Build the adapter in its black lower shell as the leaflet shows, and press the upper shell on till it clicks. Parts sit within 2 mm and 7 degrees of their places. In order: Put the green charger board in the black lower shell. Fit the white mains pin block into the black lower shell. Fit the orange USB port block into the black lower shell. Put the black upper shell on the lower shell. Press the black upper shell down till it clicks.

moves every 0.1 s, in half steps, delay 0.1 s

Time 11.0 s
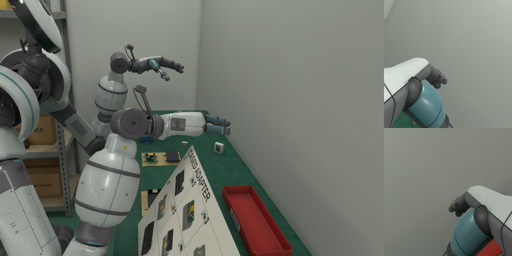C521 R512579462545538581589483458119t521486652i530630654m506630655e428659376 L482564595588534466458518411119t521513652i530370654m506370654e384660595

hold
R500496500 L499496502
R500486500e500498521 L499486502e514492487
R499474502e496492534 L500474500e518482482
R499462502e494480536 L501462498e510468486
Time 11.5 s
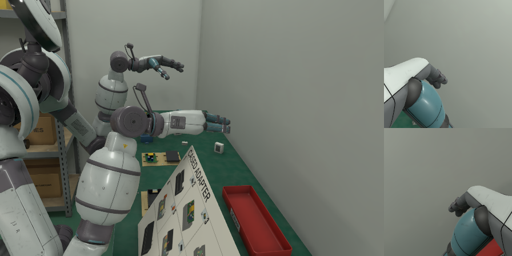C521 R512576462545538581589483458119t521486652i530630654m506630655e429659380 L482561595588534466458518411119t521513652i530370654m506370654e386658594

R498454499e497470532 L498454499e506458493
R498442499501500498500e503462532 L498444499501500498500e511450499
R498442499e509460527 L498442499e514450502
R500448500e506460523 L500448500e510452501
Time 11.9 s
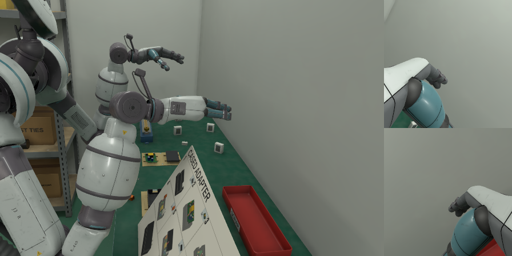C521 R512565462546537581589482458119t521486652i530630654m506630655e429651387 L482550595588533466459519411119t521513652i530370654m506370654e388648593

R500454500e501460519 L500454500e505456495
R500454500e498460516 L500456500e504458493
R500454500e496460515 L498454499e504456493
R500454500e496458515 L498454499e502456492
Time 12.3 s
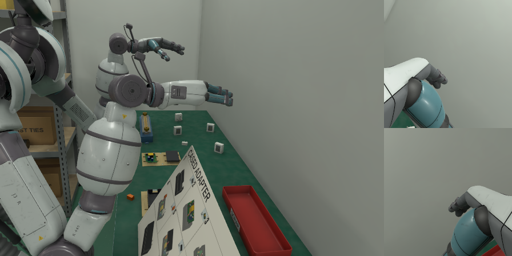C521 R512555462546537581589482458119t521486652i530630654m506630655e429642390 L482540595588533466459519411119t521513652i530370654m506370654e390639592

R499456502e490460514 L500458500e499458489
R499458502e488460513 L500458500e498458487
R498454499e488458513 L498454499e499456487
R498454499501500498500e486456513 L498454499e498456485
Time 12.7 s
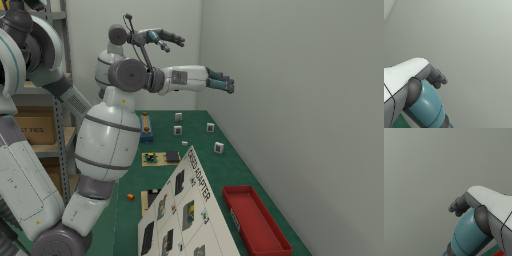C521 R512545462546537581589482458119t521486652i530630654m506630655e428633393 L481530595588533466459519411119t521513652i530370654m506370654e390629590

R500456500e484456514 L500456500e497456482
R500458500e483456516 L500456500500500500500e495456480
R500458500e482456518 L500458500e494456477
R499464502e478458521 L500464500e493460475
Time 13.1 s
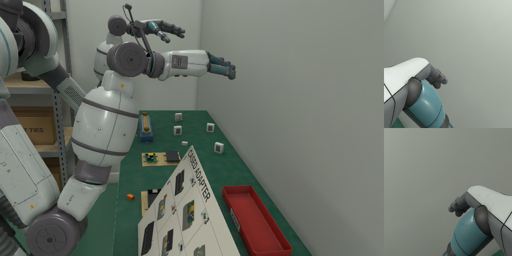C521 R512536462546537581589482458119t521486652i530630654m506630655e424624396 L481520595588533466459519411119t521513652i530370654m506370654e389620586

R502474501499500502500e470462518 L502474501e486466469
R502488501e466472517 L504488499499500502500e482474468
R502502501499500502500e474488518 L504502499e490490476
R502510501e490502514 Le497500489
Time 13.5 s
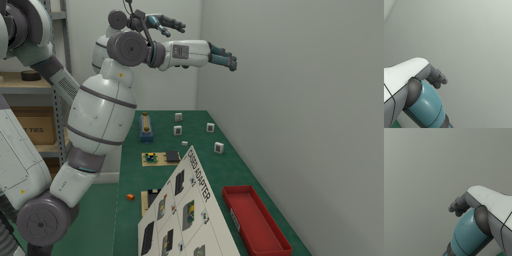C521 R512532462545537581589483458119t521486652i530630654m506630655e417618400 L482517595588533466458519411119t521513652i530370654m506370654e386615580

Re504504507 L502504501499500502500
hold
hold
hold
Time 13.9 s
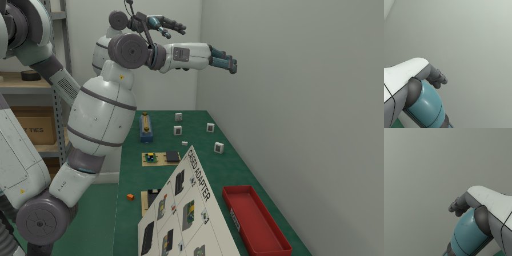C521 R512533462545538581589483458119t521486652i530630654m506630655e417619401 L482518595588534466458518411119t521513652i530370654m506370654e387615580

Li499500500m500504500
Li497500500m500529496
Li494500499m501562475
Li493500499m502562452
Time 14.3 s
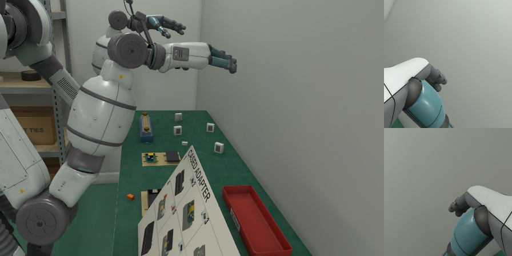C521 R512533462545538581589483458119t521486652i530630654m506630655e417619401 L482518595588534466458518411105t521514652i526371653m506406647e387615580

Lm502537450
Lm502514470
Lm501504490
Lm500502493
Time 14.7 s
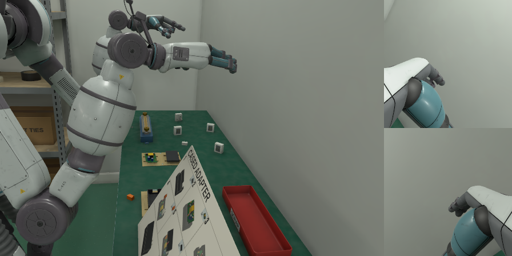C521 R512533462545538581589483458119t521486652i530630654m506630655e417619401 L482518595588534466458518411086t521514652i522371653m509445598e387615581

hold
hold
R505500483494502500500 L502512486504500501500t500497501i500510502
R511500462488506499500 L505530468509502505500t500494501i500514502
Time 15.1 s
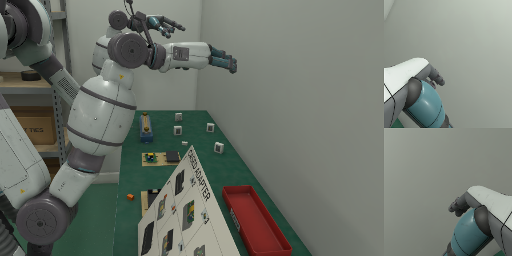C521 R513533461546539580589482458119t521486652i530630654m506630655e418619400 L482519594587535466458519411083t521513652i522373653m508446593e386615580

R516498438480508496500 L513550448514504508500t500491501i500514501
R518496422474510495500 L521562433518504511500t500490500i500511500
R520496416470514496500 L528572429519506514500t500490500i500510500
R519496418468516495500 L530580432523508515500t500490500i500510496
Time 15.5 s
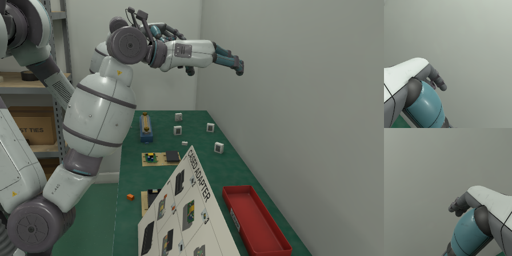C521 R516533446553551568585472455119t521486652i530630654m506630655e420614387 L486532582583545468454526415062t522500653i522391654m508446593e379620575

R517496424467514493500 L529584435524510517500t500490500i501510491
R516496428467514493500 L526588439524512517500t500490499i502510486
R516496428467516493500 L521590441524512519500t500490494i502509485
R516498428467516493500e489468435 L514594444524512519500t502489486i502509490
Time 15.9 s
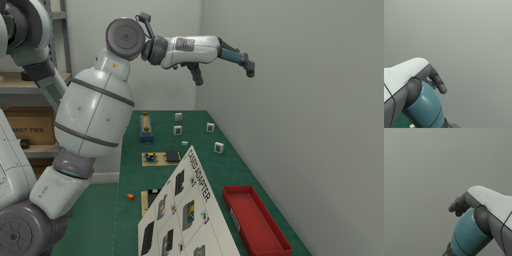C521 R520533429562562548578457455119t521486652i530630654m506630655e420608373 L491551569574561472444534424041t522487651i524407639m508446593e371624573

R518500430467514493500 L505594445524514519500t502489482i501509496
R517500432469514493500 L498596449523516521500t501491487e448500521
R517500432469516491500 L488598455523516521500t500492493i500505500
R517500432467516491500 L480598461523516521500t500491498i500502500
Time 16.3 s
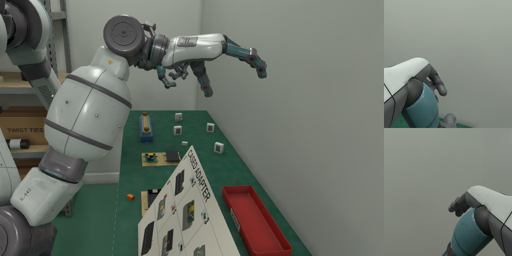C521 R524533414569567526571443459119t521486652i530630654m506630655e416602360 L491572558562575477432537437023t524474634i525416635m508446593e360624576

R516502430467516491500 L471598465523518523500t500501502i500502499
R516502428467516491500 L464596467521518522500t501496498i501508497m500500497
R519500424468514489500e467478449 L457594469519518522500t500499499i500501500m501500500e439486533
R520502422470514489500e464480450 L449594473519518522500t500497499m500500501
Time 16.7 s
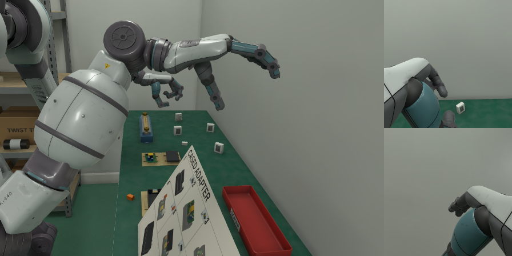C521 R528533398576566502562429467119t521486652i530630654m506630655e410598350 L483594551547587484419534452015t524469633i526421634m508446591e347623581

R519502418470514489500e463482456 L444590476517518519500t500498501i499496502
R518504422474514490500e465486463 L442590477516518517500
R516500436479510492500 L440588477514516516500t500499500i500499500
R511502455487508494500 L441588475513516518500
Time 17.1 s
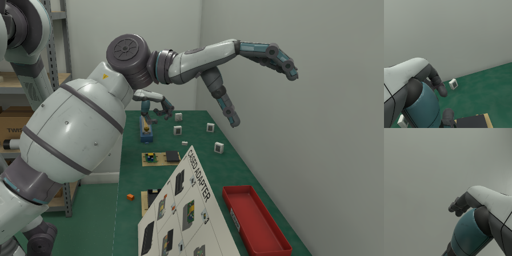C521 R532533381579559483555420476119t521486652i530630654m506630655e403594342 L470613546534594490410529467015t524467634i526417635m508446593e332620586

R507502477492504498500 L445586474511514520500
L453582476509512519500
L467566478504508514500
L483548485
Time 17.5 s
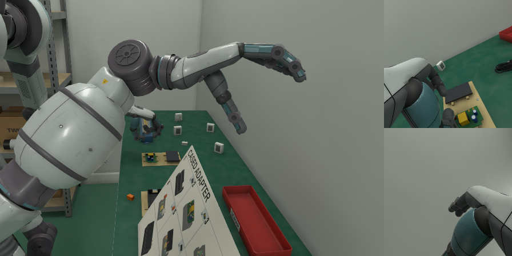C521 R533533378579558480554419478119t521486652i530630654m506630655e402594341 L460630542521598494405519476015t524467633i526417635m508446593e324618587

L494524492
L499508498
L500500500
R500500500
L502502501
L509512498
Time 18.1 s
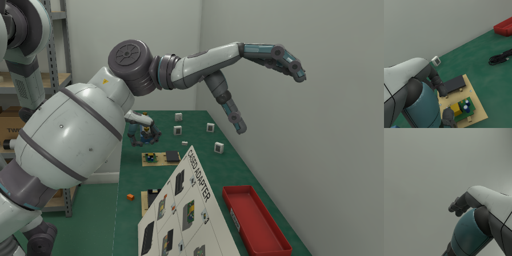C521 R533533378579558480554419478119t521486652i530630654m506630655e402594341 L459633540521598494405519476015t524467633i526417635m508446593e322618585

L515524498
L520534495499500502500
L522538496e514506494
L518534497
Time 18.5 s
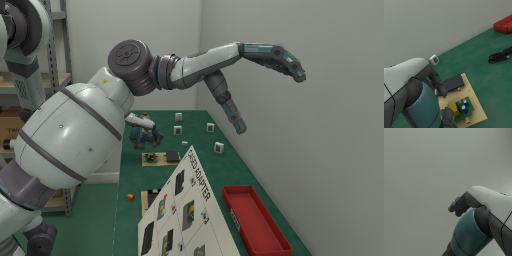C521 R533533378579558480554419478119t521486652i530630654m506630655e402594341 L462639540520598494405518476015t524467633i526417635m508446593e324620583

L509528498
L502522499
L500516500
L500508500
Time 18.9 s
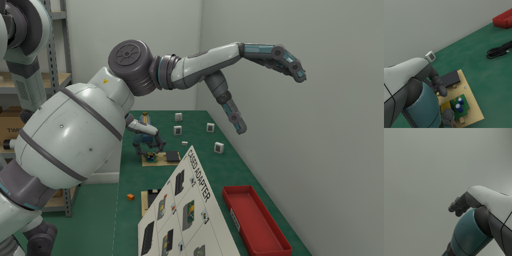C521 R533533378579558480554419478119t521486652i530630654m506630655e402594341 L464644540520598494405518476015t524467633i526417635m508446593e324620582

L500504500
hold
hold
Lt500498500i500502500
Lt500495500i501505500
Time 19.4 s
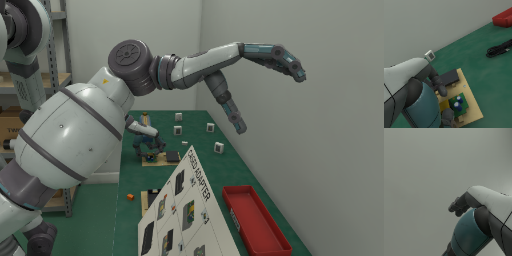C521 R533533378579558480554419478119t521486652i530630654m506630655e402594341 L464645540520598494405518476015t524466633i526417635m508446593e324620582

hold
Li501505500
Li500505500
Lt500499500i500505500
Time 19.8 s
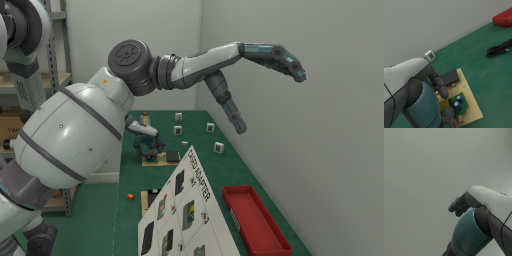C521 R533533378579558480554419478119t521486652i530630654m506630655e402594341 L464645540520598494405518476007t524462633i527424635m508446593e324620582

Lt499498500i500505500
Lt500501499i500501499
Lt500498498i500502498m500500498
Lt501496497i501504497m500501496
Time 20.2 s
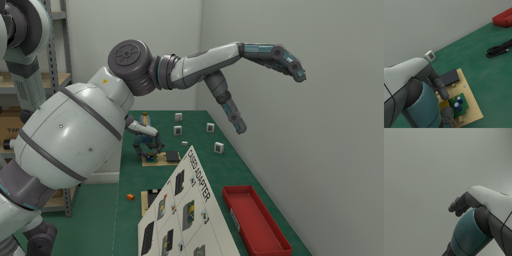C521 R533533378579558480554419478119t521486652i530630654m506630655e402594341 L464645540520598494405518476007t524463633i527425635m508446592e324620582

L500498500
L500490500t501494498i501506498m500500496
L500480500m501500496
L500476500m501500496
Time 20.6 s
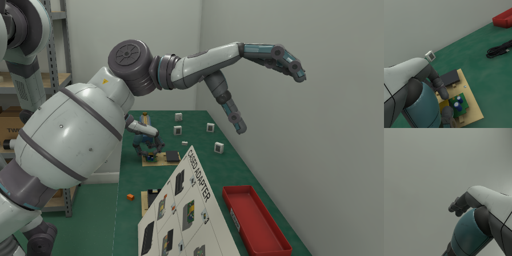C521 R533533378579558480554419478119t521486652i530630654m506630655e402594341 L464643540520598494405518476007t524463633i527426635m509446587e324620582

L500476500m500500496
hold
L500494500m500500496
hold
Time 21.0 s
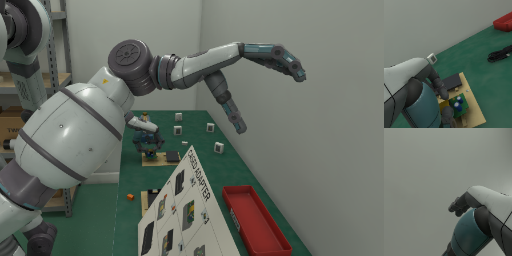C521 R533533378579558480554419478119t521486652i530630654m506630655e402594341 L464640540520598494405518476007t524463633i527426635m509446582e325620583

hold
L501484496m500499498
L503468488
L507452469
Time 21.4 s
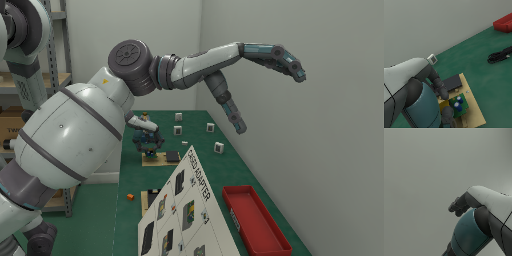C521 R533533378579558480554419478119t521486652i530630654m506630655e402594341 L464637539520598494405518476007t524463633i527426635m509445579e327621583

L510448449
L513450425500502500500e561526459
L515458409e567530446
L518470401500502500500
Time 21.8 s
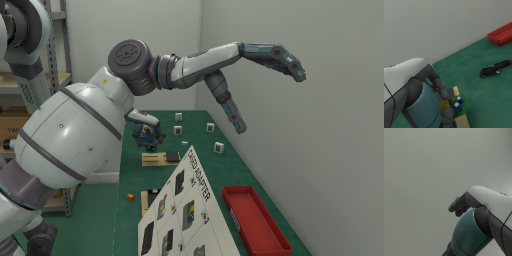C521 R533533378579558480554419478119t521486652i530630654m506630655e402594341 L467627524520598494404518477007t524463633i527426635m509445579e338626574

L519478397
L517486395500502500500
L517494395500504500500
L517500395e546518426
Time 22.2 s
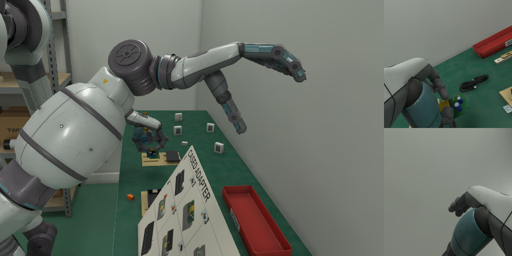C521 R533533378579558480554419478119t521486652i530630654m506630655e402594341 L471624502520598494404518478007t524463633i527426635m509445579e350632557

L517500395e550512435
L517504395498502499500e563502462
L517508395498504499500e573492485
L519516397e586484504
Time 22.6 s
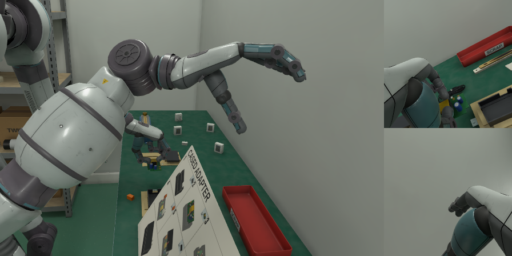C521 R533533378579558480554419478119t521486652i530630654m506630655e402594341 L474625480520598493404518480007t524463633i527426635m509445579e363633548

L518524401e580484496
L514534415500502500500e548494476
L509536430e517502463
L507534454498502499500e499504473
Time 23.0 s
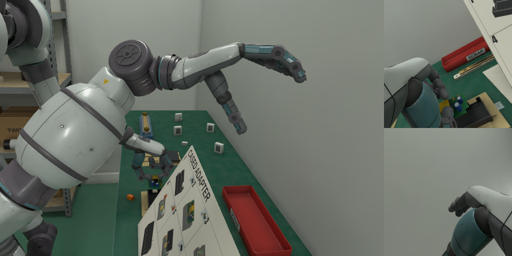C521 R533533378579558480554419478119t521486652i530630654m506630655e402594341 L477631462520598494404519481007t524463633i527426635m509445579e375631543

L502530478e493504490
L500520494
hold
hold
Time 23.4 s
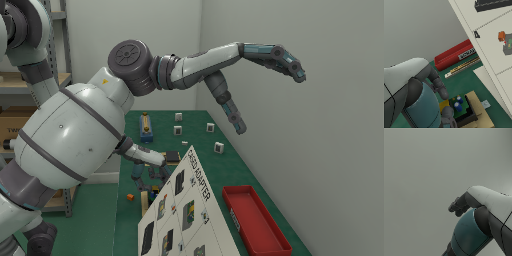C521 R533533378579558480554419478119t521486652i530630654m506630655e402594341 L478635458520598493404519481007t524463633i527426635m509445579e374632541

L500500500
hold
L502508501
L501514502
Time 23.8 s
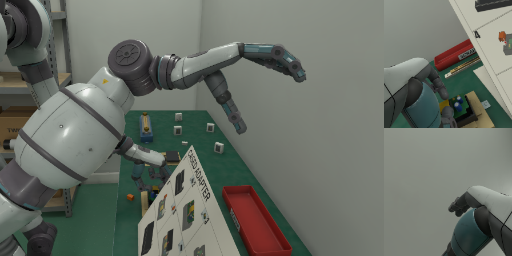C521 R533533378579558480554419478119t521486652i530630654m506630655e402594341 L478636458520598493404519481007t524463633i527426635m509445579e373632542

L501516502
L502512501499500498500
hold
hold
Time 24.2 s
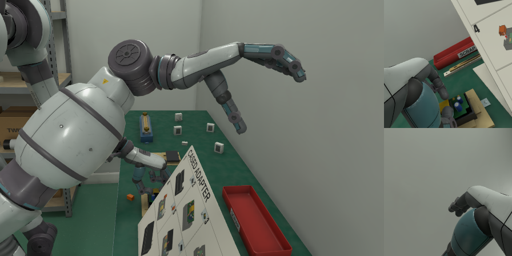C521 R533533378579558480554419478119t521486652i530630654m506630655e402594341 L478639459521597492404519481007t524463633i527426635m509445579e372632542

L500500500
hold
hold
L499502502
L499504502499500502500
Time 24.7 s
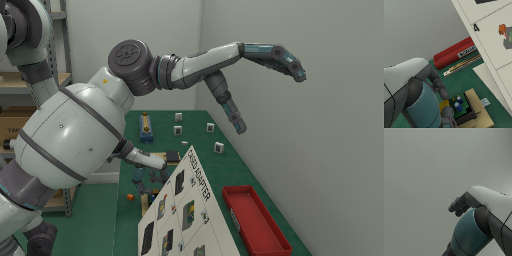C521 R533533378579558480554419478119t521486652i530630654m506630655e402594341 L478639459521597492404520481007t524463633i527426635m509445579e372632543

L500506500
L500506500
hold
hold
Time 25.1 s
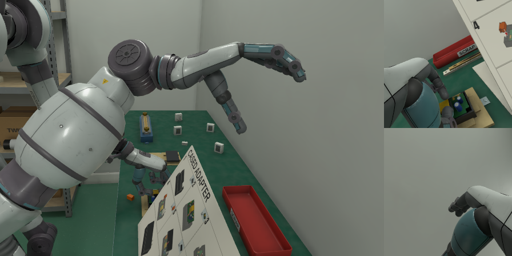C521 R533533378579558480554419478119t521486652i530630654m506630655e402594341 L478640459520598492404519481007t524463633i527426635m509445579e371632543

hold
L501506498
L501512496499500504500
L503514497499500510500
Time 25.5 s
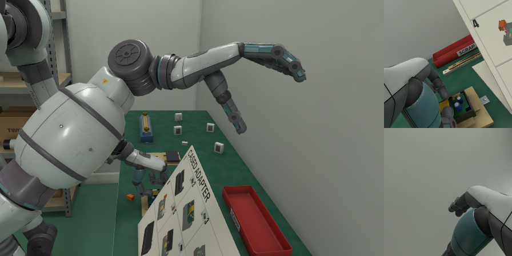C521 R533533378579558480554419478119t521486652i530630654m506630655e402594341 L478641459519598492403518481007t524463633i527426635m509445579e371632542

L504508499498500516500
L502504499496500520500
L502504501496500520500e523496486
L502502501497500518500
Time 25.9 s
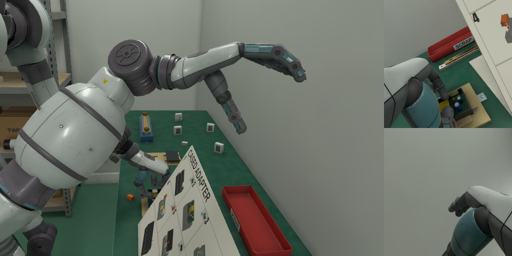C521 R533533378579558480554419478119t521486652i530630654m506630655e402594341 L478643458507599490402505481007t524463633i527426636m509445579e375632539

L500502500499500512500
L500500500500500506500
hold
hold
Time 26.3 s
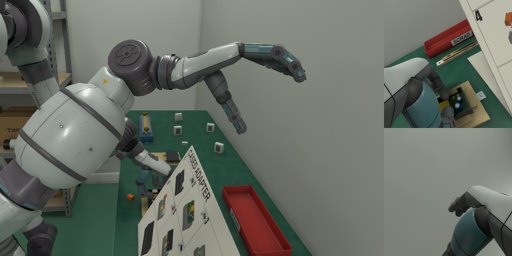C521 R533533378579558480554419478119t521486652i530630654m506630655e402594341 L478643458501599489402499481007t525463633i527426635m509445579e377631538

Lt501496499i501504498m500499500
Lt500499499i500501499
Lt500501500i500499500m500501500
L500498500m500501500
Lt500501500i500498500
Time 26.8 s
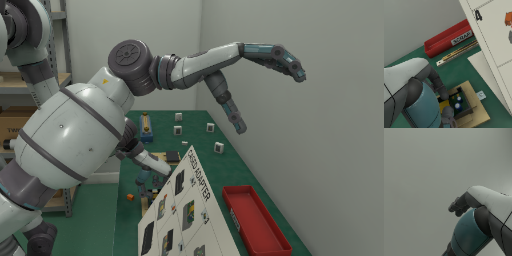C521 R533533378579558480554419478119t521486652i530630654m506630655e402594341 L478643458501599489402499481007t525463633i527426635m509445579e377631538

Lt500502500i499496500m500500503
Li499495500m500500507
Lt499500500m500500507
Lt500499500m500500508
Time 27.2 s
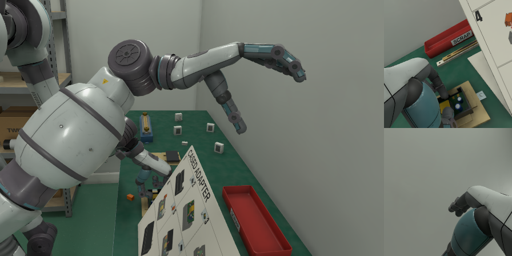C521 R533533378579558480554419478119t521486652i530630654m506630655e402594341 L478643458501599489402499481011t525465633i526421635m509446584e377631537

hold
L500496500t500499500
L501480504
L502462513498500499500m500500501
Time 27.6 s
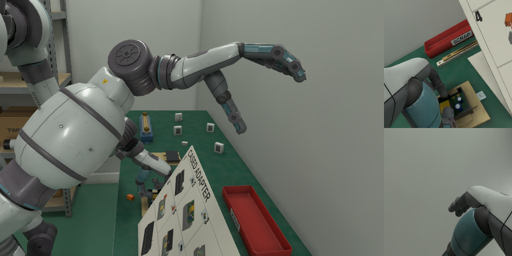C521 R533533378579558480554419478119t521486652i530630654m506630655e402594341 L478642458501599489402499481011t524464633i526420635m509446590e377631537

L505446535497502495500m500500502
L506438558497504489500e512486566
L508442581497504482500e503482599
L510454596496504478500e480482609
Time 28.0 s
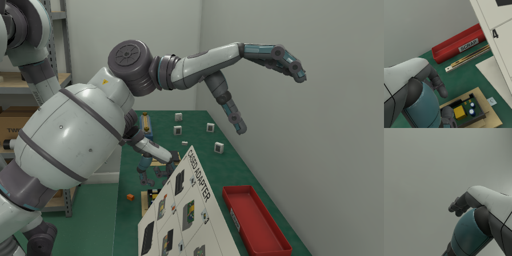C521 R533533378579558480554419478119t521486652i530630654m506630655e402594341 L480630467507599487402505483010t524463633i526420635m509446592e379629549

L510470603496506476500m500500501e452484609
L512478605497508472500e441478612
L512490605501506473500e437472613
L509500607505506476500e438468607
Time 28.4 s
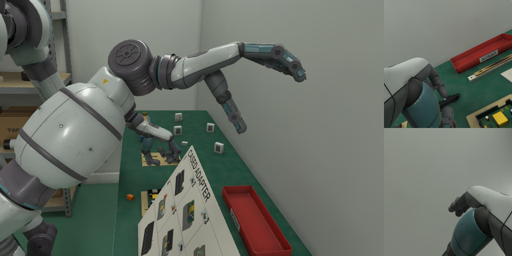C521 R533533378579558480554419478119t521486652i530630654m506630655e402594341 L482624488524596485403522487010t524463633i526420635m509446593e368624573

L513500608507506481500e451460600
L516502606512506489500e464452596
L516500606512506493500e476446591
L516502606514508496500
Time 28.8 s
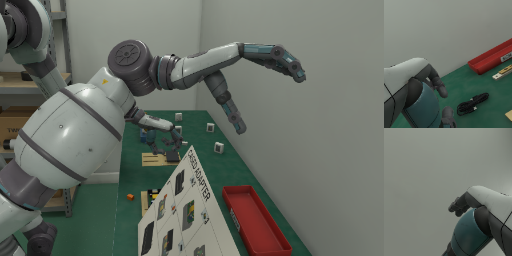C521 R533533378579557480554418478119t521486652i530630654m506630655e402594341 L486624511535593490406534493010t524463633i526420635m509446593e360614593

L514504606513508498500
L516498604513506498500
L516500606513506498500e481432576
L516500606512506501500e487426575
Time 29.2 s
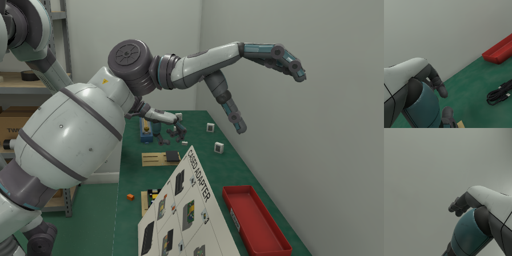C521 R533533378579558480554419478119t521486652i530630654m506630655e402594341 L489624533536593497407536501010t524463633i526420635m509446593e356602610

L519498607512506510500e502418573
L520502605509506519500
L522504606506508524500
L522510606502508530500
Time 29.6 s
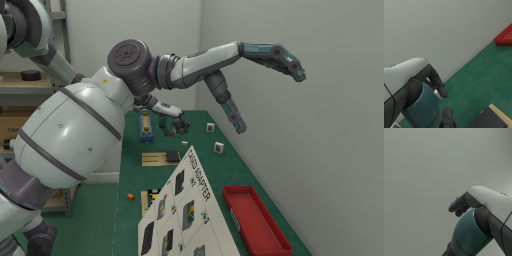C521 R533533378579558480554418478119t521486652i530630654m506630655e402594341 L493624556528596503404528509010t524463633i526420635m509446593e358584624

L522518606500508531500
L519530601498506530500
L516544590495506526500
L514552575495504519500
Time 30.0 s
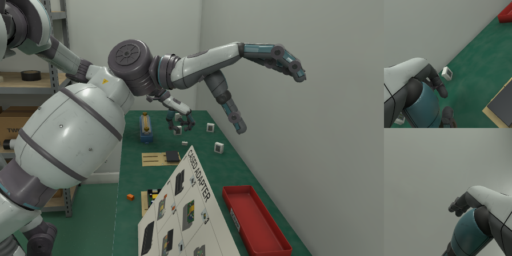C521 R533533378579558480554419478119t521486652i530630654m506630655e402594341 L496630578507600502401507514010t524463633i526420635m509446593e363573630

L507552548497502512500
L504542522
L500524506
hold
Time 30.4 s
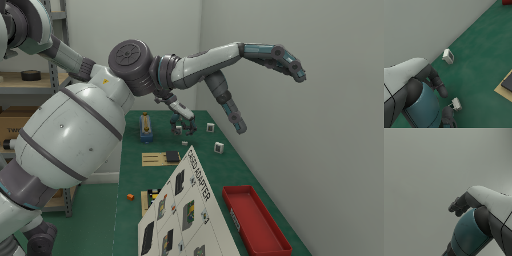C521 R533533378579558480554419478119t521486652i530630654m506630655e402594341 L498640586500600499401500516010t524463633i526420635m509446593e364574630

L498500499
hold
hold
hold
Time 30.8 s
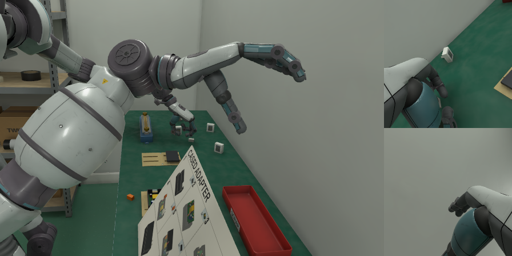C521 R533533378579558480554419478119t521486652i530630654m506630655e402594341 L497640586500600500401500515010t524463633i526420635m509446593e364574630

L508484509500502500500t500504500i500496500
L515470519500504500500t500506500i499494500
L532474542500508500500
L542496558500510500500
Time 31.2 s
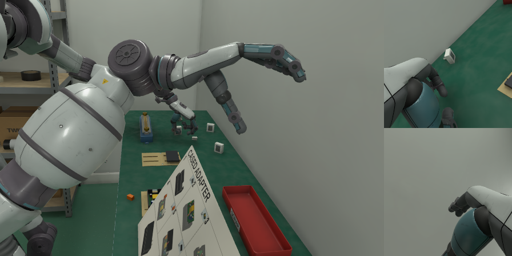C521 R533533378579558480554418478119t521486652i530630654m506630655e402594341 L500636589500600500402500518017t524468633i525415635m509446593e366572630

L536516550500508500500
L523528529500506500500
L509522511
hold
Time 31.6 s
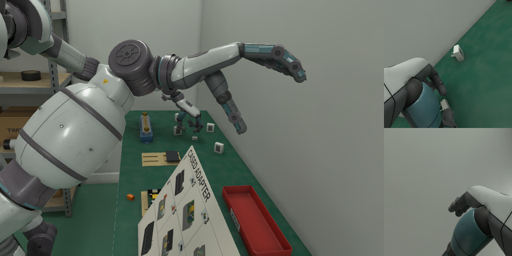C521 R533533378579558480554419478119t521486652i530630654m506630655e402594341 L506640598500600500403500523019t524469633i525414635m509446593e370573629

hold
hold
L509508505500494500500
L520514510500490500500
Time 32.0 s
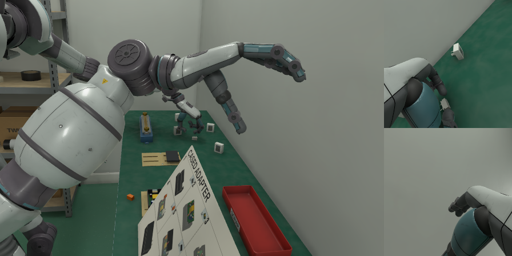C521 R533533378579558480554419478119t521486652i530630654m506630655e402594341 L506640598500600500403500523019t524469633i525414635m509446593e371573628

L527520514500486500500
L529520515502486501500
L522522510502488501500
L515520506501492498500
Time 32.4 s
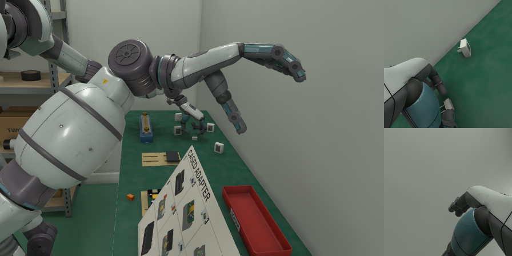C521 R533533378579558480554419478119t521486652i530630654m506630655e402594341 L512644601499600500401499514019t524469633i525414635m509446593e375577625

L505520504501496498500
L502516501
hold
L500502500
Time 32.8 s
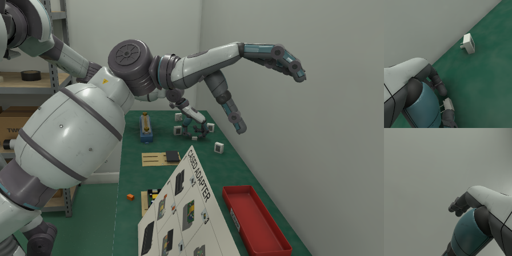C521 R533533378579558480554419478119t521486652i530630654m506630655e402594341 L513648601500600500401500511019t524469633i525414635m509446593e376579624

hold
hold
Lt500497500i501504500
Lt500495500i501505500
Li501505500
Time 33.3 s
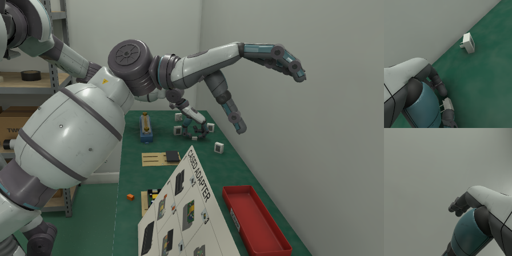C521 R533533378579558480554419478119t521486652i530630654m506630655e402594341 L513648601500600500401500511015t524467633i526417635m509446593e376579624

Li500505500
Li500505500
Lt500499500i501505500
Lt500500501i500502500
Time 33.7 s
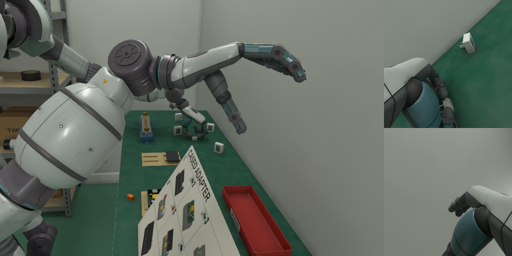C521 R533533378579558480554419478119t521486652i530630654m506630655e402594341 L513648601500600500401500511010t524464633i526423636m509446593e376579624

Lt500500499i500501499m500500499
Lt500497498i500503498m500500497
Lt501495498i501504498m500501496
L500496500m500500496
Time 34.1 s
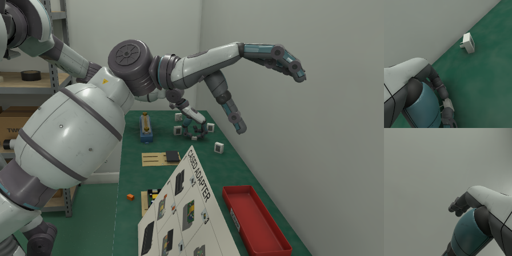C521 R533533378579558480554419478119t521486652i530630654m506630655e402594341 L513648601500600500401500511010t524465633i526423635m509446590e376579624

L500486500t500494498i501506498m500500496
L500476500m500500496
L500474500m500500496
L500482500m500500496
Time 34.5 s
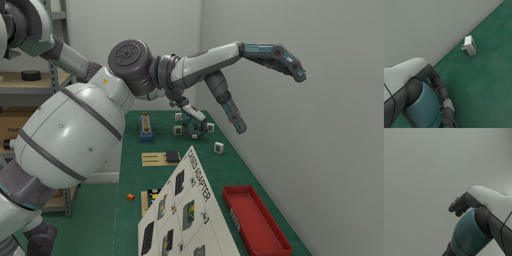C521 R533533378579558480554419478119t521486652i530630654m506630655e402594341 L513644601500600500401500511010t524464634i526423636m509446585e375577625

L500492500
Lm500500496
hold
hold
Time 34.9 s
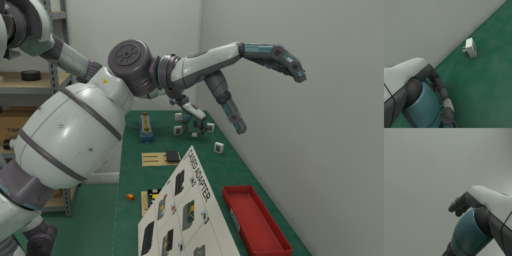C521 R533533378579558480554419478119t521486652i530630654m506630655e402594341 L513643601500600500401500511010t524464634i526423636m509446580e375577625

L499484496m500498498
L499464489
L496446472504506495500
L488440449506514487500e480478519
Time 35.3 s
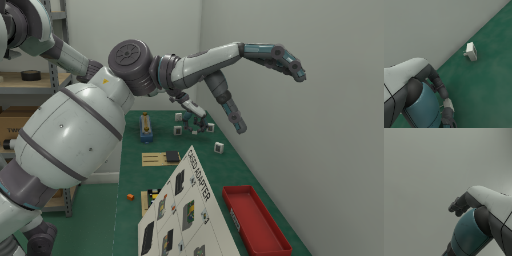C521 R533533378579558480554419478119t521486652i530630654m506630655e402594341 L513636599502600501401502512011t524464634i526423636m509444578e375575626

L481442426508518479500
L479452413511520474500
L477466404512522472500
L476478402510524472500
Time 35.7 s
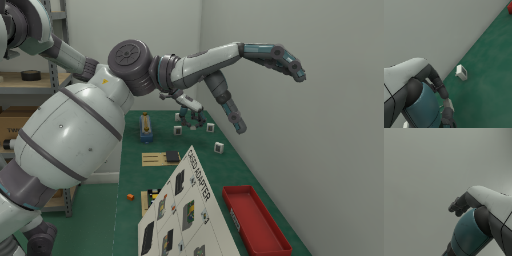C521 R533533378579558480554419478119t521486652i530630654m506630655e402594341 L509626582520598508405517527011t524464634i526423636m509444578e368574629

L476488400510524472500
L476496395509526476500
L477500392507528483500
L479502392505528491500
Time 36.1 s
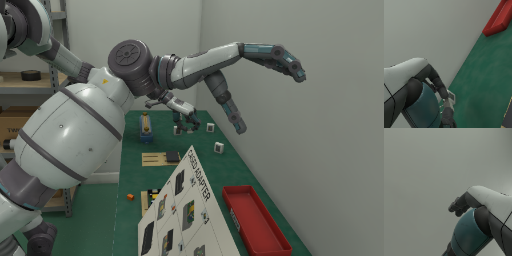C521 R533533378579558480554419478119t521486652i530630654m506630655e402594341 L505624560538592509416530545011t524464634i526423636m509444578e364580626

L481502393503528497500
L481500393504530501500
L479500392503530503500
L479500390503530503500
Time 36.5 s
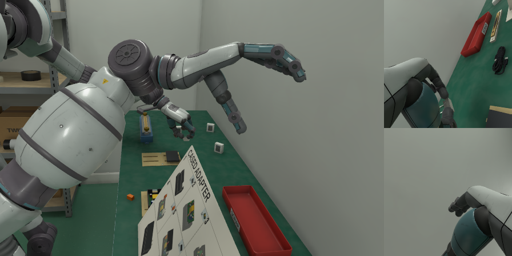C521 R533533378579558480554419478119t521486652i530630654m506630655e402594341 L501624537540591504428529563011t524464634i526423636m509444578e370583622

L479502392503530503500
L481500393501532502500e552504479
L481500393501530502500e555504476
L481500393501530502500e556510470
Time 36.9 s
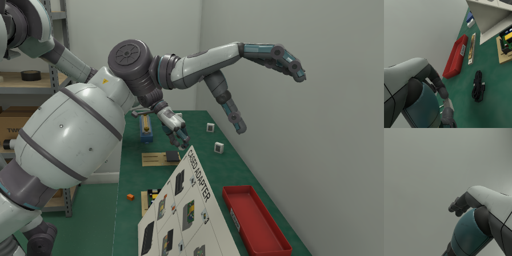C521 R533533378579558480554419478119t521486652i530630654m506630655e402594341 L496624514539592498443526578011t524464634i526423636m509444578e381585617

L481500393503530505500e562512464
L482498393504528509500
L484496394505528518500t502493498
L484500394506526524500
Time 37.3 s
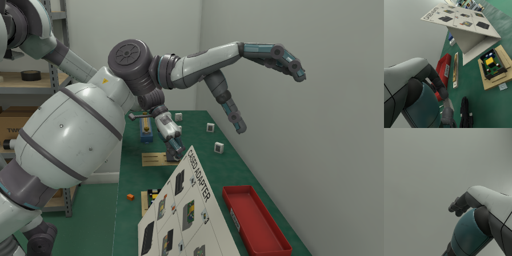C521 R533533378579558480554419478119t521486652i530630654m506630655e402594341 L492624491532594493459520589011t524464634i526423636m509444578e396587608

L488502397506524529500
L487508399508524529500
L489514399510522530500
L487522399511522528500
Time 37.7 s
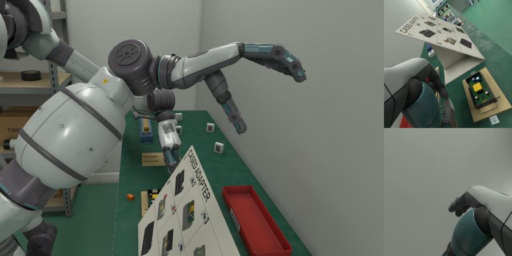C521 R533533378579558480554419478119t521486652i530630654m506630655e402594341 L488626470511599496472507596010t525464634i526423636m509444578e416588592

L486532409510518524500
L488538424506514516500
L491540452502508509500
L496532476t500494497
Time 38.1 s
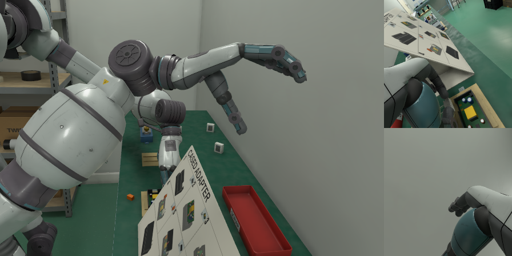C521 R533533378579558480554419478119t521486652i530630654m506630655e402594341 L485633454498600501482499598010t525464634i526423636m509444578e426590576

L498520493
L498508499501500498500
L500500500
hold
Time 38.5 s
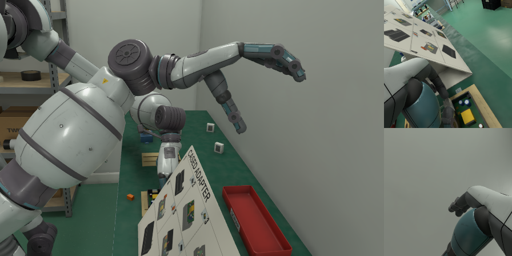C521 R533533378579558480554419478119t521486652i530630654m506630655e402594341 L485636453499600501482499598010t525464634i526423636m509444578e425591575

hold
hold
L498508501501504498500
L495514503499506498500
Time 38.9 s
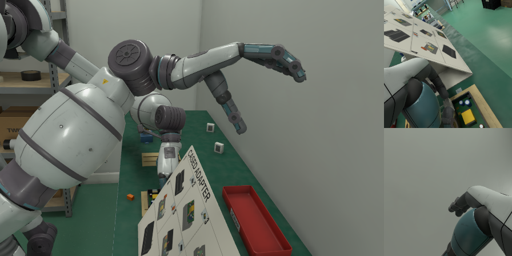C521 R533533378579558480554419478119t521486652i530630654m506630655e402594341 L485636453499600501483499599010t525464634i526423636m509444578e425591575

L495518503499506498500
L498514501499506498500
hold
L500502500
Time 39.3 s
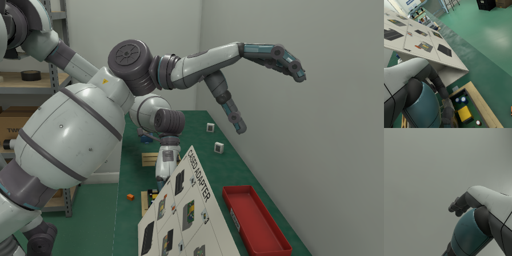C521 R533533378579558480554419478119t521486652i530630654m506630655e402594341 L484639453501600500487500599010t525464634i526423636m509444578e424592575

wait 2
L500502500502500499500
L500504500504500499500
L500506500
L500506500
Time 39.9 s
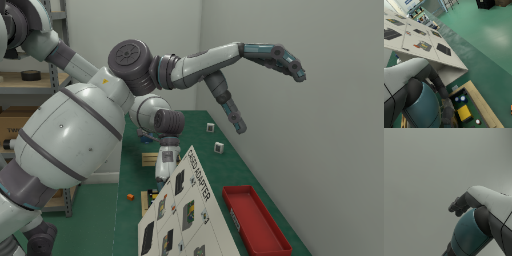C521 R533533378579558480554419478119t521486652i530630654m506630655e402594341 L484640453501600502487498599010t525464634i526423636m509444578e424592575

hold
L498502499
hold
hold
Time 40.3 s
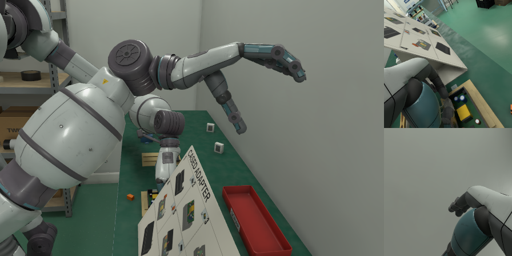C521 R533533378579558480554419478119t521486652i530630654m506630655e402594341 L484641453501600502487498599010t525464634i526423636m509444578e424592574

L502504501499498502500
L502506501
L500508500
L500508500499500502500
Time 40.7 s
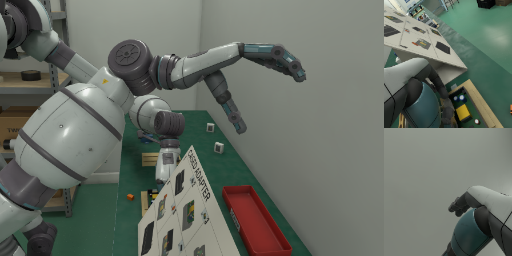C521 R533533378579558480554419478119t521486652i530630654m506630655e402594341 L484642453500600502486498599010t525464634i526423636m509444578e424592574

hold
hold
hold
Lt500497499i501503499
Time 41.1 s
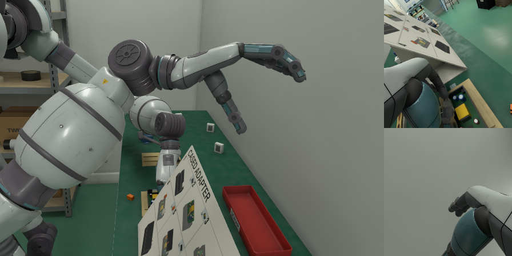C521 R533533378579558480554419478119t521486652i530630654m506630655e402594341 L484642453499600502487498599010t525464634i526423636m509444578e424593574

Lt499500500i500501500
Lt500501500i500499500
hold
Lt501502500i500498500
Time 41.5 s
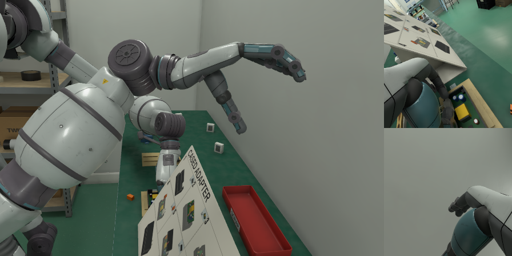C521 R533533378579558480554419478119t521486652i530630654m506630655e402594341 L484642453499600502486498599011t525465634i526423636m509444578e424593574

Lt500502500i499495500m500501506
Lt499501500m500503509
Lt499499500m500502509
Lm500500506
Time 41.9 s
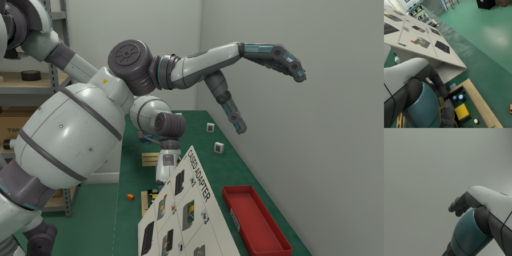C521 R533533378579558480554419478119t521486652i530630654m506630655e402594341 L484642453499600502486498599014t525466634i526418636m509446586e424593574

L500498500
L498488501e504490507
L495472503m500500501
L488462505499506498500m500500502
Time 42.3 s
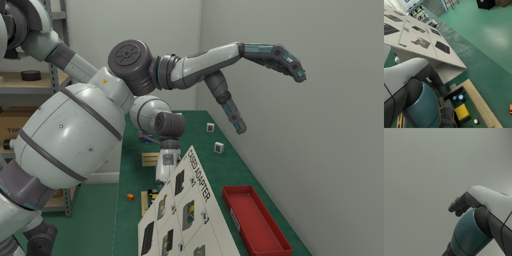C521 R533533378579558480554419478119t521486652i530630654m506630655e402594341 L484641454499600502486498599013t524465634i526418636m509446590e425591575

L479460509497518497500
L469464514497528497500m500500502
L464468517497534495500i500501500
L462478516499534496500
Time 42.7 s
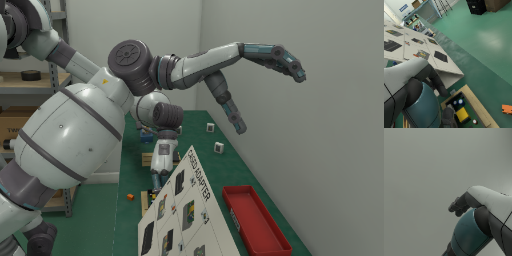C521 R533533378579558480554419478119t521486652i530630654m506630655e402594341 L479633456502600500501500600013t524465634i526418636m509446592e425588580

L462486518499536498500
L460494518500536500500
L460500516500536500500
L460506516501536502500
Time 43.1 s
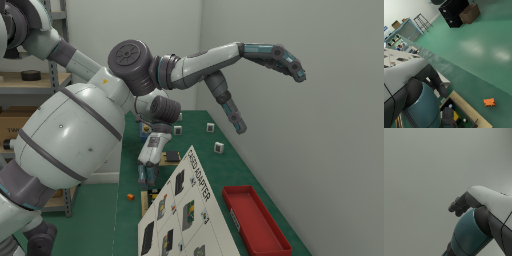C521 R533533378579558480554419478119t521486652i530630654m506630655e402594341 L470630459505600498526501597013t524465634i526419636m509446592e425586583

L460512518505536505500
L460520518504534507500
L462530516504530507500
L470536512503522505500
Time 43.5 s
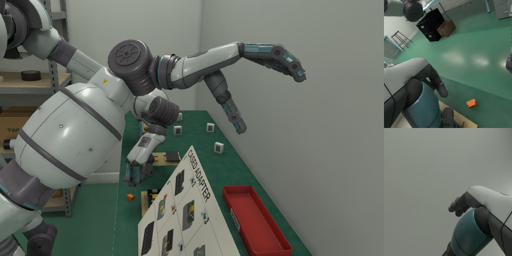C521 R533533378579558480554419478119t521486652i530630654m506630655e402594341 L462633463502600499549500587013t524465634i526419636m509446592e425585582

L481536507
L488530505
hold
hold
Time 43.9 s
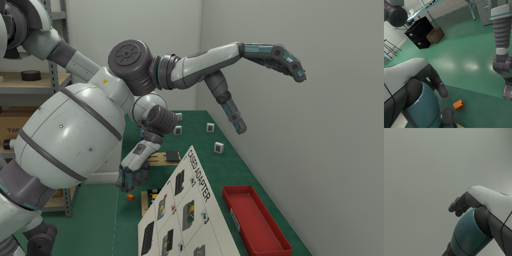C521 R533533378579558480554419478119t521486652i530630654m506630655e402594341 L458640465500600499555500583013t524465634i526419636m509446592e423588582

hold
hold
L494514498500502500500
L487526496
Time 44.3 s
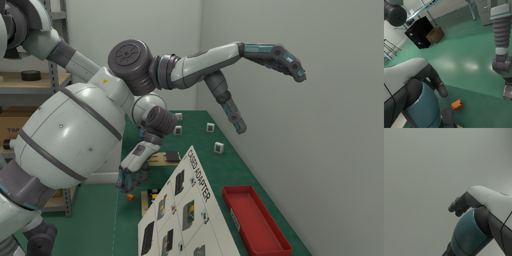C521 R533533378579558480554419478119t521486652i530630654m506630655e402594341 L458640464501600500555500583013t524465634i526419636m509446592e423588582

L485532496501502502500e497508497
L490526497
L494522498
L498518499
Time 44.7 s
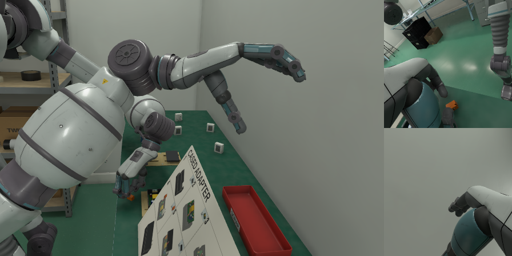C521 R533533378579558480554419478119t521486652i530630654m506630655e402594341 L456646464499600500556500583013t524465634i526419636m509446592e422589581

hold
hold
L500500500
hold
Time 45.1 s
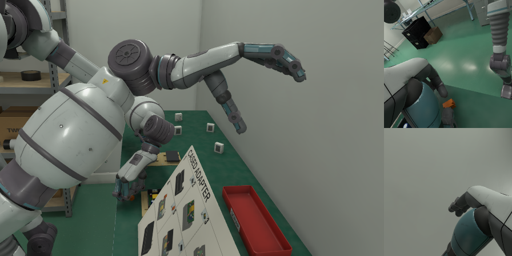C521 R533533378579558480554419478119t521486652i530630654m506630655e402594341 L455648464499600500556500583013t524465634i526419636m509446592e422590581

Lt500499500i500502500
Lt500495500i501505500
Li501505500
Li501505500
Li501505500
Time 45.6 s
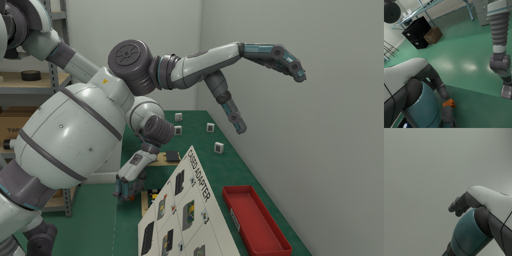C521 R533533378579558480554419478119t521486652i530630654m506630655e402594341 L455648464499600500556500583006t524461634i527424636m509446592e422590581

Lt500499500i501505500
Lt500497500i500505500
Lt500496500i500505500
Lt500495500i500505500
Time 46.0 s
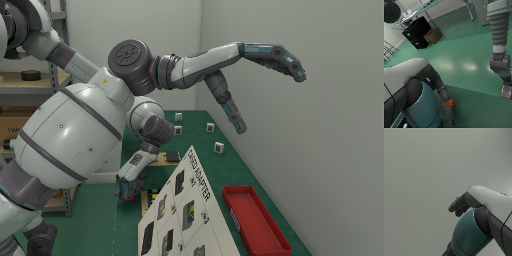C521 R533533378579558480554419478119t521486652i530630654m506630655e402594341 L455648464499600500556500583000t524459634i527430636m509446592e422590581

Lt500499499i500502499
Lt501497497i501503497m500500498
Lt500495496i501505496m500501496
L500498500t500494497
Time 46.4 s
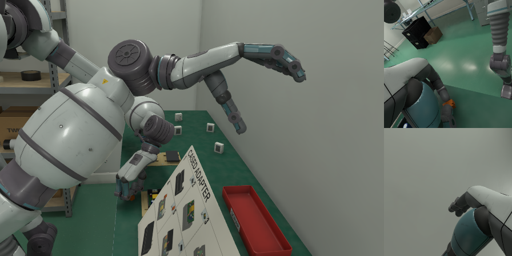C521 R533533378579558480554419478119t521486652i530630654m506630655e402594341 L455648464499600500556500583000t524459633i527430636m509446590e422590581

L500490500t501493497i501506497m500500496
L500480500m500500496
L500476500m500500496
L500478500m500500496
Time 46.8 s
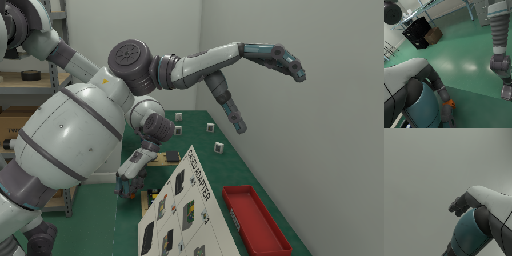C521 R533533378579558480554419478119t521486652i530630654m506630655e402594341 L455645464500600500556500583000t524459633i527430636m509446585e422589582

L500488500
L500496500m500500496
hold
hold
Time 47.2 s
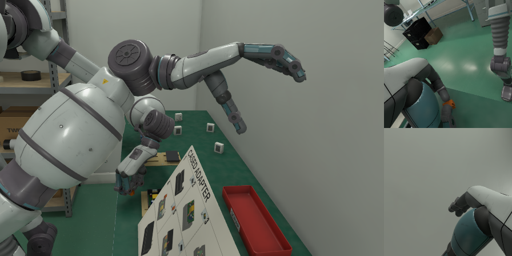C521 R533533378579558480554419478119t521486652i530630654m506630655e402594341 L455643464499600500556500583000t524459633i527430636m509446581e423588582

L504484501m500498498
L506468502500496500500
L512460501500484500500
L515464504499474502500
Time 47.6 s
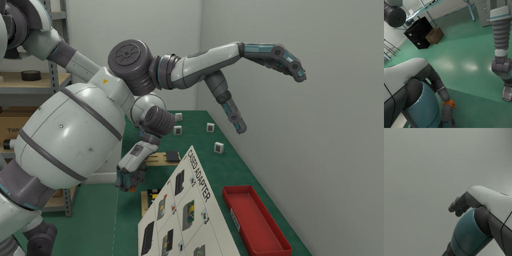C521 R533533378579558480554419478119t521486652i530630654m506630655e402594341 L457638464500600500552500585001t524459633i527430636m509444579e423587583

L523468507501466502500
L527474508501462502500
L529480506501460502500
L531486507501460502500
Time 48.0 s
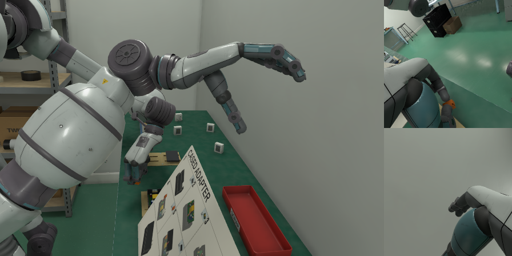C521 R533533378579558480554419478119t521486652i530630654m506630655e402594341 L462632465497600501528500596001t524459633i527430636m509444579e421586587

L533492507501462502500e489496518
L535498508499462502500e489498516
L537504510501460502500
L535512510501460502500
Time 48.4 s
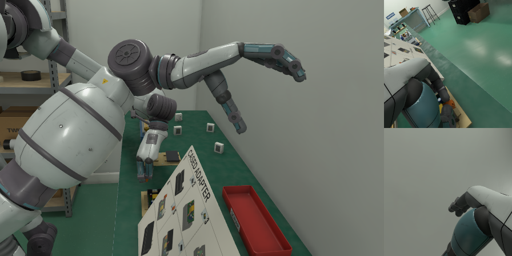C521 R533533378579558480554419478119t521486652i530630654m506630655e402594341 L469631467494600501500499600001t524459633i527430636m509444579e419586590

L535516510502464501500
L529522508502470501500
L521528506500482500500
L515532504
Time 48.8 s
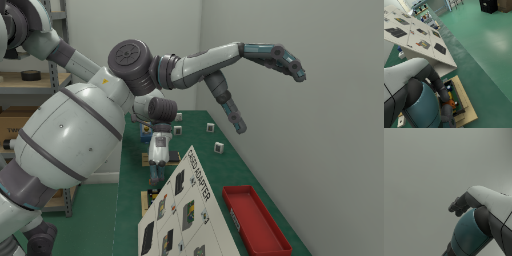C521 R533533378579558480554419478119t521486652i530630654m506630655e402594341 L475635469493600500478498598001t524459633i527430636m509444579e417588590

L508522502
L502508499501500498500
L500500500
hold
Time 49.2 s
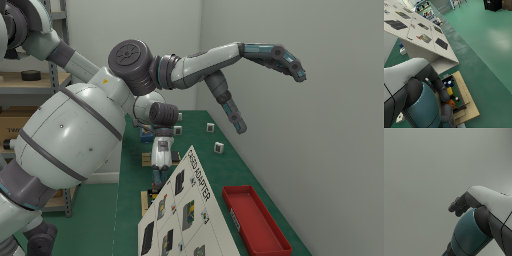C521 R533533378579558480554419478119t521486652i530630654m506630655e402594341 L476638469493600500478498598001t524459633i527430636m509444579e416589590

hold
hold
L500504500
L498508499
L498510499
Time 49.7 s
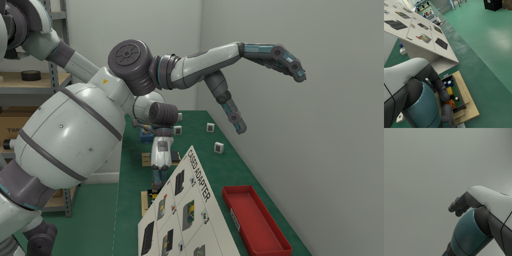C521 R533533378579558480554419478119t521486652i530630654m506630655e402594341 L476639469493600500478498598001t524459633i527430636m509444579e416589590

L500508500
L500508500
L500508500
L500506500
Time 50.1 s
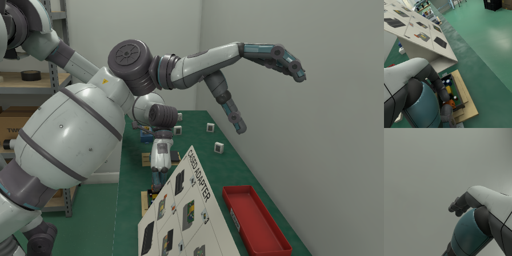C521 R533533378579558480554419478119t521486652i530630654m506630655e402594341 L476641469493600500478498598001t524459633i527430636m509444579e415590589

hold
hold
hold
L500502500499498502500
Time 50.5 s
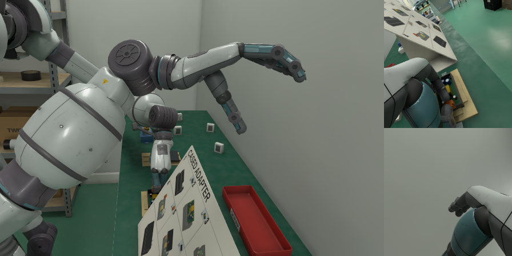C521 R533533378579558480554419478119t521486652i530630654m506630655e402594341 L476641469493600500478498598001t524459633i527430636m509444579e415590589

L500506500499496504500
L500510500
L500510500
L500506500
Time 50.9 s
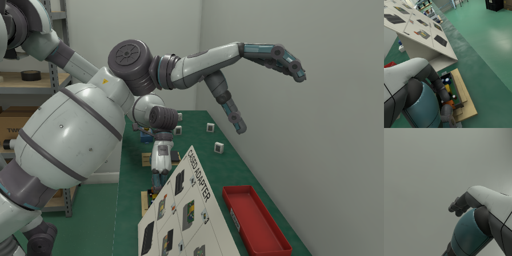C521 R533533378579558480554419478119t521486652i530630654m506630655e402594341 L476643469492600500476498597001t524459633i527430636m509444579e415591589

hold
hold
Lt501497499i501503499
Lt501500500i500501500
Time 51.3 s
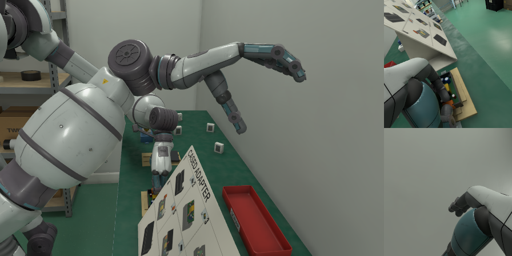C521 R533533378579558480554419478119t521486652i530630654m506630655e402594341 L476643469492600500476498597001t524459633i527430636m509444579e415591589

L500498500t500501500i500499500
hold
Lt500502500i500498500
Lt500503500i499494500m500501506
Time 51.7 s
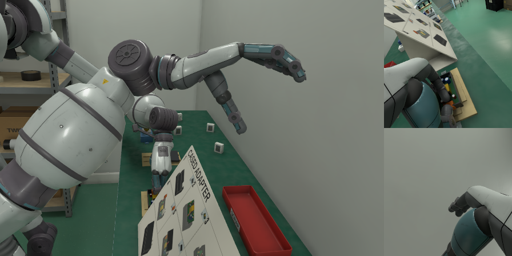C521 R533533378579558480554419478119t521486652i530630654m506630655e402594341 L476643469492600500476498597003t524460633i527430636m509444579e415591589

Lt500501500m500500507
Lt500499500m500500507
Lm499500507
Lm499501506
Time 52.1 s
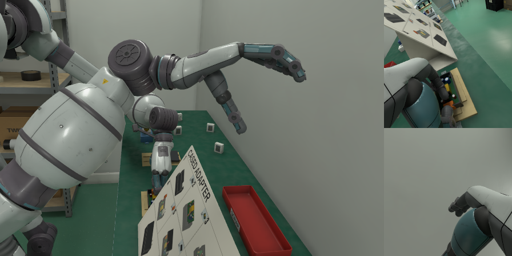C521 R533533378579558480554419478119t521486652i530630654m506630655e402594341 L476643469492600500476498597006t524461633i526424636m509445586e415591589

Lm500501505
Lm500500502
L499488502m500500501
L500470506m500500501
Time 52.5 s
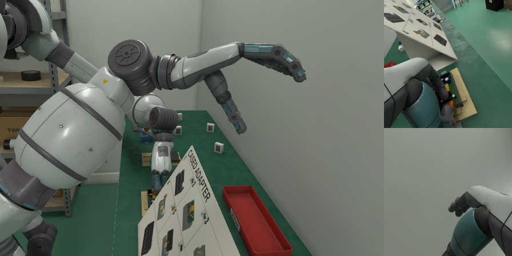C521 R533533378579558480554419478119t521486652i530630654m506630655e402594341 L476643469492600500476498597005t524460633i526424636m508446592e415591589

L503454520501492498500
L504448537498480491500
L502450551496472486500
L500458558494468484500
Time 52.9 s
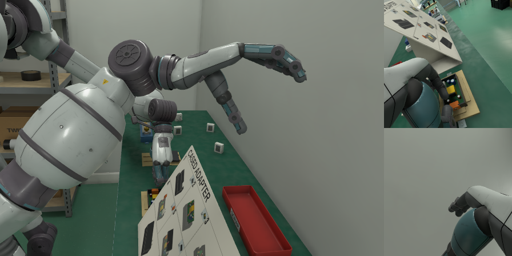C521 R533533378579558480554419478119t521486652i530630654m506630655e402594341 L477633474496600498467500594005t524460633i526424636m509446593e410587597

L502468559495468482500
L503476557495468482500
L503482557495468482500
L503486557493468481500
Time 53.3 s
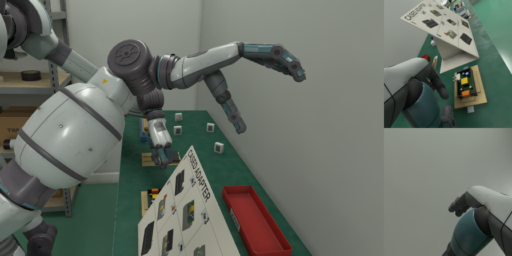C521 R533533378579558480554419478119t521486652i530630654m506630655e402594341 L478626486509599495447509584005t524460633i526424636m509446593e397587608

L503490557493468479500e428506536
L503494557493468481500
L503496557494466484500
L503500557494466484500
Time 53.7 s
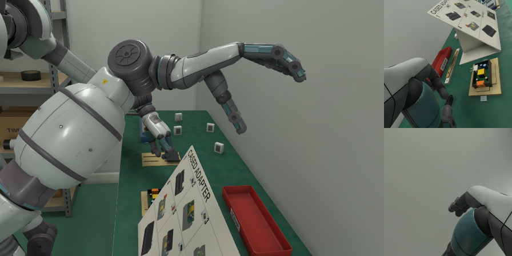C521 R533533378579558480554419478119t521486652i530630654m506630655e402594341 L479624498523597493430522568005t524460633i526424636m509446593e381589614

L505500557495466488500
L506502558494464498500
L508502560495462505500
L508504560497464510500
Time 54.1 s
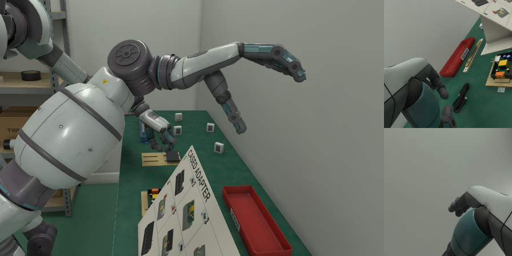C521 R533533378579558480554418478119t521486652i530630654m506630655e402594341 L481624511529596495416528547005t524460633i526424636m509446593e370593615

L508506558498466514500
L510508559498466516500
L510512559497466518500e503500497
L510514559498466520500e509498498
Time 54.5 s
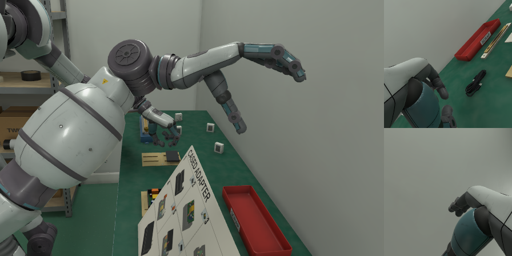C521 R533533378579558480554419478119t521486652i530630654m506630655e402594341 L482625524520598498405520524005t524460633i526424636m509446593e368594615

L512516560498466520500e511500497
L512522562499466518500
L510530561499468518500
L508540559499470516500
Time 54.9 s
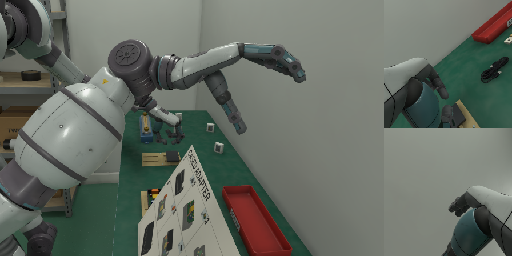C521 R533533378579558480554419478119t521486652i530630654m506630655e402594341 L484629537507600500400507499005t524460633i526424636m509446593e369594614

L507546548501476511500
L504544530501488504500
L502532513
hold
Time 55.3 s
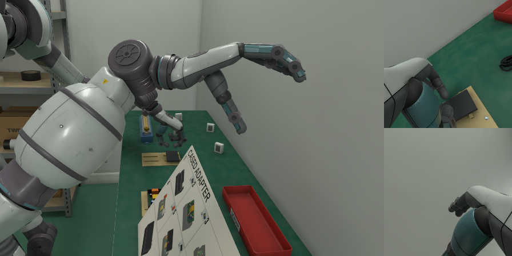C521 R533533378579558480554419478119t521486652i530630654m506630655e402594341 L485638545500600499401500486005t524460633i526424636m509446593e368595613

L500504500
hold
hold
L501504498t500503500i500497500
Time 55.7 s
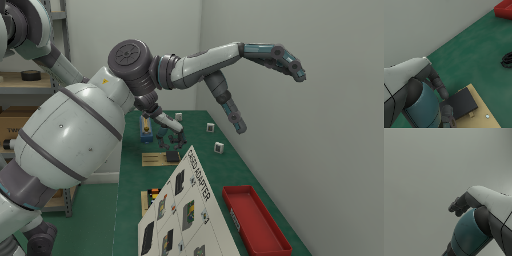C521 R533533378579558480554419478119t521486652i530630654m506630655e402594341 L485639545500600500401500486005t524460633i526424636m509446593e368596613

L503510497t500506500i499493500
L505514495t500510501i499491499
L505514495t500510501i499490499
L505514497502500501500t500510502i499490501
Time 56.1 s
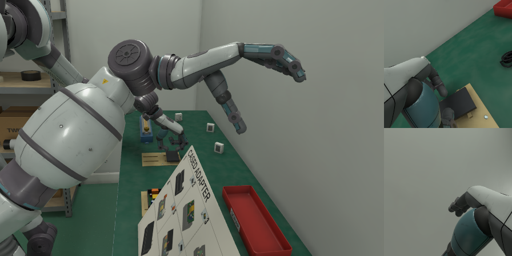C521 R533533378579558480554419478119t521486652i530630654m506630655e402594341 L486641545500600500401500486019t524470634i525414635m509446593e368597612

L502512499t497511507i498490507
L500510500t497509508i498492509
L500508500t497506506i498495506
L500508500t498502502i499498503
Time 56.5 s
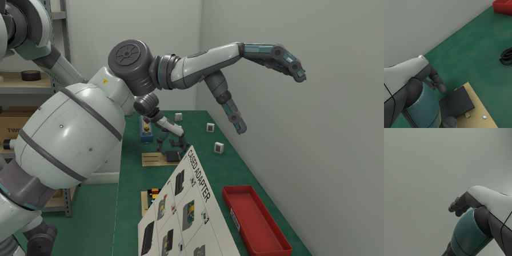C521 R533533378579558480554419478119t521486652i530630654m506630655e402594341 L486644544500600500401500486037t521481642i523402644m509446593e368598611

L501506498t499501501
L500508500t500500501
L500508500t502500500
L500508500t502500500
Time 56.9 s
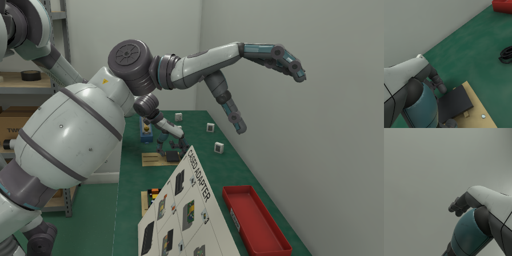C521 R533533378579558480554419478119t521486652i530630654m506630655e402594341 L487645544500600500401500486038t521482643i522402645m509446593e368598611

L500506500
L500508500
L500508500
hold
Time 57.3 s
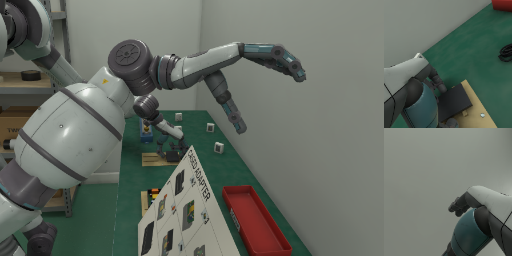C521 R533533378579558480554419478119t521486652i530630654m506630655e402594341 L486647544500600500401500486038t522482643i522402645m509446593e367599610

hold
Lt501499497i501502497
Lt502495492i502505492
Lt502495492i500500501
Lt501495494i499497504
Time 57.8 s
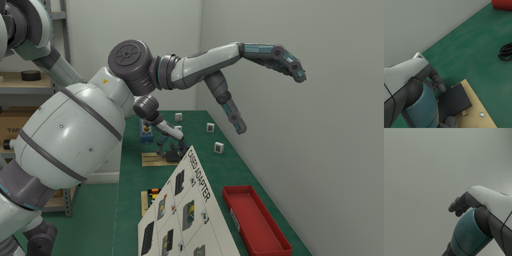C521 R533533378579558480554419478119t521486652i530630654m506630655e402594341 L487647544500600500401500486032t524478636i524405641m509446593e367599610

Lt499500502i500502498
Lt499499504i501506495m500500498
Lt500497503i501508495m500501496
Lt501495500
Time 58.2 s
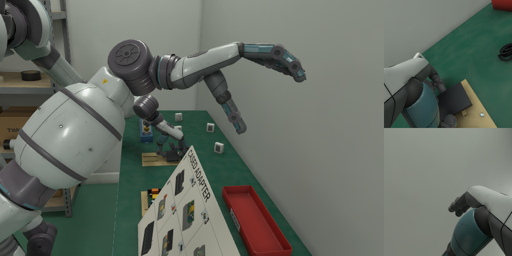C521 R533533378579558480554419478119t521486652i530630654m506630655e402594341 L487647544500600500401500486030t523477638i524407639m509446591e367599610

L500500500i501504499m500500496e503494505
L500492500t501495498m500500496
L502482501m500500496
L500478500i500504499m500500496
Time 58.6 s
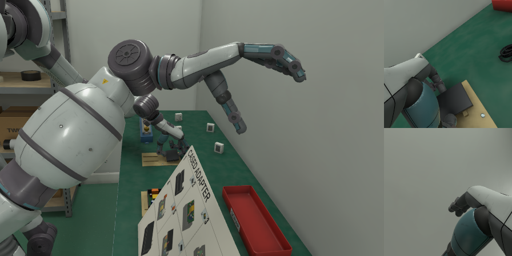C521 R533533378579558480554419478119t521486652i530630654m506630655e402594341 L487645544500600500401500486028t524475637i524408639m509447586e368598611

L500478500m500500496
L500486500t500496499m500500496
L500494500m500499497
Lm500499498
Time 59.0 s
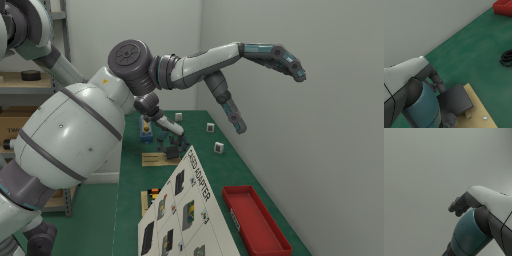C521 R533533378579558480554419478119t521486652i530630654m506630655e402594341 L487642544500600500401500486028t524475637i524408639m509446581e369597612

Lt501496498m500499498
L500496500m500499498
L501482496
L499466489
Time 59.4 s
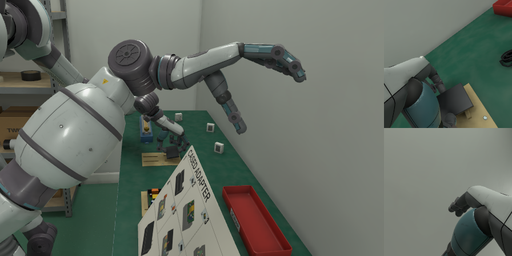C521 R533533378579558480554419478119t521486652i530630654m506630655e402594341 L487641544500600500401500486029t524475636i524408639m509445578e369597612

L496450470500500494500
L492442446500500485500
L487444421498498477500
L483452406496498472500e496538462
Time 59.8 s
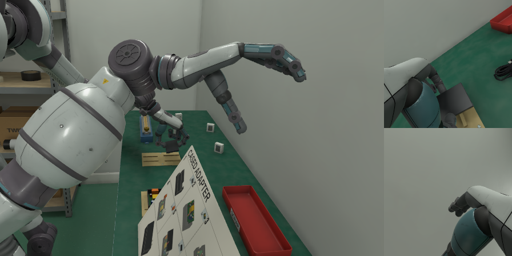C521 R533533378579558480554419478119t521486652i530630654m506630655e402594341 L485629534510600500402509486029t524475636i524408639m509445578e370600608

L481466397494500469500e491546452
L481480393492500471500e487554442
L481492391488500476500e486560432
L484498389488500482500e495558424
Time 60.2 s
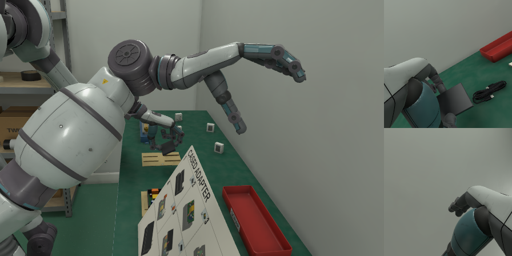C521 R533533378579558480554419478119t521486652i530630654m506630655e402594341 L482624512529595494405528484029t524475636i524408639m509445578e368611597

L488500388490500499500e526550414
L490504387493500519500e559542402
L494504388498500530500e579534389
L494510388501500534500e583526382
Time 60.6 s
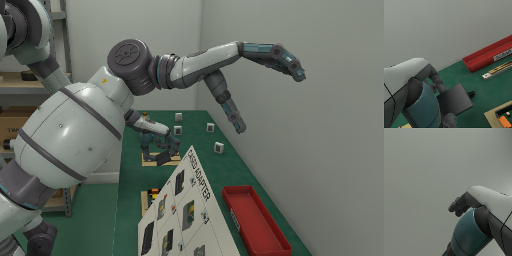C521 R533533378579558480554418478119t521486652i530630654m506630655e402594341 L480624488521597489403519482029t524475636i524408639m509445578e378620577

L494518388503500534500e578520381
L493526394506500531500e566514384
L493534407506500523500e546510403
L492544425504500516500e525508428
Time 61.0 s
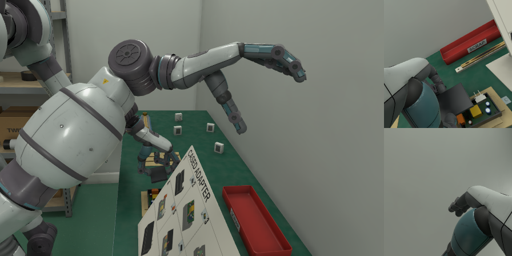C521 R533533378579558480554419478119t521486652i530630654m506630655e402594341 L477630466500600492402499482029t524475636i524408639m509445578e391623553

L494544455502500509500
L498534479
L500520494
hold
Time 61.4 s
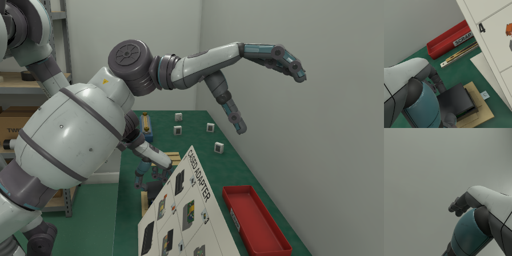C521 R533533378579558480554419478119t521486652i530630654m506630655e402594341 L477637460496600493402495482029t524475636i524408639m509445578e392625548

hold
L500500500
hold
L502506499501500502500
L504512499501502504500
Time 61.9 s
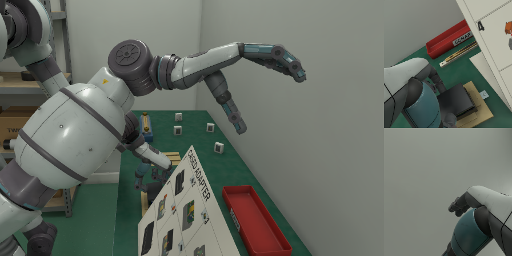C521 R533533378579558480554419478119t521486652i530630654m506630655e402594341 L477638460496600494402495482029t524475636i524408639m509445578e391625547

L504512499
L502510501499500502500
L500506500499500502500
hold
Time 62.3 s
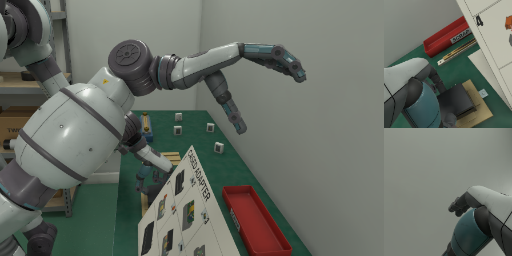C521 R533533378579558480554419478119t521486652i530630654m506630655e402594341 L477640459493600493402492483029t524475636i524408639m509445578e391625547

hold
L501502502
L503504503499500502500
L501506502499500504500
L502506501498500506500
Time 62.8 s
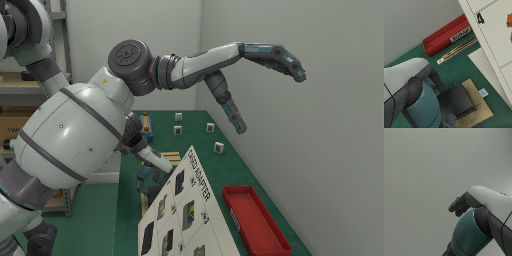C521 R533533378579558480554419478119t521486652i530630654m506630655e402594341 L478641460492599493402491483029t524475636i524408639m509445578e391625547

L500506500500500508500
L502504501499500510500
L502504499497500510500
L502502501498500508500
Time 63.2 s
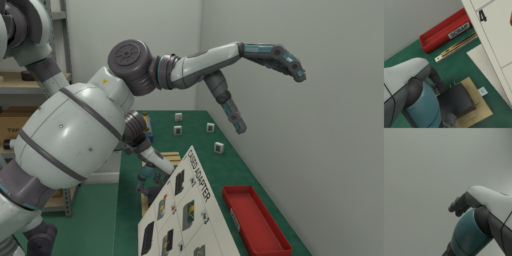C521 R533533378579558480554419478119t521486652i530630654m506630655e402594341 L477642460486599492403484483029t524476636i524408639m509445578e393625546

hold
hold
hold
Lt500498499i500502499
Lt500501500i500501500
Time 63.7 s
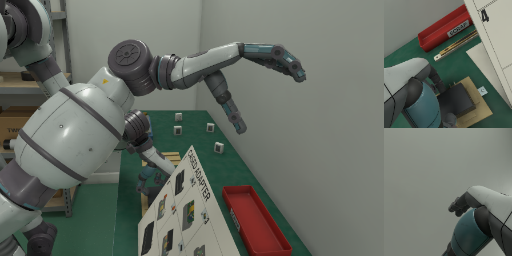C521 R533533378579558480554419478119t521486652i530630654m506630655e402594341 L477642460484598492403483483029t524476636i524408639m509445578e393624545

Lt500501501i500499501
Lt499501503i500499503
Li499499503
Lt500501503i499499503
Lt499502504i499498504
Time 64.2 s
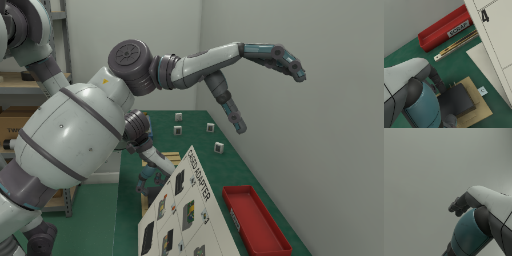C521 R533533378579558480554419478119t521486652i530630654m506630655e402594341 L477641460484598492403483483033t524478641i523405644m509445578e393624545

Lt499502504
Lt498502503
Lt500501502
Lt501500500
L500498500t500501500i500499500m500501506
L500496500501500498500i500498500m500502509
L499492498504500493500t499502500m500501510
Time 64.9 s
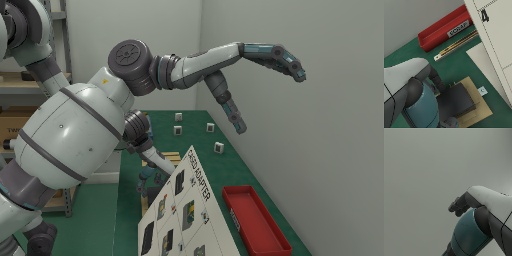C521 R533533378579558480554419478119t521486652i530630654m506630655e402594341 L477641460484598492403483483035t523480643i523404645m509446582e393624545

L497490497508500488500m500500508
L497486497509500482500
L496488499509500482500m500499503e502496513
L496490499508500486500
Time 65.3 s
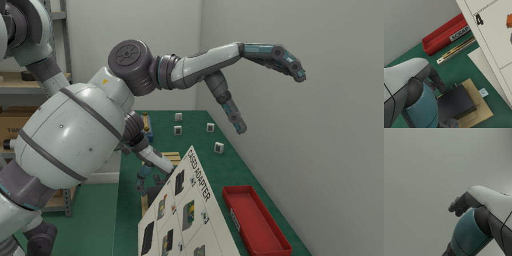C521 R533533378579558480554419478119t521486652i530630654m506630655e402594341 L477639459494600497402494483037t522482643i523403645m509446592e393624547

L498494499505500491500i500499500
hold
hold
hold
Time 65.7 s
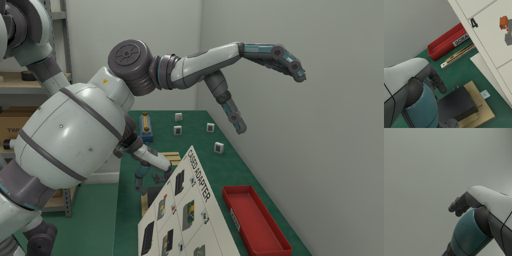C521 R533533378579558480554419478119t521486652i530630654m506630655e402594341 L477638460500600500402500482038t522482643i523402645m509445593e393624547

Lt501497494i501503494
Lt502495492i502505492
Lt502496492i502504492
Lt501496495i501504495
Lt500496498i500504498
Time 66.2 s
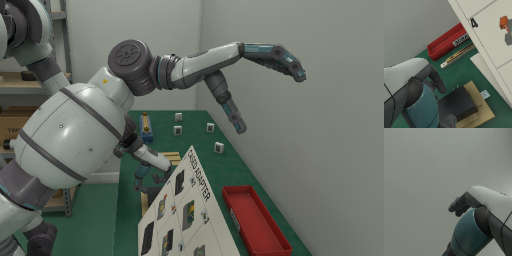C521 R533533378579558480554419478119t521486652i530630654m506630655e402594341 L477638460500600500402499482029t524476634i525408636m509445593e393624547

Lt500497499i500504500
Li500505500
Lt500498500i500505500
Lt500496500i501505500
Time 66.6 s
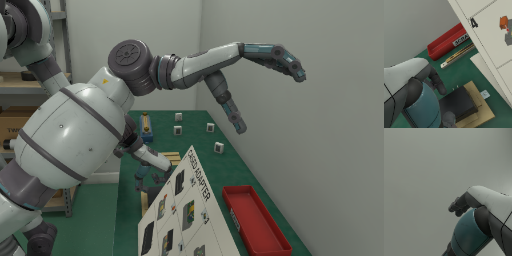C521 R533533378579558480554419478119t521486652i530630654m506630655e402594341 L477638460499600500402499482023t524473633i525414635m509445593e393624547

Lt500496500i501505500
Lt500496500i500505500
Lt500497500i500505500
Lt500497500i501505500
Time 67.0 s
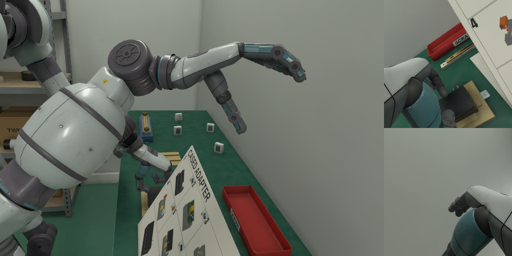C521 R533533378579558480554419478119t521486652i530630654m506630655e402594341 L477638460499600500402499482015t524468634i526420635m509445593e393624547

Lt500497500i501505500
Lt500496500i501505500
Lt500496500i500505500
Lt500496500i500505500
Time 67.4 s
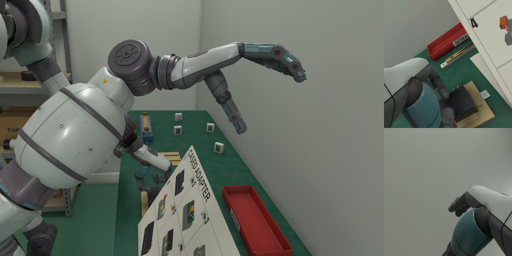C521 R533533378579558480554419478119t521486652i530630654m506630655e402594341 L477638460499600500402499482007t524464634i527427635m509445593e393624547

Lt500496500i501505500
Lt500496500i501505500
Lt500495499i501505500
Lt500495499
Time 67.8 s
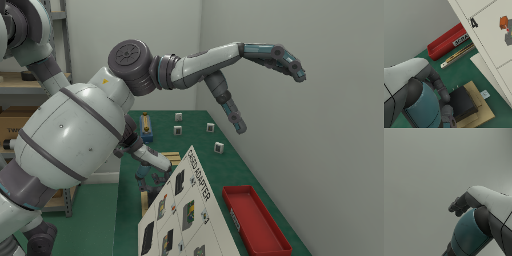C521 R533533378579558480554419478119t521486652i530630654m506630655e402594341 L477638460499600500402499482000t524459634i528433636m509445593e393624547

Lt500495500i500502500
Lt500496500
Lt500496500
Lt500495500
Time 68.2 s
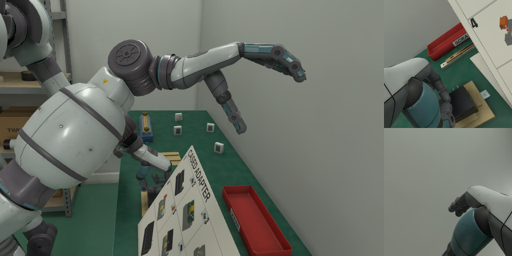C521 R533533378579558480554419478119t521486652i530630654m506630655e402594341 L477638460499600500402499482000t524453633i528435636m509445593e393624547

L499502502t500495500
L499502502501500498500t500499499i500503499
Lt500499498m500500497
L500502500m500501496
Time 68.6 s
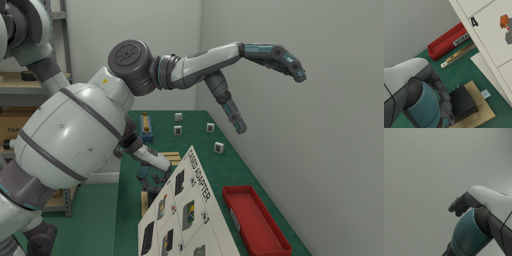C521 R533533378579558480554419478119t521486652i530630654m506630655e402594341 L477638460500600500402500482000t524452633i528435636m509445592e393624548

Lm500500496
Lm500500496
hold
L500502500m500500498
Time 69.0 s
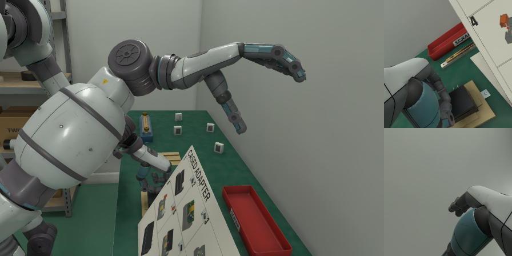C521 R533533378579558480554419478119t521486652i530630654m506630655e402594341 L477639460500600500402500482000t524452633i528436636m509445586e393624548

hold
hold
hold
L500506500i500501499
L500516500
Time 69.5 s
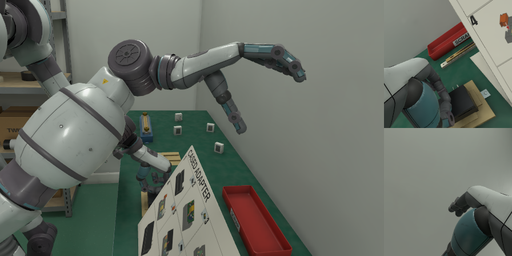C521 R533533378579558480554419478119t521486652i530630654m506630655e402594341 L477639460500600500402500482000t524452633i528436636m509445586e392624548

L500522500
L500524500
L498530501502500501500t500499499
L498536501t501493497i501505498
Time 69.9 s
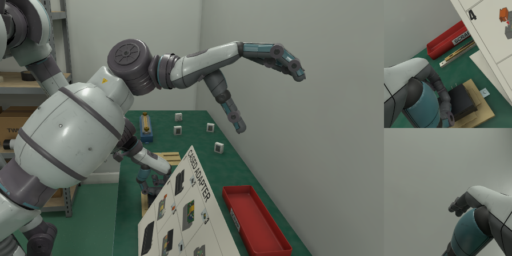C521 R533533378579558480554418478119t521486652i530630654m506630655e402594341 L477641460501600500402501482000t524452632i528436633m509445586e391624548

L498538499t502487494i502511495m500500499
L498538499t503483493i503514494m500500497
L496528499m500500496
L498508499m500500496e508498502
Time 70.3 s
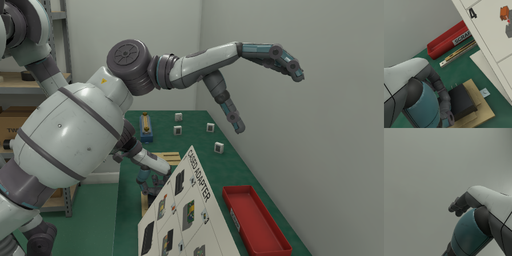C521 R533533379579558480554419478119t521486652i530630654m506630655e402594341 L478642460502600499402502482000t524451631i528436632m509445583e391625548

L498492499m500500497e515494500
L500476500m500499497
L498468499i503514491
Lt503486493i503511493m500499499
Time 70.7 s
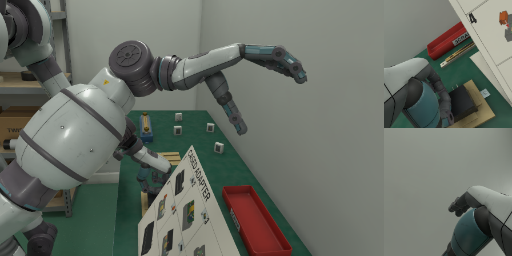C521 R533533378579558480554419478119t521486652i530630654m506630655e402594341 L477638460501600500402501482000t524450633i528437634m509444579e393624548

Lm500500501
Li503512493
L502500501
L500500500
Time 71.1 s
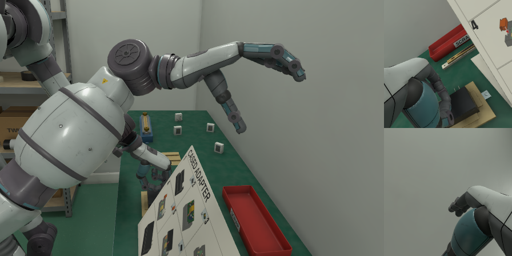C521 R533533378579558480554419478119t521486652i530630654m506630655e402594341 L477637460500600501402501482000t524450633i528437634m509444580e394624547

Lt502490494i502508495m500499497
Lt501494496i501505497
R500500500 Lt501498498i501501499m500499497
Lt500501499i499498500m500499498
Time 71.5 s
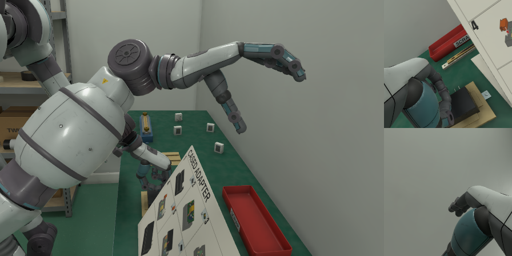C521 R533533378579558480554419478119t521486652i530630654m506630655e402594341 L477637460500600501402501482000t523451633i529436635m509443577e394624547

L500496500t501502500i500497501m500501500
L500482500t499510504i498489504m500502505
L500462500t499520506i497477506m500503512
L495440503499500498500t498525506i495471506m500501509
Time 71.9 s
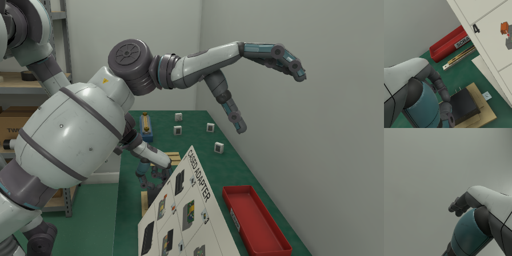C521 R533533378579558480554419478119t521486652i530630654m506630655e402594341 L477633460501600500402501482007t523462636i527423639m509446582e395623547

L486426506496500493500t498517503m500500508e515492504
L473422513493500488500t499511502m500500507
L461424520490500483500
L449430525488500476500t502502500i500500499
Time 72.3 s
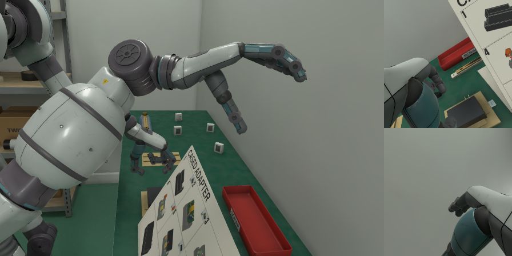C521 R533533378579558480554419478119t521486652i530630654m506630655e402594341 L473617462509599496402509482036t521481640i523403642m509446592e395623550

L442438527487500471500e458506553
L444448528487500471500e455504558
L451458526488500476500i500501500e454504551
L463470519490500483500e461502537
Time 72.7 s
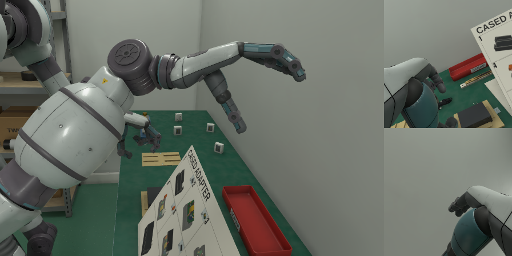C521 R533533378579558480554418478119t521486652i530630654m506630655e402594341 L462605468529595486405526481036t523481640i523403641m509446593e386624560

L474482511495500488500
L489492503
L498500501
hold
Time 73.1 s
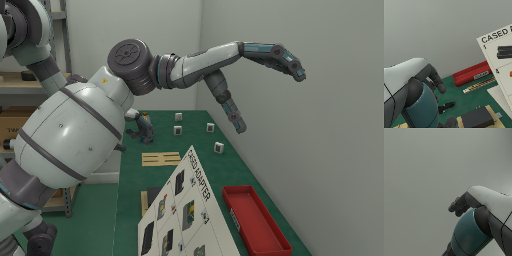C521 R533533378579558480554419478119t521486652i530630654m506630655e402594341 L459602469534593484407531480035t523481640i523404641m509446593e382624563

L500500500
L500500500498500499500
hold
hold
hold
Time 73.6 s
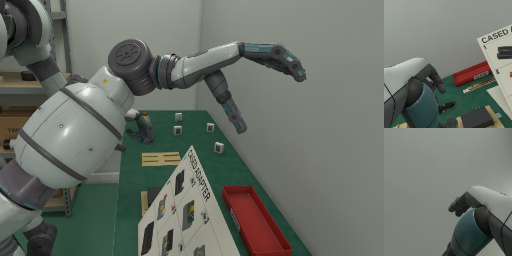C521 R533533378579558480554419478119t521486652i530630654m506630655e402594341 L459602469534593483407531480035t523481640i523404641m509446593e382624564

hold
hold
hold
hold
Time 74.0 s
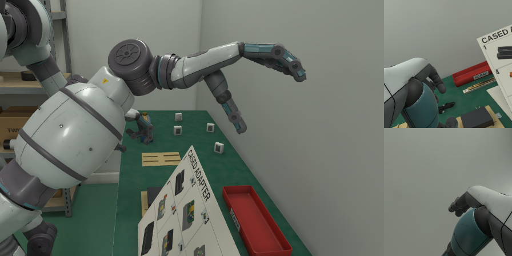C521 R533533378579558480554419478119t521486652i530630654m506630655e402594341 L459602469534593483407531480035t523481640i523404641m509446593e382624564

hold
hold
hold
hold
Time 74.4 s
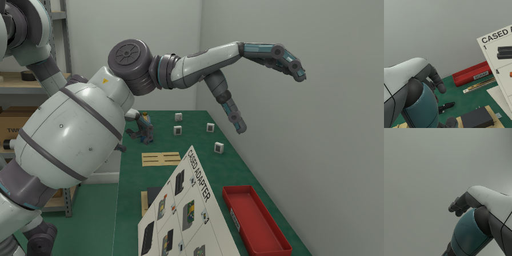C521 R533533378579558480554419478119t521486652i530630654m506630655e402594341 L459602469534593483407531480035t523481640i523404641m509446593e382624564

done
